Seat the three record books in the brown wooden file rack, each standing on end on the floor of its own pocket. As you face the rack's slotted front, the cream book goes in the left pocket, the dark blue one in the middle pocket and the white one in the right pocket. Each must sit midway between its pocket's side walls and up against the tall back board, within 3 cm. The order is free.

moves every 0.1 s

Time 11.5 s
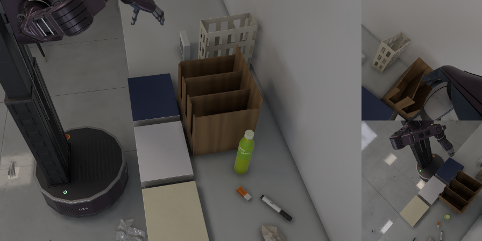C551 R470697530500600500598500518081t513490603i518589604m503590605r489590602l476588586e429642461

R499500501t500501500i500499500m500499500r500499500l500499500
R500503501502501502500t500512501i500488501m500488500r500488500l500491504
R502509501505503505500t500511501i500486501
R505517502509505509500t500507500i500494500m500488500r500489500l500492504
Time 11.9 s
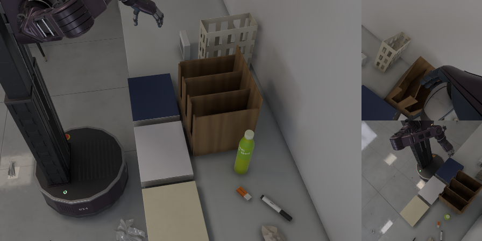C551 R471699531496600504599503516065t513500604i518577605m503579605r489579602l476580589e429644461

R507523502512506512500t500505500i500496500m500495500
R507526501513507513500t500505500m500499500
R507526501514507513500t500514500i500492500m500498500
R506527501514508513500t500506500i500498500
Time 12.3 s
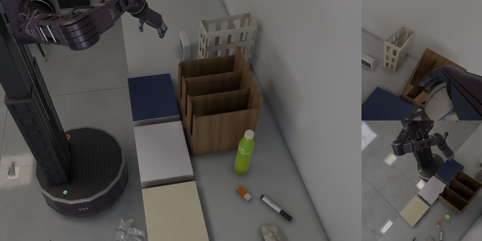C551 R473709531480595523598518509052t513509604i518572605m503575605r490576602l476577591e432652458

R506528501514508514500t500498500i500501500m500499500
R506528500514509513500e503521492
R505528500514509513500e502521492
R504529500514510512500e501522491
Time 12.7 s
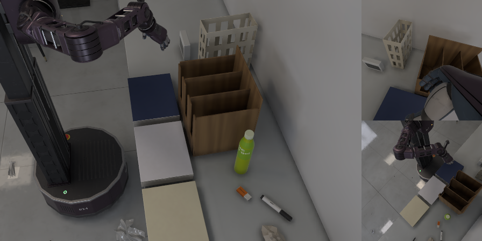C551 R475719532468584544594535502057t513505604i518574605m503574605r490575602l476577591e434660455

R503529500515510513500e501523492
R503529499514510512500
R503529499514510512500
R502529499513511511500
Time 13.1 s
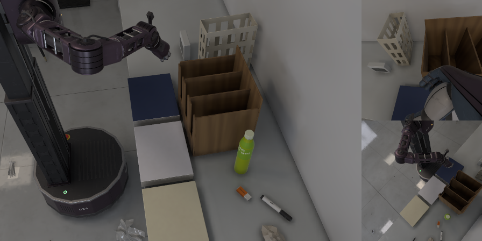C551 R477730532462567563587550498057t513505604i518574605m503574605r490575602l476577591e434669452

R501530499513512511500
R500530499513512511500
R500530498514513511500
R499529498513513510500
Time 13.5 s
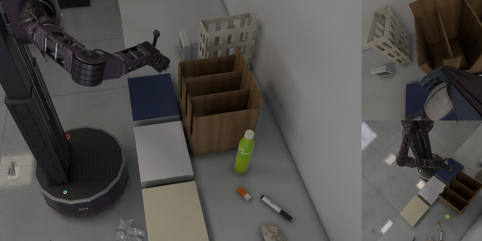C551 R477742532465549580577563495057t513505604i518574605m503574605r490575602l476577591e434678450

R498529498512514510500
R498529498512514510500
R497529498511515510500
R497528498511516509500
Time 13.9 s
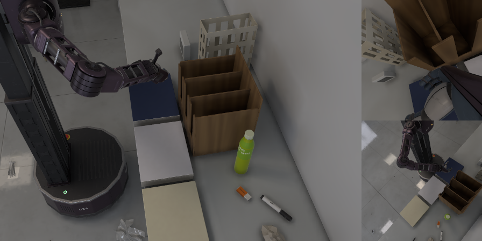C551 R477752531477531592567574492057t513505604i518574605m503574605r490575602l476577591e433688449

R497528497510516509500
R497526496510517509500
R496525496509517509500
R495524495508517509500
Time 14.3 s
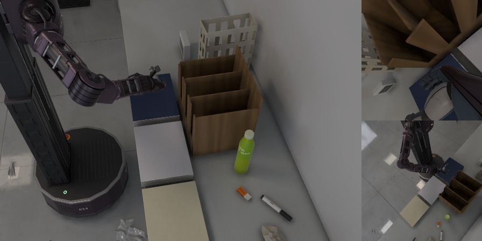C551 R477762529495516599555583489057t513505604i518574605m503574605r490575602l476577591e430697448

R494523495508517509500
R493521493508518508500
R492520492507519508500
R491519490507519508500
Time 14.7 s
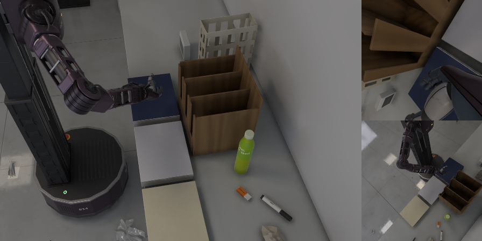C551 R475770526518507598543589486057t513505604i518574605m503574605r490575602l476577591e425704446

R490518489507518508500
R488516487506518508500
R487514487506519508500
R486513486505519508500
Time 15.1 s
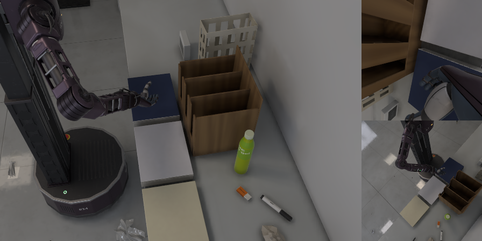C551 R471777521542502591529595485057t513505604i518574605m503574605r490575602l476577591e419709444

R486513484505520507500
R485512483505520506500
R484511483505520506500
R482511483505519506500
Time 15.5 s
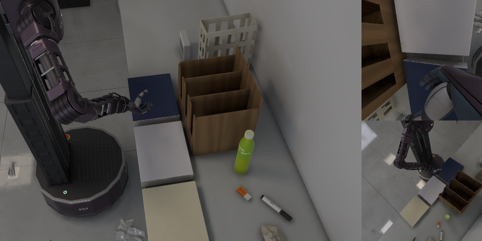C551 R466781513564500577517598486057t513505604i518574605m503574605r490575602l476577591e414712442

R482510481505519506500
R481510480505520506500
R481510480504520505500
R479511480504520505500
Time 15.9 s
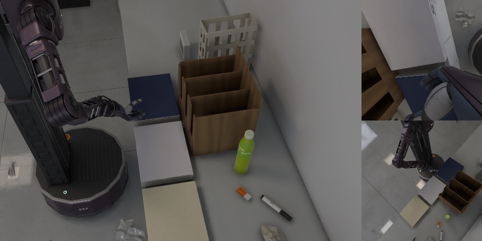C551 R459785505582502557506599489057t513505604i518574605m503574605r490575602l476577591e409714441

R479511480504520505500
R478511479504521505500
R479511479503521505500
R478511478503521504500
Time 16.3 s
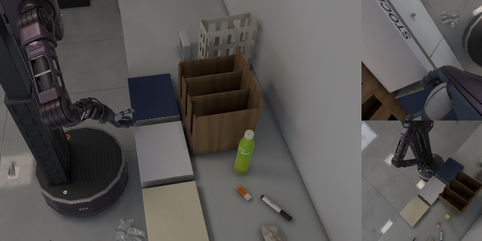C551 R451790495594505533497600494057t513505604i518574605m503574605r490575602l476577591e405716440

R478510479503520504500
R479509481503519503500
R483508484502516503500
R489506490501511502500
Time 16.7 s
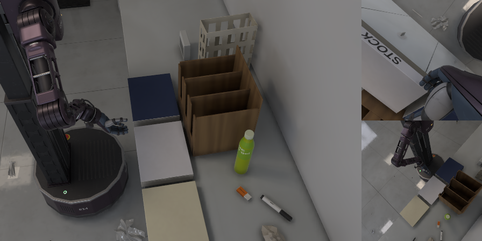C551 R444794487599508510492600499057t513505604i518574605m503574605r490575602l476577591e402718441

hold
R499500500
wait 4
R501500501
hold
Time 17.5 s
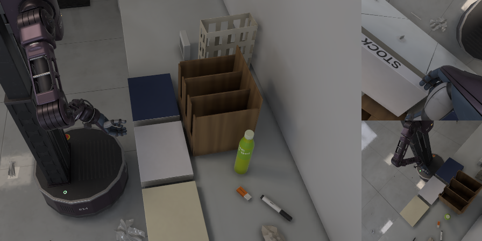C551 R443794486599509508491600499057t513505604i518574605m503574605r490575602l476577591e401719441

R501500502
hold
hold
hold
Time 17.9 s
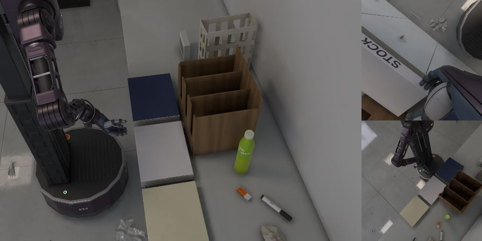C551 R443794487599509508491600499057t513505604i518574605m503574605r490575602l476577591e401719441

R501513501
R502527501
R503540502
R505541502
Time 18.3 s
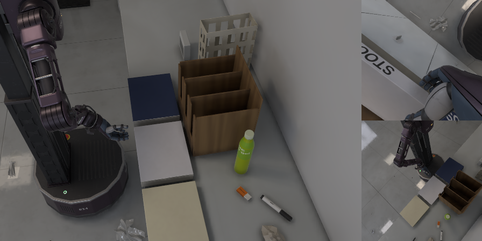C551 R444805487599508508492600499057t513505604i518574605m503574605r490575602l476577591e401725444

R512531503
R518516502
R522505502
R519502502
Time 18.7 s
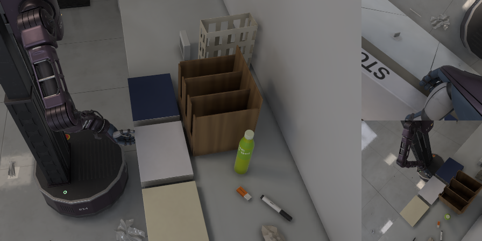C551 R451811487599508508492600499057t513505604i518574605m503574605r490575602l476577591e403730449

R512500502
hold
R501499501
hold
hold
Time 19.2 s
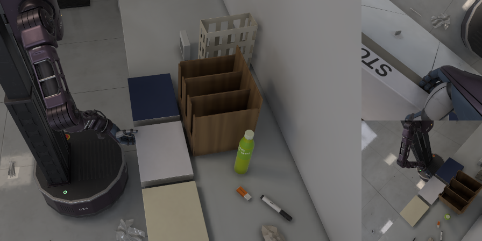C551 R453811487599509508491600499057t513505604i518574605m503575605r490575602l476577591e404730449

Rt500512500i500489500m500488500r500489500l501486501
hold
Rt500511500i500489500m500488500r500488500l500489500
Rt500501500i500499500m500501500r500496500l500500499
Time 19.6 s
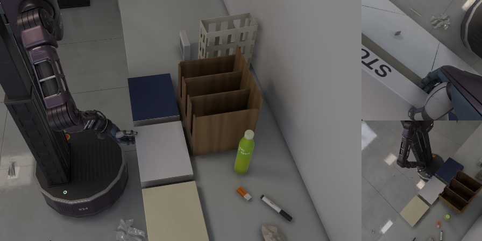C551 R452812487599509508491600499038t513515605i518566606m503566605r489565603l477563592e404730449

Rt501509498i500494499m500500499r500497499
Rt502523494i500488498m500496499r500496499
Rt503529490i499483496m500493498r500494499
Rt502527491
R499499500t503530489i499478495m500488498l500495500
R494499499
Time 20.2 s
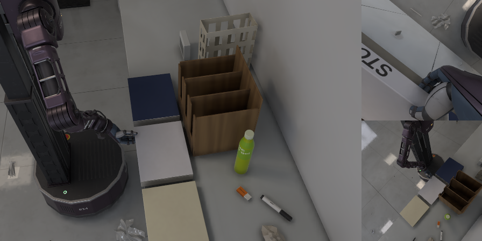C551 R452811487599509508491600499034t513519604i517565605m503566605r489566602l477563591e404730449

R488499495500497500500
R481499489501493500500t503528490i500480495r501494499l500498500
R475499483501489500500t502526491i500481495m500490497
R471499480500488500500t502524492i500482496m500491498
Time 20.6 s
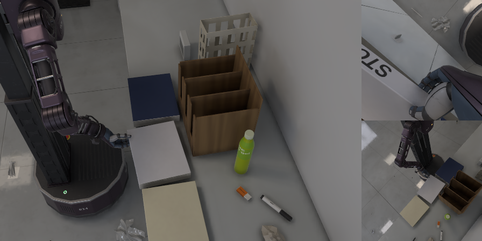C551 R445811483598509518491600498034t513518604i518565605m503565605r489566602l477560591e401727446

R470499481500488500500t502523493i500483496r500495499
R470499482500489500500t502522494i500484497m500492499
R477499486500492500500t502521494i499485497
R488499493
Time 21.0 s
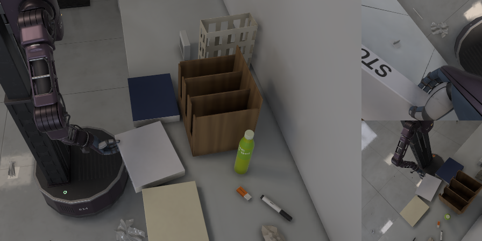C551 R435811476595509530492600497035t513518604i518565606m503565605r489566602l477560591e397723442

Rt501520494
Rt501520495m501493498
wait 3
Rt502522494i500485497
R501498501
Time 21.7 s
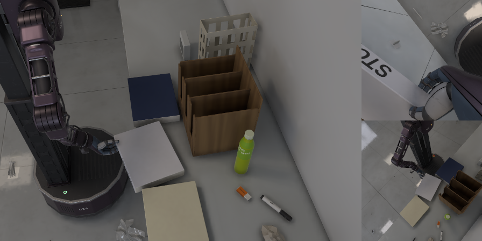C551 R435811476595509530492600497035t513517604i517565606m504565605r489565602l477560591e397723442

Rt502523493i500484497m500492498
hold
Rt502524492
hold
Rt501518496i500487498m500494499r500497500
R500499501500502500500t500506499i500496499m500498499r500499500
R500499501500505500500t500499500i500501500m500501500r500501500l500501500
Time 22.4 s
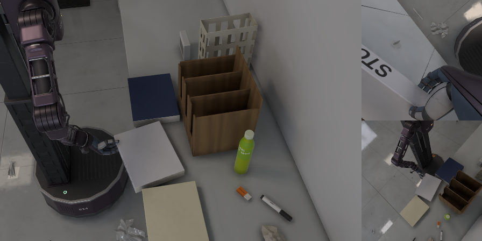C551 R435811476595509530491600497036t513517604i518565606m503566605r489566602l477560591e397722441

R499499502500509500500t500497500i500503500m500503500r500503500l500504500
R499500503500512500500t500495500i500504500m500504500r500504500l500506500
R501500506500514498500t500488500i500508500m500508500r500509500l499513500
R504502508501514496500t500491500m500508500l500512500
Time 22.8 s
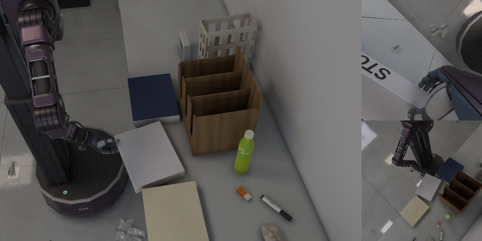C551 R435811477598508516492600498047t512512604i518571606m503571605r489572602l477567592e396725443

R507503511501514494500i500502500m500502500r500502500
R508503512500516494500m500498500l501501500
R509502513500518495500i500498500r501497500l500500501
R511501513500519498500
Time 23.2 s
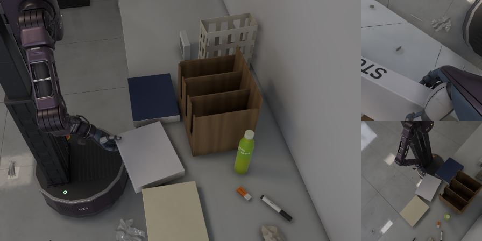C551 R438812480600501495499600500055t512506604i518574606m503573605r489574602l477575592e395733449

R514500514500519499500r500499500
R517500514500519500500l500501500e500518518
R522500513500516500500e499517517
R524500510500512501500e499514515
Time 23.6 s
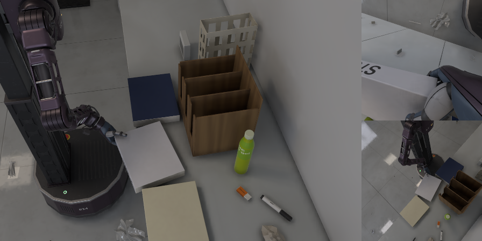C551 R444812484596500471500600500055t512506604i518573606m503573605r489573602l477575592e395740455

R518499507500507500500e500508510
R508500503
Rl500499500
hold
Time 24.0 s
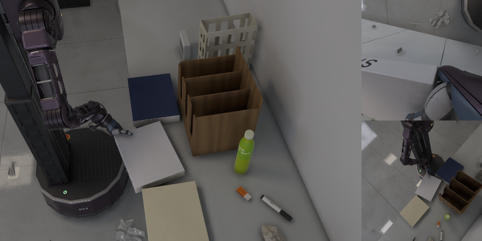C551 R449812485594500465500600500055t512506604i518573606m503573605r489573602l477575592e395742458

R500499501
R501499501t500506501i500497500m500495500r500495500l500495500
R503499502
R504500502t500505500i500497500m500495500r500495500l500495500e496502501
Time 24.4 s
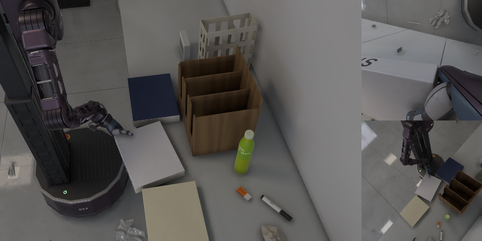C551 R449812485594500465500600500047t513511605i518571606m503569605r489569602l477569592e396742458

R504500502t500498500i500496500m500495500r500495500l499496500e493503502
Rm500495500r500495500l499496500e494503501
R501499502i500496500m500495500r500495500l500496500
R501498501i500495500m500499500r500494500l500495500
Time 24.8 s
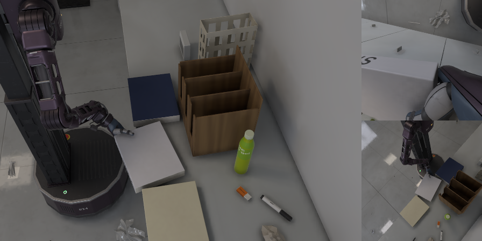C551 R450812486594500465500600500045t512508605i518566606m503565606r489565603l477565592e394743459

R501497501i500494500r500500499l500495500
R501494500501500500500t500505499i500497499m500497499r500498499l501500500
R501489500503500501500t501520497i499491498m500494498r500497499l501499500
R502480499506500502500t502531492i499485496m500490497r501496499
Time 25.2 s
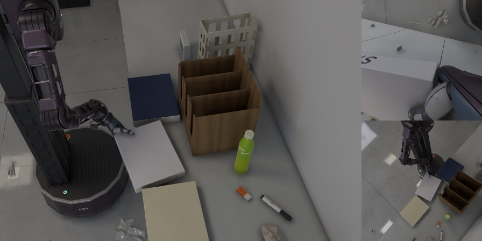C551 R450809486594502465499600503036t513516604i518564605m503564605r489564602l477563592e394742457

R504471499509501503500t503528492i499482495m500488497r501494499l500497500
R508460499511502503500t503529491i500478494m500485496
R513449499513503502500r500494499
R516443498513505501500r500494499l500497500
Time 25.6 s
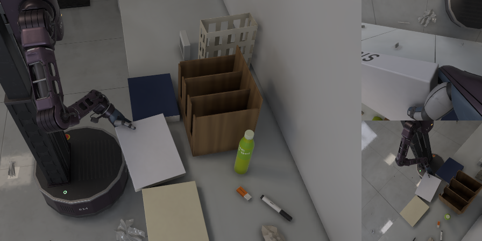C551 R454794484592512463494598518034t515516604i518563605m503562605r490561602l477561592e396732448

R518441496513506500500t500530490
R519440493513508500500
R519441489513510501500t496530489m501488497l500498500
R519442487512511501500
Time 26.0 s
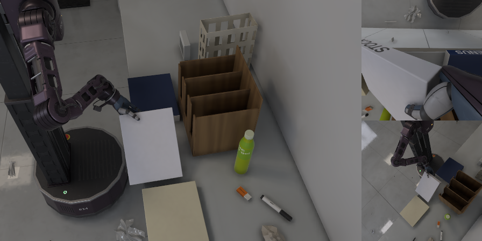C551 R461772481587523456494592538034t520516604i518565605m503561605r490558601l477558592e401716439

R520442486511512500500t492530490i499477494r500498500l500498500
R520442486510512500500t490529490i500475494l500498500
R520442487510512500500
R520441490510511499500t489529490m501487496l500498500
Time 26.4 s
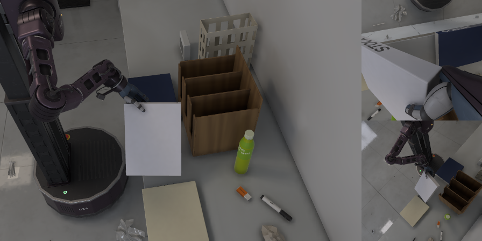C551 R468750475578533448500585553034t519516604i518565605m504562605r490558602l477556592e403697434

R521440493510510498500
R520440497510507498500
R520440500510505498500t489530489i499476494r501497500l500501500
R519440502511503497500
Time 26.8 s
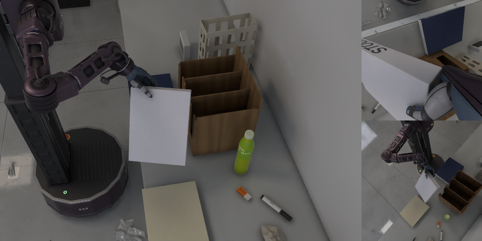C551 R476728473574541447506575566034t516516605i519564605m504562606r490559602l477556592e403686432

R519441503512501496500
R519441504513499496500
R520441505513497495500
R521442506514496495500t491530489i499477494r500495499l500499500e513507503
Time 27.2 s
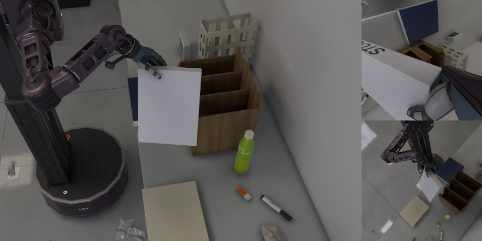C551 R484706474576548457508560580035t515516604i519564605m504562606r490560602l477556592e404684432

R524445506514494493500e516511505
R526449506515492492500e519512507
R527455506515490491500e521511509
R528461506515490492500e520509509
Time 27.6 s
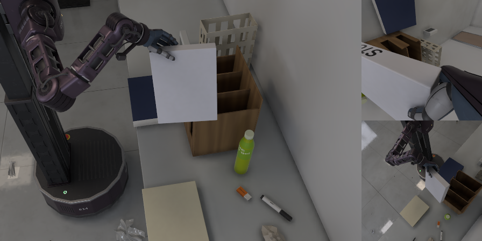C551 R495688477584548476502541591035t513515604i519563605m504562606r490560602l477556592e412689436

R529468507516490491500e521510511
R532477508516490491500i498480494m500488496l500501500
R535488508516490492500
R535498508514491493500
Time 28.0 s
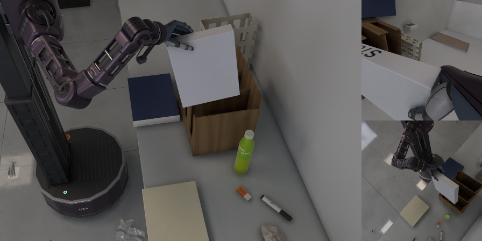C551 R509681480590543499492520598035t512514604i518562605m504561606r490560602l477556592e422694441

R531506507512492494500
R521508506508495495500
R509504504
R500499502
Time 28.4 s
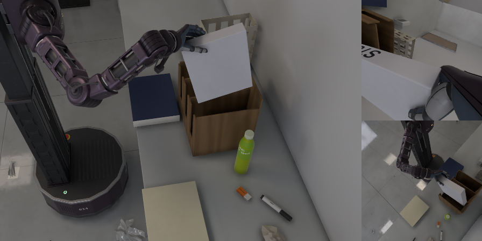C551 R517684481591540508486511598035t512514604i518562605m504561606r490560602l477556592e428699447

Rt495532489l500499500
hold
R498497502500500498500
hold
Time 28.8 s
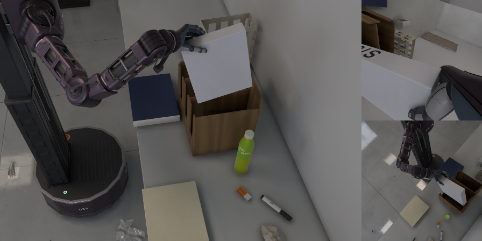C551 R517684481592540508487511598035t512514604i518562605m504561606r490560602l477556592e428699447

R499503501499500498500
R501514501497500500500t496532490l500501500
R506526502497500502500
R513535503498500502500
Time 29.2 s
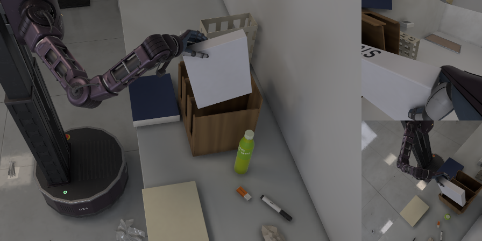C551 R519691481590542507486514598035t512514604i518562605m504561606r490560602l477556592e428700447

R517538504499500503500
R519540505498500504500
R518539505498501505500
R516538504498501505500
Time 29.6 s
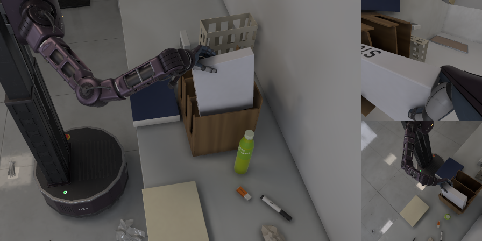C551 R527708483587549505486515598035t512514604i518562605m504561606r490560602l477556592e432705452

R513539503499500505500
R511540503499500505500t497532489l500499500
R509542503499500505500
R508542502499500504500
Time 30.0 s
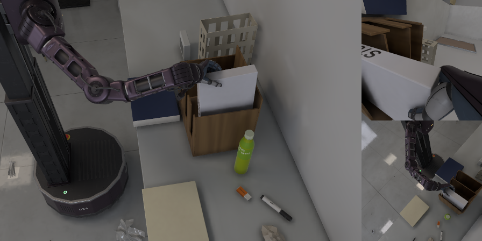C551 R532725483583556505484515598035t512514604i518562605m504561606r490560602l477556592e437709459

R506542502499500503500
R505543501499500502500
R504541501499501502500
R502539501
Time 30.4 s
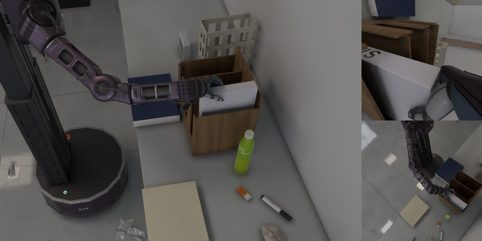C551 R535743483580560504484515597035t512514604i518562605m504561606r490560602l477556592e440714465

R500532502499500500500
R498524501
R497515501
R497510501
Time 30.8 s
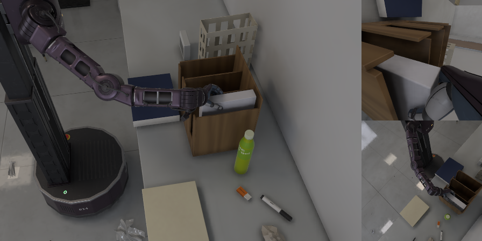C551 R535753483580561504483516597035t512514604i518562605m504561606r490560602l477556592e441716469

R497506501t498532490m499488496l500501500
R498501501
R498499501500500500500
hold
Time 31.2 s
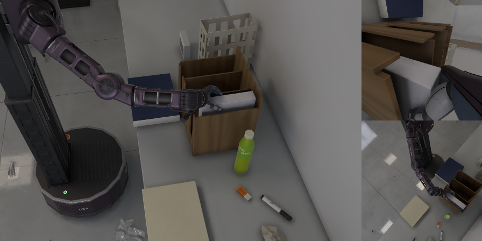C551 R535754483579561504483516597035t512514604i518562605m503561606r490560602l477556592e441717470

hold
R498501501500501502500t499525494i500485497m501491497r500496499l500499500
R498501501499501505500t499509499i500495499m500497499r500499500
R498499501499501506500t500499500i500501500m500501500r500501500l500501500
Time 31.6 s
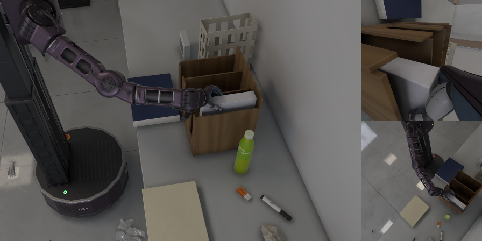C551 R536755483577564503483515597036t511513605i518562605m503561606r489560603l476556592e443715471

R498497501498501506500t501498500i500504500m500504500r500504500l500504500
R497493500t501496499i500506500m500506500r500506500l501505500
R494488500t501493500i500509500m500508500r500510500l500512500
R488481498500500500500t501495500i500505500l501511500e488500480
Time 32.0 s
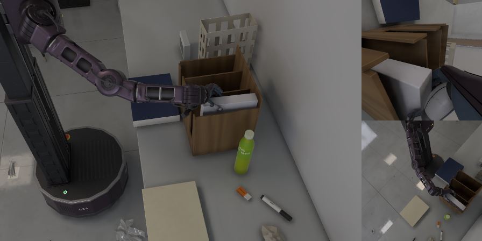C551 R534752483574568502483516597050t512507604i518570605m503568606r489568603l477565592e443713471

R481474499i500502500
R470470504499498499500t500502500l500505500
R459473514496495497500
R452480525493492494500
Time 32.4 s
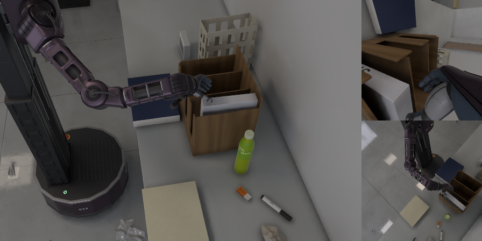C551 R522742486575566502480520596051t512507604i518571605m503570606r489571602l477573592e433715458

R451489534492490492500
R452498539490488491500t500501500
R453505539489487490500
R456513537488487489500
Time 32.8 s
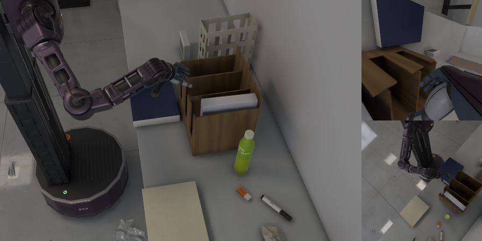C551 R505741500582556505470536588050t512508604i518571605m503570606r489571602l477573592e421715448

R459519535488488488500
R461525534488488488500
R462529534488488488500
R463533532488488488500
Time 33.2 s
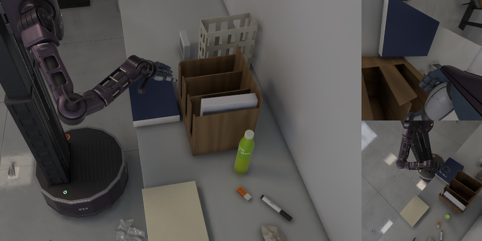C551 R490751513589544510465555576050t512508604i518571605m503570606r489571602l477573592e414718446

R464535531488489488500
R463537531488489488500
R463537531487490488500
R462537531487491488500
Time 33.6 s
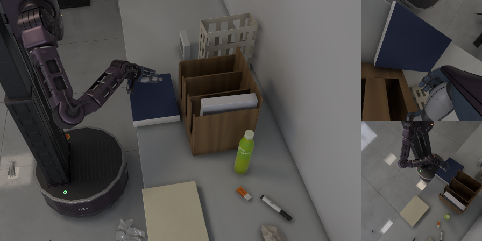C551 R476765525593531517465572560050t512508604i518571605m503570606r489571602l477573592e409729450

R462536531486492488500
R461534530486493488500
R460533530485494489500
R459531531485495489500e467533532
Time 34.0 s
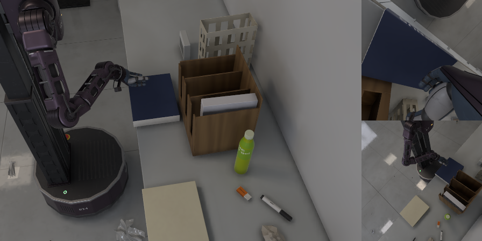C551 R461778537596520521472587541050t512508604i518571605m503570606r489571602l477573592e399743460

R458529532484495490500e466531536
R457527533483496490500
R456525533482496491500
R456522533482497491500
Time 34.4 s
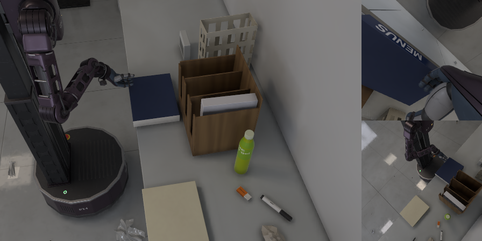C551 R444788550597513522482597519050t512508604i518571605m503570606r489571602l477573592e386754474

R457519532482497492500
R462515529484498493500e464511538
R470511522487498494500e467506531
R482506513e479502518
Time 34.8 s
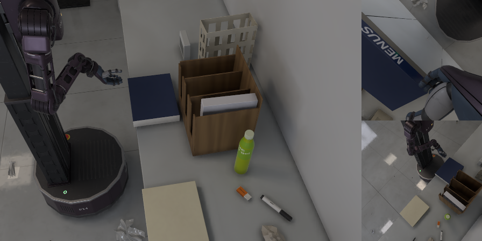C551 R430793560597509523491600499050t512508604i518571605m503570606r489571602l477573592e373759489

Re492501507
R500501501
hold
hold
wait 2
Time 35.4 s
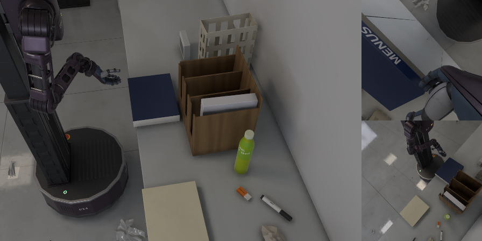C551 R429794560597509523492600498050t512508604i518571605m503570606r489571602l477573592e371759491

R501502500
hold
hold
R500500501
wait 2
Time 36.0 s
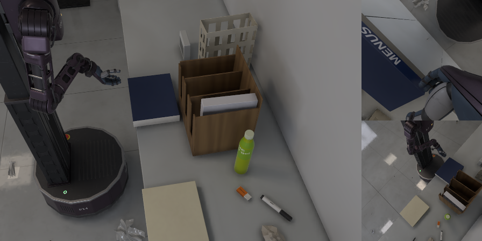C551 R430794560597508523492600498050t512508604i518571605m503570606r489571602l477573592e371759491

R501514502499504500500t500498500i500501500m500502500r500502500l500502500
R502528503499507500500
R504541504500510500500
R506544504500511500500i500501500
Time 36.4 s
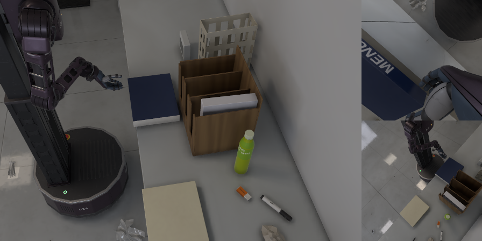C551 R431805561599508514492600499053t512506604i518571605m503572606r489572602l477575592e371760496

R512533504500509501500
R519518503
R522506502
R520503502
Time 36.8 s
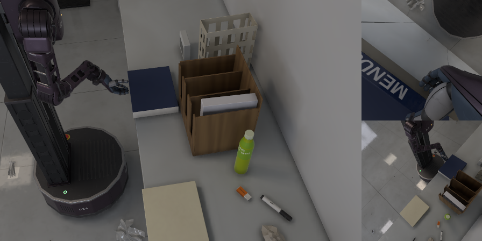C551 R437812561599509508491600499053t512506605i518572605m503572606r489573602l477575592e375761503

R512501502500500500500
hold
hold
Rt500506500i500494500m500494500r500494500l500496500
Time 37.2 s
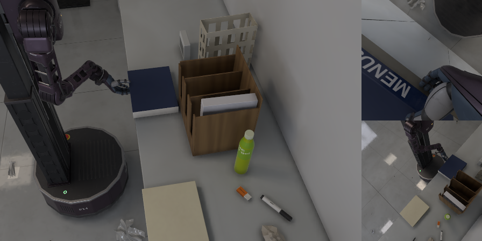C551 R439812562599509508491600499053t512506605i518572605m503572605r489572602l477574592e377761504

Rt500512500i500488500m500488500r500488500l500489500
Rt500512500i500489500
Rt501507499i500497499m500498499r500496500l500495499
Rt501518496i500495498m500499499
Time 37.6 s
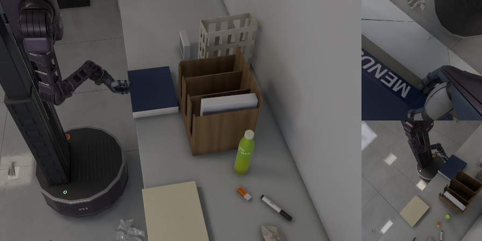C551 R439812562599509508491600499037t513513605i518563605m503564605r489563603l477564592e376761504

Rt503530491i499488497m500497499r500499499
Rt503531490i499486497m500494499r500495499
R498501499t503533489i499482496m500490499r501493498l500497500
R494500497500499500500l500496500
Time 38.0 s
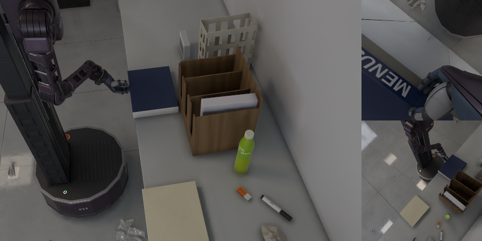C551 R439812561599509508491600499032t512516604i517559604m503563605r490562602l477562591e376761504

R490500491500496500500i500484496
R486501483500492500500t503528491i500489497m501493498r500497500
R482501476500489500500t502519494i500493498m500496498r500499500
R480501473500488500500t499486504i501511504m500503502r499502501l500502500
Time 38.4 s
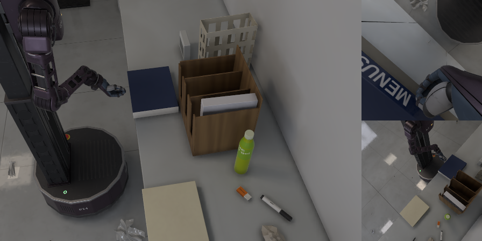C551 R433812555598509519491600498002t514539598i517550602m503557603r490558601l477560591e374760494

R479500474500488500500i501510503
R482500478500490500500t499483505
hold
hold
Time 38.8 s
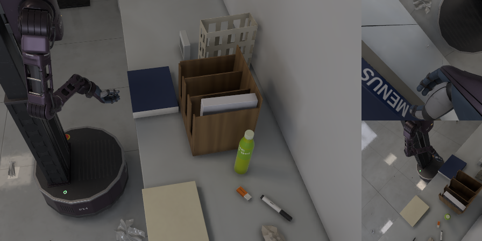C551 R427812548595509529491600498028t513519605i518559605m503560606r489560602l476562591e372756481

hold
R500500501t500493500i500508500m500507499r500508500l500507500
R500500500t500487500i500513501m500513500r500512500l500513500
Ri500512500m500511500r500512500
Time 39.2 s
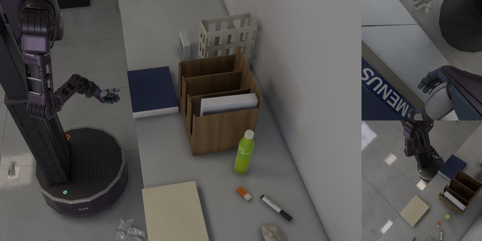C551 R427812548595509529491600498046t512511605i518569606m503569606r489569602l476572592e372756481

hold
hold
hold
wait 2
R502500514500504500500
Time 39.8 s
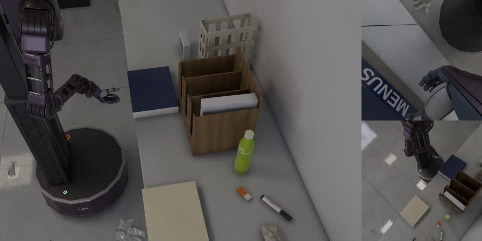C551 R427812548595509529491600498054t512506605i518573605m503572606r489573602l476575591e372756481

R504500528500509500500
R506499544500514500500
R508499550499516500500
R516500540499512500500
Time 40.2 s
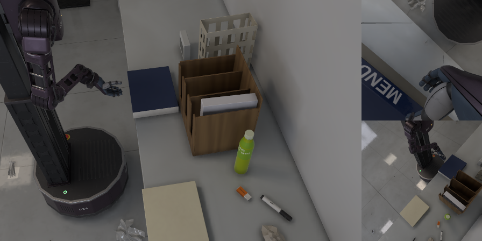C551 R430812561599508514492600499054t513506605i518573605m503572606r489573602l476575591e371760500

R523501524500507500500
R524502509
R517502503
R510501501
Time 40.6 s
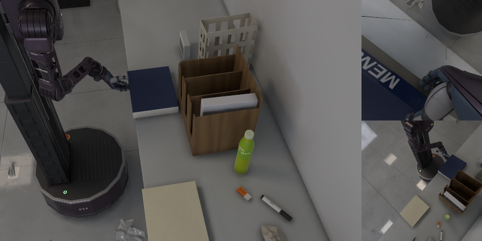C551 R438812567599508507492600499054t513506605i518573605m503572606r489573602l476575591e376761509

hold
Rm500501500
hold
hold
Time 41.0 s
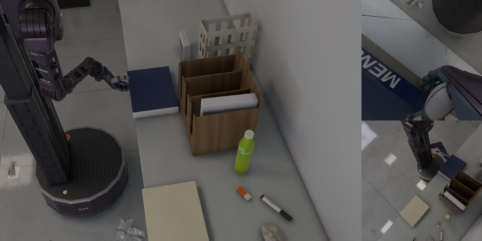C551 R438812567599509508491600499054t512506605i518573605m503572605r489573602l476575591e376761510

Rt500512500i500488500m500488500r500488500l501487500
hold
Rt500510500i500489500m500488500r500489500l500490500
Rt500498500m500495500
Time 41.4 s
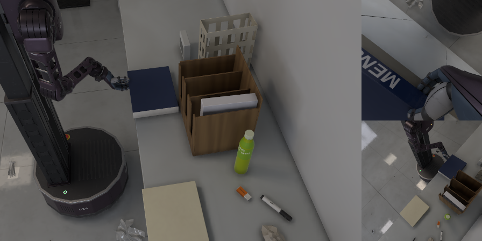C551 R438812567599509508491600499038t512512605i518562606m503563605r489562602l477562592e376761509

Rt500499499i500499500m500498500r501500500l500498500
Rt501513498i499494499r501498500l500498500
Rt502528493i499488497m500495499r500497499
Rt503535489i499482495m500492498r500495499
R500499499500500500500m500491498
R496499498500499500500t503533489i500481495m500490498l500497500
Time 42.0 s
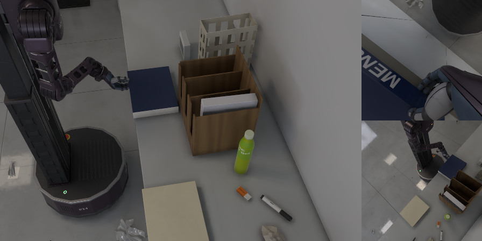C551 R438812567599509508491600499034t512515604i517562605m503563605r489563602l477560592e376761509

R493499491500497500500t503531490m500491498
R491500481500492500500t503527492i499483496m500492498l500498500
R489500471500489500500t502523494i499486496m500493498r500495499
R487499466500486499500t502520496i499488498m500494499r500496499
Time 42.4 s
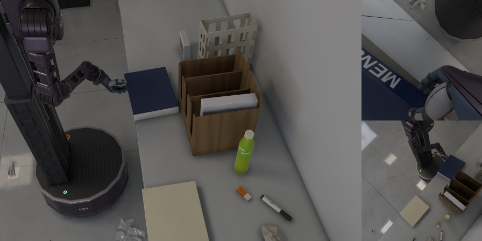C551 R435812561598509516491600498035t512515604i517562605m503563605r489563602l477557592e374761499

R486499464500486499500t502517497i500489498m500495499
R485499464500486499500t502515497i500490498
R485500466500487500500t501514497i500490498r500497499
R486499469501487500500t501513498m501495499
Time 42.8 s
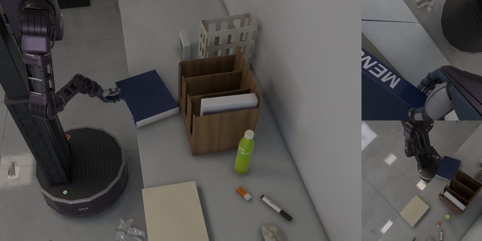C551 R429812548593509534492600496035t513515605i518562606m503563605r489563602l477557592e374756480

R489499477501490500500t501516497i500488498
R494499488t501519496i500487497m500494498
hold
hold
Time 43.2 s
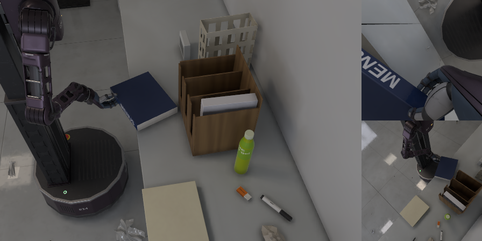C551 R426812542590509543492600496035t512515605i518562606m503563605r489563602l477557592e374752471

hold
R500500501500503500500t501514497i499490498m500495499r500497500
R500500501500506500500t500505500i500497500m500498500r500499500
R500500501500509500500t500499500i500501500m500501500r500501500l500501500
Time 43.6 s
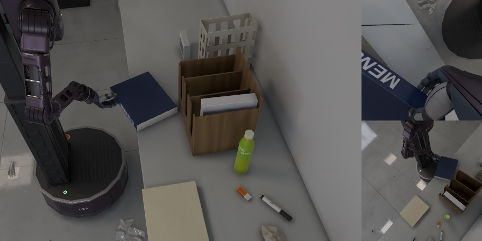C551 R426812542591509539492600497036t512515605i518563606m503563605r489564602l477557592e373753473

R500500503500512499500t500497500i500503500m500503500r500503500l500504500
R499500509500513498500t500495500i500505500m500505500r500505500l500506500
R499500516500513497500t501490500i500510500m500510500r500510500l499516500
R500502522501514495500t501493500i500508500m500507500r500507500l499516500
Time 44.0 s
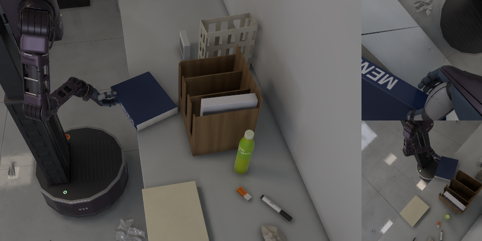C551 R426812544597507525494600498048t512509605i518569606m503569605r489570602l477565592e369756480

R501502525501516494500t500497500i500504500m500503500l501510499
R503502524501517495500l501503499
R507500521500518497500r501500500
R511500518500518499500
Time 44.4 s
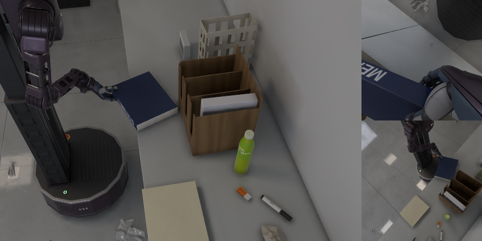C551 R427812552600500503500600500054t512506605i518573606m503573605r489573602l478574592e366759498

R515500517500518500500
R520500516500515501500
R523500514500511501500e520502530
R517500509500506501500e517501516
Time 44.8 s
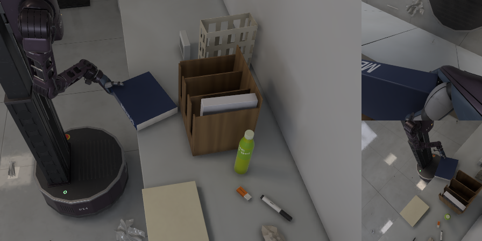C551 R434812558598500482500600500054t512506605i518573606m503572605r490573602l478573592e370760513

hold
R502501500
hold
hold
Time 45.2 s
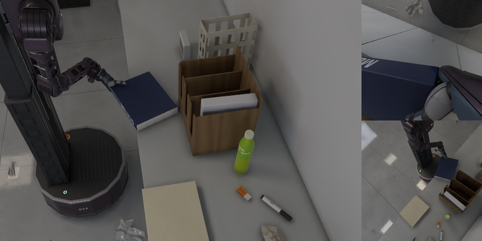C551 R436812558598500480500600500054t512506605i518573606m503572605r490573602l478573592e373760515

R502501500500501500500t501498500i500498500m500495500r500495500l499497500
R504501501l499497500e507501501
R505500502500501499500m500495500r500495500l499499499e510501501
R505500502500501499500t500499500i500498500m500495500r500495500l499502498e511501500
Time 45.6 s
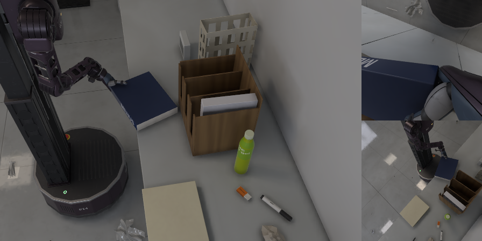C551 R437812559598500479500600500053t513504605i518571606m503568605r490569602l478568593e374761515

R503500501m500495500r500495500l499503498e508501499
R502499501i500497500m500495500r500495500l500503499e507501497
R501498500m500495500r500495500l500506499
R501497500i500496500m500499500r499500500
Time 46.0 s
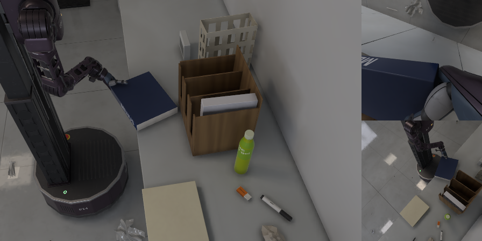C551 R437812559597500478500600500051t513503605i518568606m503564606r490564602l477573592e377761515

R501492500502500501500i500495499
R502486499505500503500t500499500i500497499e490499491
R504478493508500504500t500512500i500494499m500494498r500498499l500498500e481499485
R508472483509501504500t501526497i499488498m501490497r501496499l500498501e480499478
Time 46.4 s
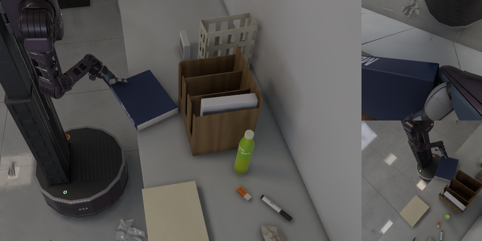C551 R438807558597505478496600505048t513505605i518565605m503565606r489565602l477575591e373761511

R514467471509503502500t502535493i499482496m501488496r501495499l500497501
R519464461509504501500t502524494i499482495m501487496r501493499
R522464455509504500500t502527492i500477494m500481496r500494499l500499500
R522465453509505499500i500477494r500494499e496494463
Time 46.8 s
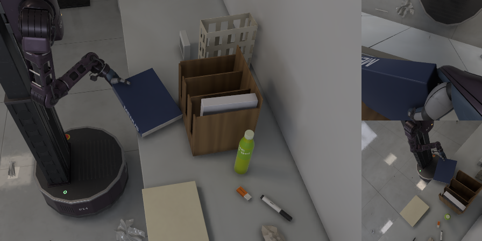C551 R444795544596512475493598518034t514515605i518562605m503561605r490561601l477572592e370760498

R522466452511505499500t501528491e486493472
R519465452512506500500r500496500e484492475
R518463453514505501500e494491469
R518462453515505501500t498530490m501486495r500496500l500499500
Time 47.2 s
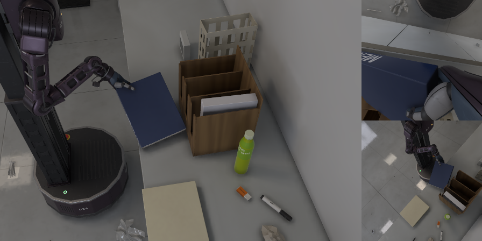C551 R451782525594519471492593535034t516513605i518561605m503559606r490558602l477573592e367757486

R519463456517505503500
R518464460518505504500
R518464467519504505500e524482458
R516466473518503506500t495531491r500496499e525480460
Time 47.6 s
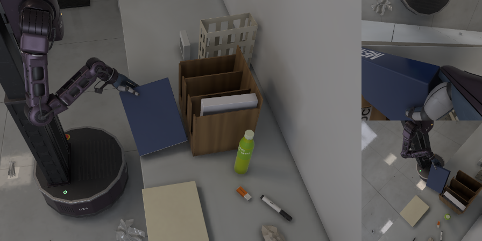C551 R458769509590532472488581557034t517513605i518561605m503559605r490557602l477572592e374751469

R514467479518502507500e528473457
R512468483518502507500t493531491e527465454
R509466488518501507500e525457453
R505465492518499506500t491530490e516458460
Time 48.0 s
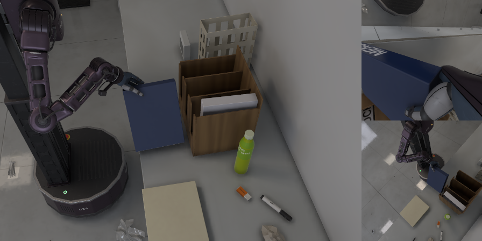C551 R463757501585549481482562577034t518513605i518561605m503559606r489556602l477572592e384738452

R501463496519498506500
R499463499519497505500
R496459502519496505500t490531490
R494456504518494505500
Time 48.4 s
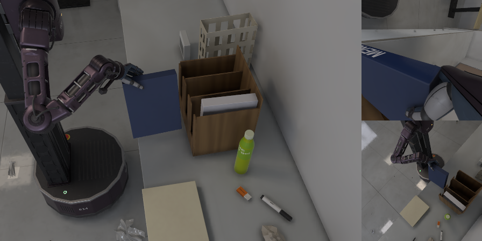C551 R463743501581559498474538589034t517513605i518561605m503559606r489556602l477572592e387727442

R492452506518493505500e503489493
R492450508518493504500e506494497
R492445509519493504500e511493498
R494441509518493504500
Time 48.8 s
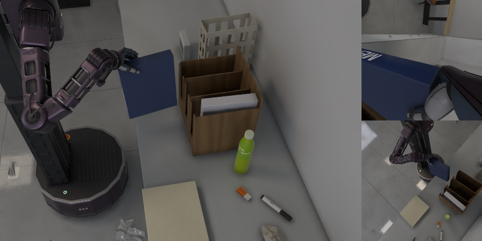C551 R460724504575562521464513593034t514513605i518560605m503559606r489557602l477572592e390722440

R498439509517493503500
R503439509516493501500
R510440508515495498500t493532490i499482495m501487496r501496499l500499500
R517442507514497495500
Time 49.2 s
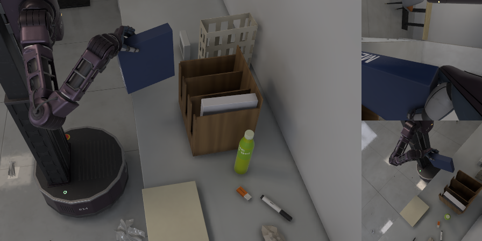C551 R460701507571558540456492589034t513512605i519559605m504558606r490557602l477571592e399713437

R527448505512500493500e525477499
R536453504509502491500
R544462502505505489500
R551470500501509488500e529479507
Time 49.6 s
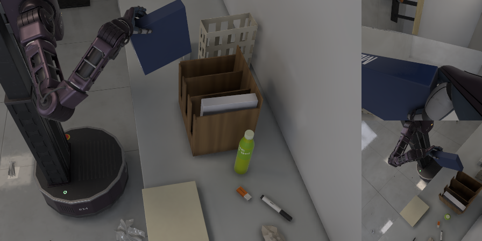C551 R474683508576547544457486589034t512512605i519559605m505558606r490558602l477571592e409701436

R556480498497511489500
R558488498494513490500
R559499498491514491500
R556508499490514493500
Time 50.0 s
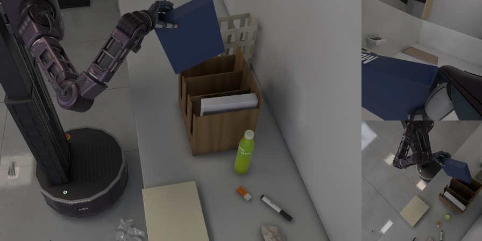C551 R497678506587541528470498595034t512512605i519559605m505558606r490558602l477571592e423699443

R547513499491512495500
R535514500492509496500t496533490i498482494m499487495r500496499
R518509501495505497500
R505503502
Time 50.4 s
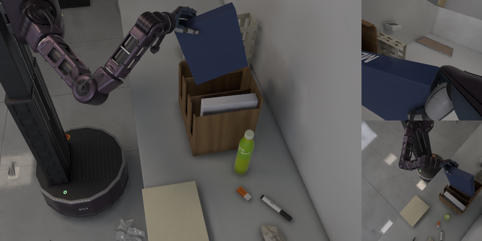C551 R512684504591540513482509598034t513512605i519559605m504558606r490558602l477571592e432700450

R498498502
hold
hold
R498498502500500497500
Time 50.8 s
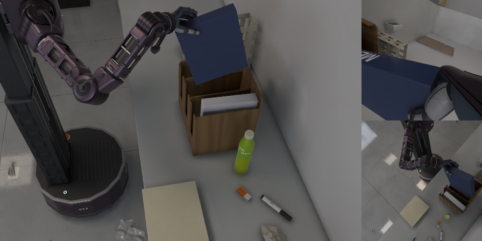C551 R512684505591540513482509598034t513512605i519559605m504558606r490558602l477571592e432700450

R498499502500500498500
R499506505498501501500
R501517509497501505500
R507529510497500506500
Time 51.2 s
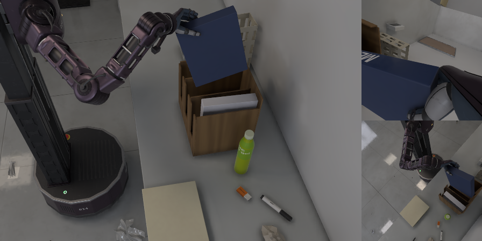C551 R513687506589543511483511598034t513512605i519559605m503558606r490558602l477571592e433701451

R513536508498500505500
R517540506499500504500
R518540504499500505500
R518540504498500505500
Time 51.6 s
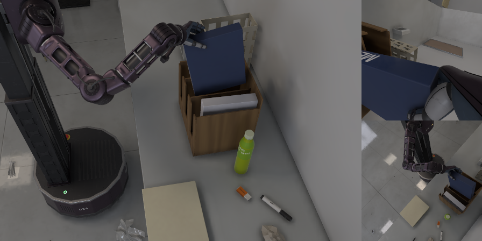C551 R520703508585551510482511598034t513512605i519559605m503558606r490558602l477571592e435706456

R517540504498500505500
R514541504498500505500
R511542503499500505500
R508543502499501504500t497532490
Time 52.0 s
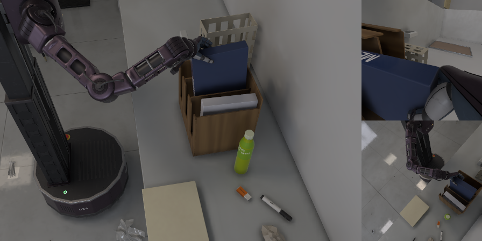C551 R526721509580559509480512597034t513512605i519559605m503558606r490558602l477571592e439711462

R507543501499501503500
R506544501499500503500
R505543501499500503500
R503541501
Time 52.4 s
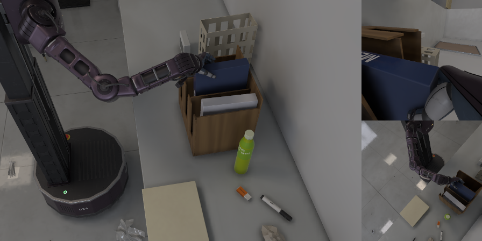C551 R530739509576564508480511597034t513512605i519559605m503558606r490557602l477571592e440716467

R501537501
R499529501500500500500
R498521501
R498513501
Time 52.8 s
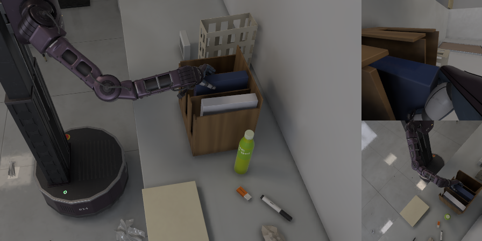C551 R531753509575566508479511597034t513512604i519559605m503558606r490558602l477571592e439721471

R498509501
R497504501
hold
hold
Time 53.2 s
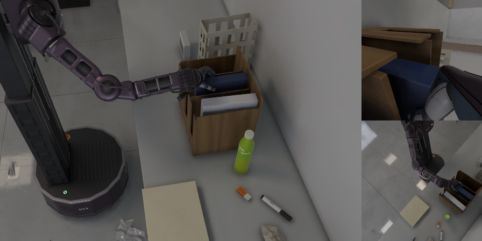C551 R530755509575565508480511597034t512512604i519559605m503558606r490557602l477571592e439722472

hold
hold
R499503501499500503500t499517497i499490498m501493498r500499500
R499503501498501505500t501500500i500499500m500499500r500500501
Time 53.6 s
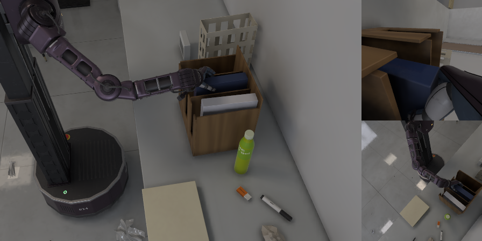C551 R531755509574567508479511597035t512511604i518559605m503558606r490557602l477571592e440721472

R499501501498501506500t500498500i500502500m500502500r500502500l500502500
R497498501499501505500t500497500i501504500m500505500r500504500l500504500
R496494501499500504500t500493499i500511499m500510499r500512500l500509498
R494489500t501495500i500510500m500511499l500505498
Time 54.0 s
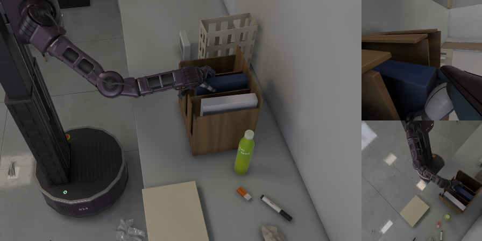C551 R530755509569572506480511597045t512506604i519564605m503564606r490563602l477576591e442719474

R489480499500500500500t501498500i499506500m500507499l500501500e494494483
R481474496t500503501l500496501
R470469488498500499500t500504500l500496501
R461469480494501498500t500504500
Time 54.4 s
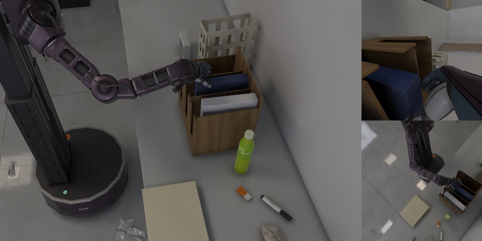C551 R524746507569572505480512597052t513506605i518570605m503570605r490570603l477574592e437717465

R455475472490501496500l500499500
R453483467487501495500
R453491464484501494500
R454496463482501493500
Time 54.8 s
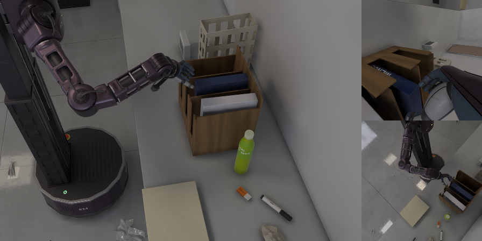C551 R507738494574567493483529594050t513508604i518570605m503571605r490570603l477573592e423710447

R457501465480501492500
R460503467480500492500
R463506467481499492500
R464509466481498492500
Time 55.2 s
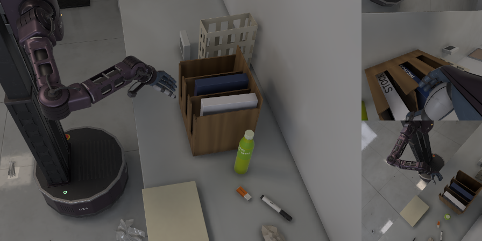C551 R491739480581554476488554583050t513508604i518570605m503571605r490570603l477573592e407695435

R467512465481497493500
R468515463481495493500
R470518460481494493500
R470520458482493493500
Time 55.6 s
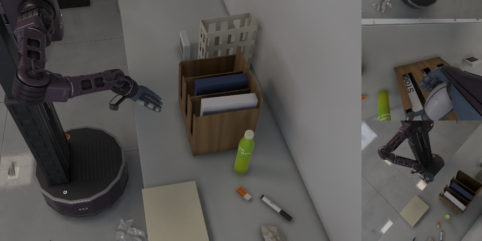C551 R479744465587539469490575566050t513508604i518570605m503571605r490570603l477573592e398676431

R471523456482491494500
R472525454482490494500
R474528454482490494500
R476531455482490494500
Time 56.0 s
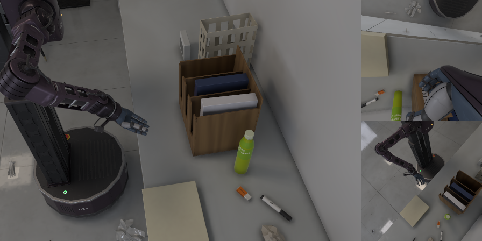C551 R468753447593524473491589545050t513508604i518570605m503571605r490570603l477573592e391671431

R479534457482489495500
R482536458483488496500
R486538459483488496500
R488538459484487497500
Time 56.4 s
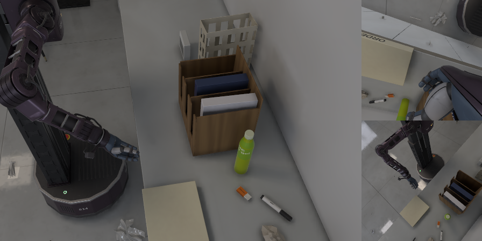C551 R461767431598512483492597523050t513508604i518570605m503571605r490570603l477573592e388680430

R491536460485485498500
R493534461487484499500
R495528467489485499500
R496521474492488500500
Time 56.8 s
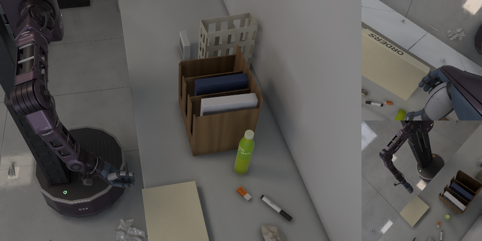C551 R458780416600508502492600503050t513508604i518570605m503571605r490570603l477573592e396690431

R498511486496493500500
R499504495
hold
hold
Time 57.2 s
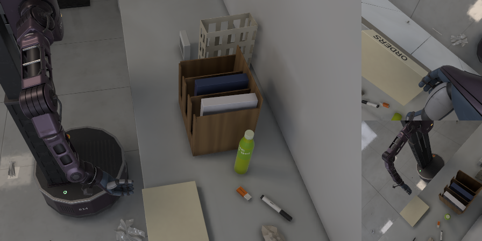C551 R457783412599508508492600500050t513508604i518570605m503571605r490570603l477573592e399694432

hold
hold
hold
R500498502
hold
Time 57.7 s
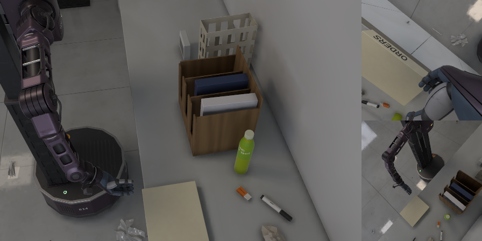C551 R457783412599508508492600500050t513508604i518570605m503571605r490570603l477573592e399694432

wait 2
R500500501
R500505501e502506501
R500513501e502514501
R500521502e502522501
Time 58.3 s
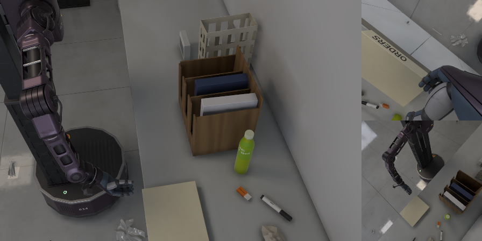C551 R457785412599509508491600500050t513508604i518570605m503571605r490570603l477573592e399696432

R500524502e502526501
R500522501e501524501
R500515501e499517499
hold
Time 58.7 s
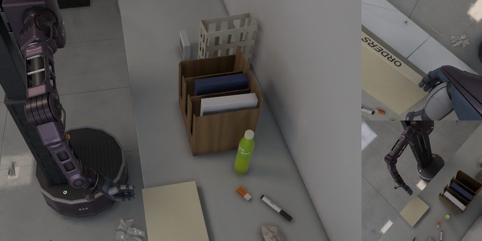C551 R457793412599509508491600500050t513508604i518570605m503571605r490570603l477573592e399704432

hold
hold
hold
hold
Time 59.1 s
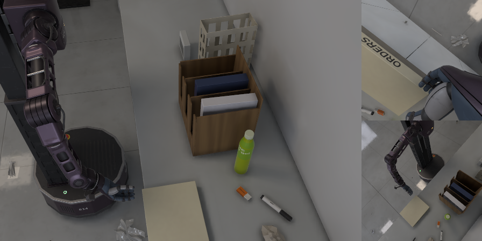C551 R457794412599508508492600500050t513508604i518570605m503571605r490570603l477573592e399705432

R501514501t500498500i500502500m500502500r500503500l500502500
R502528501
R504542502
R507544502
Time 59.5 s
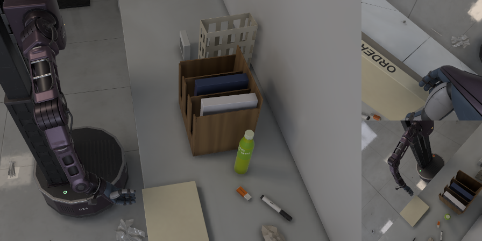C551 R458803412599508508492600500053t513507604i518572605m503572605r490573603l477575592e404714435

R512533503
R518517503
R521506503
R520502503
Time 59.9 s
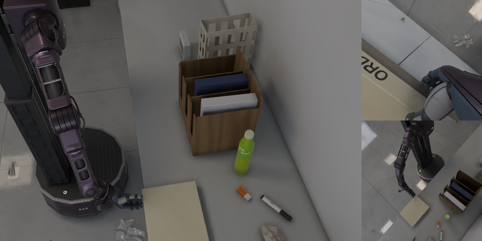C551 R464812413599508508492600500053t513507604i518572605m503572605r490573603l477575592e409726441

R512500502
hold
hold
hold
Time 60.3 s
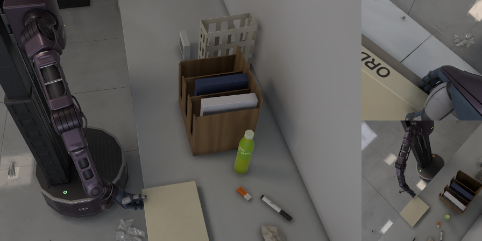C551 R466812413599509508491600500053t513507604i518572605m503572605r490573603l477575592e410727442

Rt500512500i500489500m500488501r500489500l500489500
hold
Ri500490500r500490499l500491499
Rt500507499i500500499m500499499r500499499l500500499
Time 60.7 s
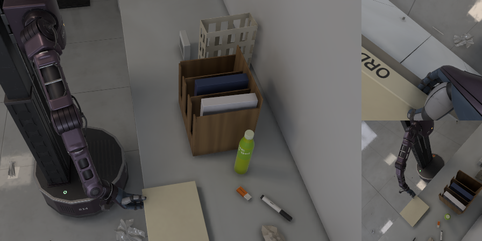C551 R466812413599509508491600499038t513513605i518563606m503565606r490563603l477563592e410727442

Rt501519496i499494499m500499499r500499499
Rt503531490i499487497m501495498r500496499
R500499502t503531490i499485497m501493499
R496499501500500500500t503533488i500482495m500489498l500496500
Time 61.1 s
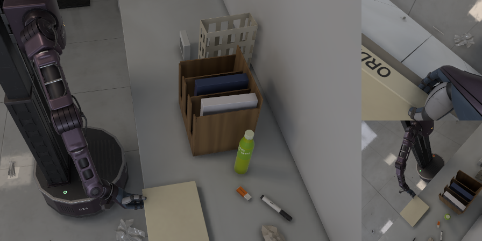C551 R466812413599509508491600499035t513516604i517563605m504565604r490564602l477565591e410726442

R488499499500498500500i500481495m500491499r500494499
R479499497500495500500t503532489
R470499495500492500500t503529490i499483496m500493499
R465499494500491500500t502527492i499485497m500494499r500495499
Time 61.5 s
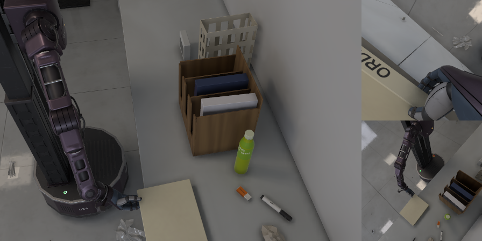C551 R460812412599509513491600499034t513516604i518563605m503564605r489564602l477561591e407727441

R464499493500492500500t502524493i499487497m500495499
R466499494500493500500t502522494r501496499
R475499496500494500500t502520495i500488497m500496499
R487499499t501519495
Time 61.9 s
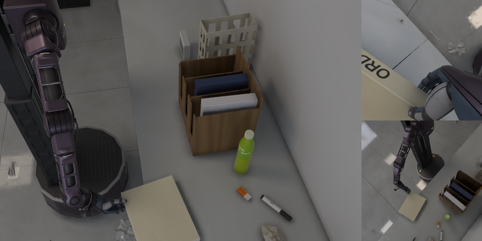C551 R448812410597509523491600498035t513516604i517563605m503564605r490564602l477561591e402729441

Ri500489498r500497500
R499499501
Rt502522494i500487497m500495499
Rt502524493i499486497r500496499
Rt501519496i500489498m500496500r500497500
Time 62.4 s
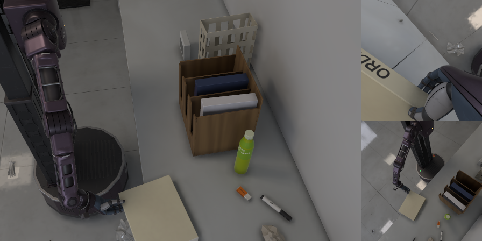C551 R447812409597509524491600498035t513516604i518563605m503564605r490564602l477561591e402730441

R500499502500503500500t500506499i500496500m500499500r500499500
R500499502500506500500t500499500i500501500m500501500r500501500l500501500
R500499502500510500500t500497500i500503500m500503500r500503500l500504500
R500499503500512499500t500495500i500505500m500505500r500505500l500505500
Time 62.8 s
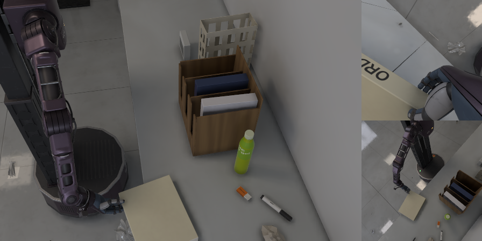C551 R447812409598509515491600498040t512513604i518566605m503566605r490566602l477563591e402727440

R503500507500514498500t500490500i500510500m500509500r500509500l499512500
R505500510500515496500t500492500i500506500m500505500r500506500l500511500
R508501513500517494500t500496500m500503500l501506500
R511501514500518493500l501501500
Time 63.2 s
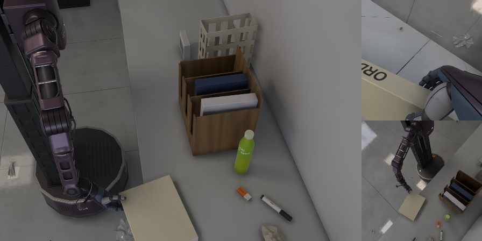C551 R449812412600503494497600500055t512505604i518573606m503573605r490573602l477575592e402724438

R515501516500520496500
R520499517500520498500l499500500
R526499517500518500500
R529500514500514500500
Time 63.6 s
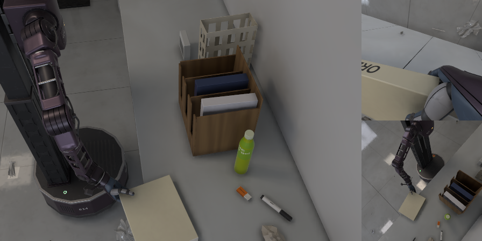C551 R457812417595500469500600500055t512505604i518573606m503573605r490573602l477574592e405723438

R521500509500509500500
R511500504t500501500
hold
hold
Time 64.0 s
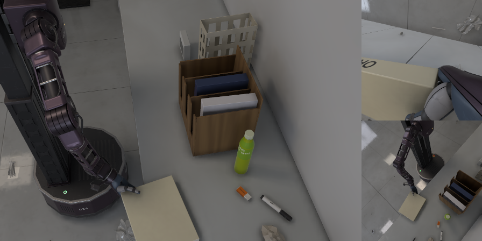C551 R461812418593500464500600500054t512506604i518573606m503573605r490573602l477574592e407724439

hold
R502499501500500500500i500496500m500495500r500495500l500495500
R504499502500501500500
R505499502500502500500i500496500m500495500r500495500l500495500
R505500502500502500500i500495500m500495500r500495500l500495500
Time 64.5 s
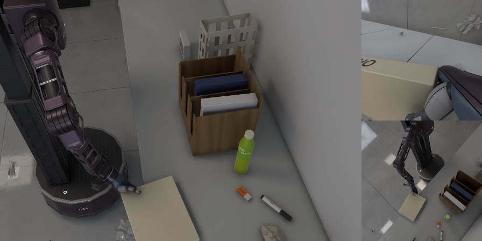C551 R462812419593500463500600500050t512506604i518569606m503568605r490568602l477569592e407724440

R503499502i500495500m500495500r500495500l500495500
R502498502i500495500m500495500r500495500l500495500
R502497501i500494500m500495500r499495500l500495500
R502496501i500497500m500500499r499495500l500495500
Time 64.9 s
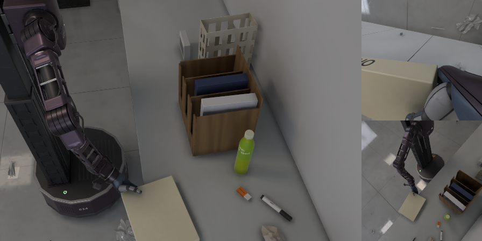C551 R462812419592501462499600500045t512506604i518564606m503564606r490564602l477563592e407724440

R502490500502500500500t501514499i500494499m500497499r499494500l500497500
R503483500505500501500t502527496i499487497m500493498l500499500
R506473503508501501500t503534491i499482495m500490498r500495499l500498500
R507465507510501500500t502528492i499482495m500490497r501493498l500497500
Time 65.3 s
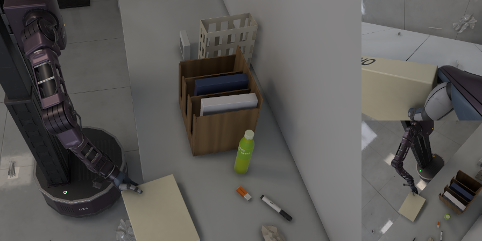C551 R463807419592505462497600506035t513515604i518562605m503563605r489563603l476561592e406718437

R510456515512502498500t502530490i499477493m501485496
R513449522512504496500r500494499l501497500
R515445529512505494500l501497500
R516445532512506493500t499531490m500487497r500495499l501497500
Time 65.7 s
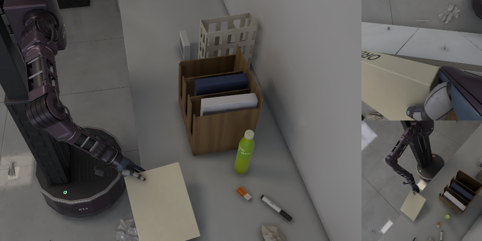C551 R468790426590509458501598522034t517515604i517562605m504561605r489560602l477558592e400703432

R514446533512507493500
R514447534512508493500t495531489l500498500
R513446534512508494500
R512446534511507494500t492531489i501475493l500498500
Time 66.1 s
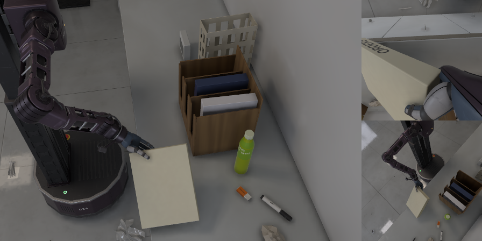C551 R473770438586512451510591539034t520516604i516564605m503560605r489557601l477555592e394694430

R510445534511507495500t490530489m501488496
R509445534510507495500e492493499
R508445533511506496500t489530489l500501500e493497500
R507445533510505497500e496497500
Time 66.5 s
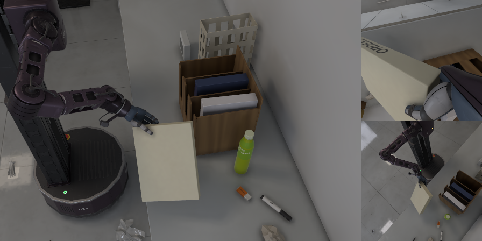C551 R477750451582517445518583553034t519516604i517563605m503561606r489558601l477554592e391690430

R505445532510503497500e498497500
R504445532510502497500t489531489l500499500
R504444532511501496500
R503445533511500497500t488531489i500475493r501498500
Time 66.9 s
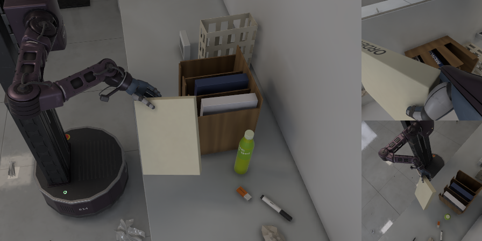C551 R479729463580525446522573565034t516515604i517563605m503561606r489558601l477554592e391690430

R501446533510499496500
R501446534510497496500i500476493l500501500
R502446534510496495500
R503448535511494495500
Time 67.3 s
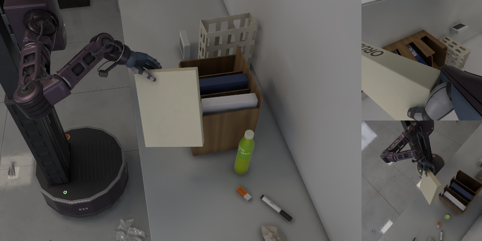C551 R480709475582531452522560577035t514515605i518563605m503561606r490559602l477554592e398691431

R506449537511492495500
R508452539511491495500
R511455541512490495500
R514459543513489495500
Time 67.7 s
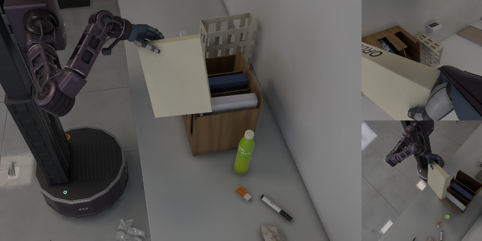C551 R483691490588534468515546588035t513515605i518563605m503561606r490560602l477555592e412693436

R517463545513487496500
R520468547513487496500
R524476550513487498500
R527484551513487499500e535503527
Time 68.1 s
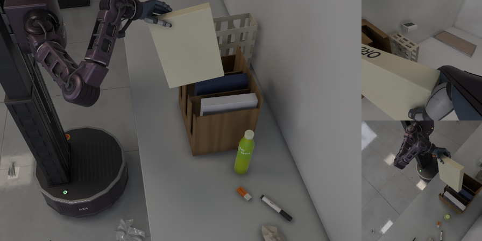C551 R492679509593536490500528596035t512514604i518562606m503561606r490560602l477555592e429694445

R529496550513488500500e530506527
R530505546512490501500i499478494m501487495
R527514537509492501500
R521514527506494500500
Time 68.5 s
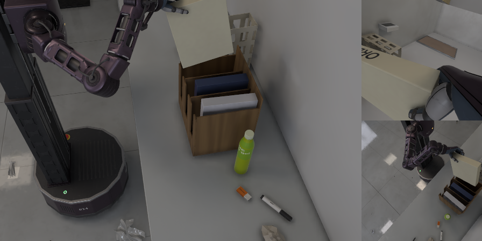C551 R504681527591540509485513598035t511514604i518562606m504561606r490560602l477555592e440697456

R511510515504497499500
hold
Rt496532489
hold
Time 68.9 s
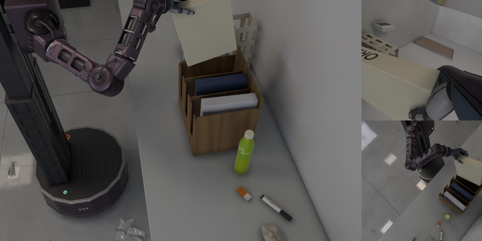C551 R508684530591540512483509598035t511514604i518562606m504561606r490560602l477555592e442700459

R497498501500500497500
hold
hold
R498509503500503498500t498532489r499496499
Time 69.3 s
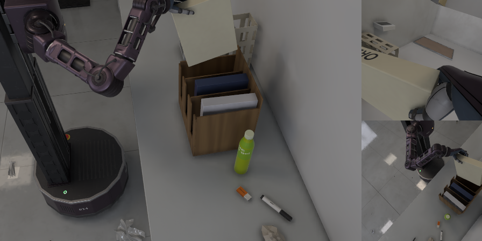C551 R508684530591539512483510598035t511514604i518561606m504561606r490560602l477555592e442700459

R499521504499505499500
R505534505498504500500
R512537505498502502500
R518540505499501503500
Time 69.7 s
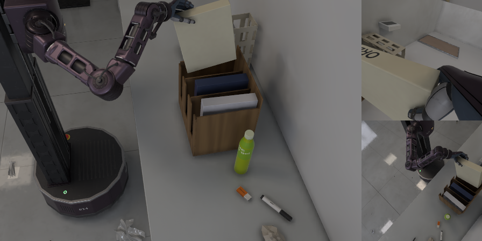C551 R510696532591541507487511599035t512514604i518562606m504561606r489560602l477555592e442705459

R519540505499500505500
R517540504499500505500
R515539503499500505500
R512540503499500505500
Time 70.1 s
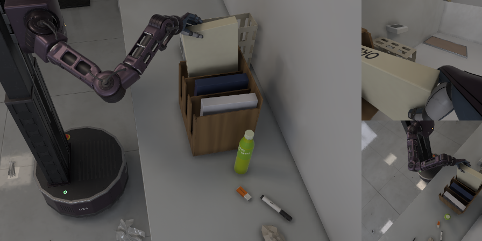C551 R518713533587549506486512598035t512514604i518561606m504561605r489560602l477555592e443711463

R511542502499500505500
R509543502499500504500
R507542501499500503500
R505543502499500502500
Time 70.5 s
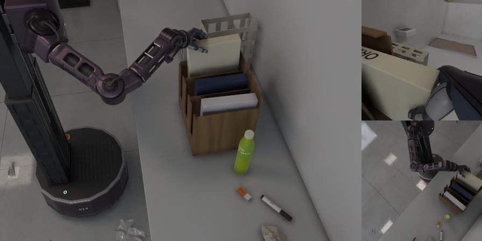C551 R523731533583556506485512598035t512514604i518561606m504561605r489560602l477555592e443717466

R504542501499500502500t499533489i499479494
R503541501
R501537501500500501500
R499528501
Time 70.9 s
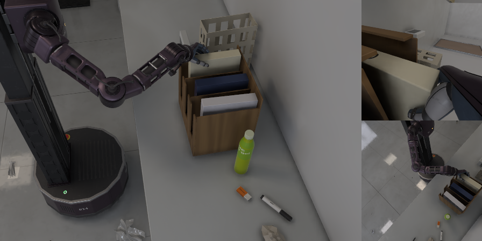C551 R525748533581559505485512598035t512514604i519561606m504561605r489560602l477555592e442723468

R498519501
R498512501
R498510501
hold
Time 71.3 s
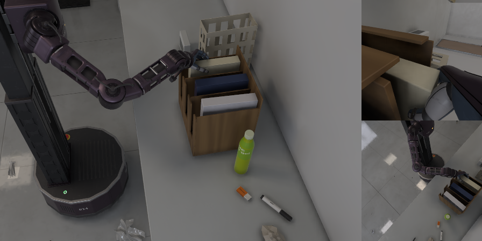C551 R525754533581559505485512598035t512514604i519561606m504561605r489560602l477555592e442726469

R497504500499500500500
hold
R499503500500500499500
R498503500
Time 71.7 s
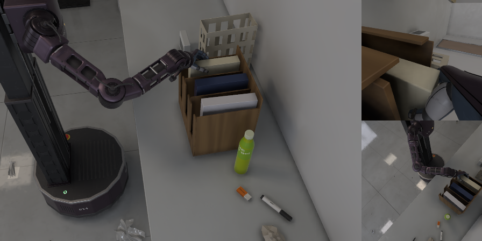C551 R525754533580560505485512598035t511514604i519561606m504561605r489560602l477555592e442726470

Rt501533489r501496499
R498504500500500502500t500517497i499489498m500493498r501498500
R499505500499501504500t499500500i500500501m500499500r499500500
R499504500499501505500t500498500i500502500m500502500r500502500l500502500
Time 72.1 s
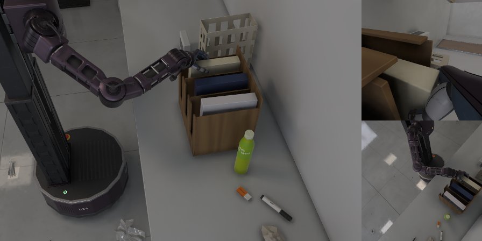C551 R525755533578563504485512598037t511512605i519563607m504561606r489560602l477555592e443726470

R498502500499501505500t500496500i500504500m500504500r500504500l500505500
R498498500499500505500t501493500i500510499m500510500r500510500l500515500e504493500
R497493500t502494500i499508499r500509500l500515500
R492485499t502497500i499504499m500505500
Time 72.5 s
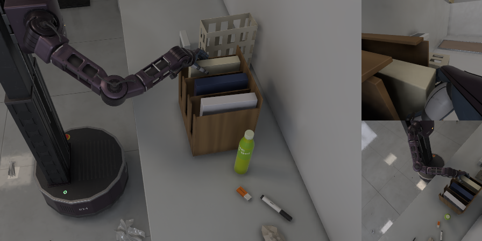C551 R524753533574567504484512598053t512506605i518571606m504571606r489570602l477570592e444723471

R484477498t501501500l500504499
R474469496t500502500
R464464494t500502500i500499500
R455461492
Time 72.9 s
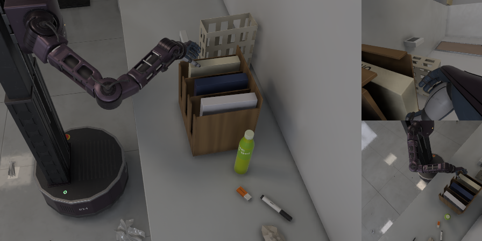C551 R514741531575566504484512598051t513507605i518570605m504571606r489571602l476572591e441719463

R450462491t500501500
R453466491
R460473493
R473482496
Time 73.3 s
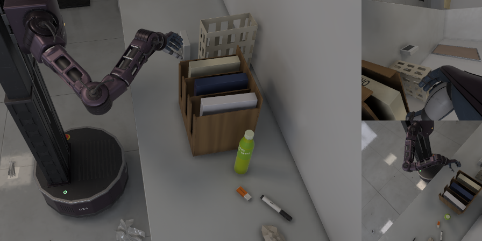C551 R497729528575566504485512598050t513508605i518570605m504571606r489571602l476572591e434713453

R486491499
hold
hold
hold
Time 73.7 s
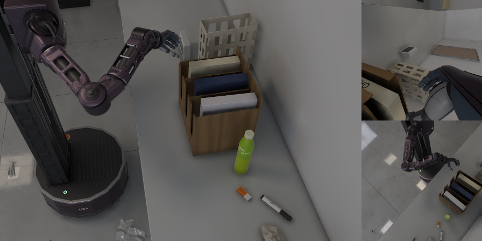C551 R495728527575566504484512598050t513508605i518570605m504571606r489571602l476572591e433712451

hold
hold
hold
hold
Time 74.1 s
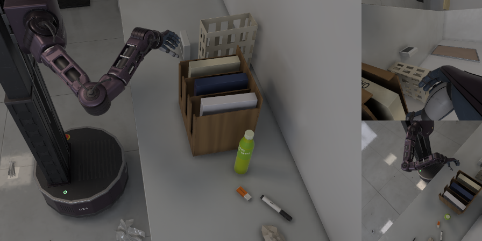C551 R495728527575567504484512598050t513508605i518570605m504571606r489571602l476572591e433712451

hold
hold
hold
hold
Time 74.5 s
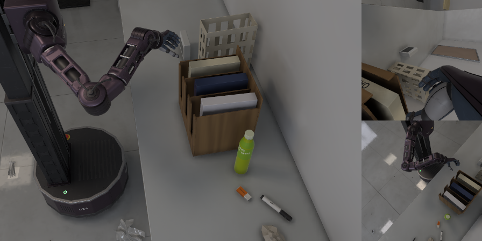C551 R495728527575567504484512598050t513508605i518570605m504571606r489571602l476572591e433712451

done
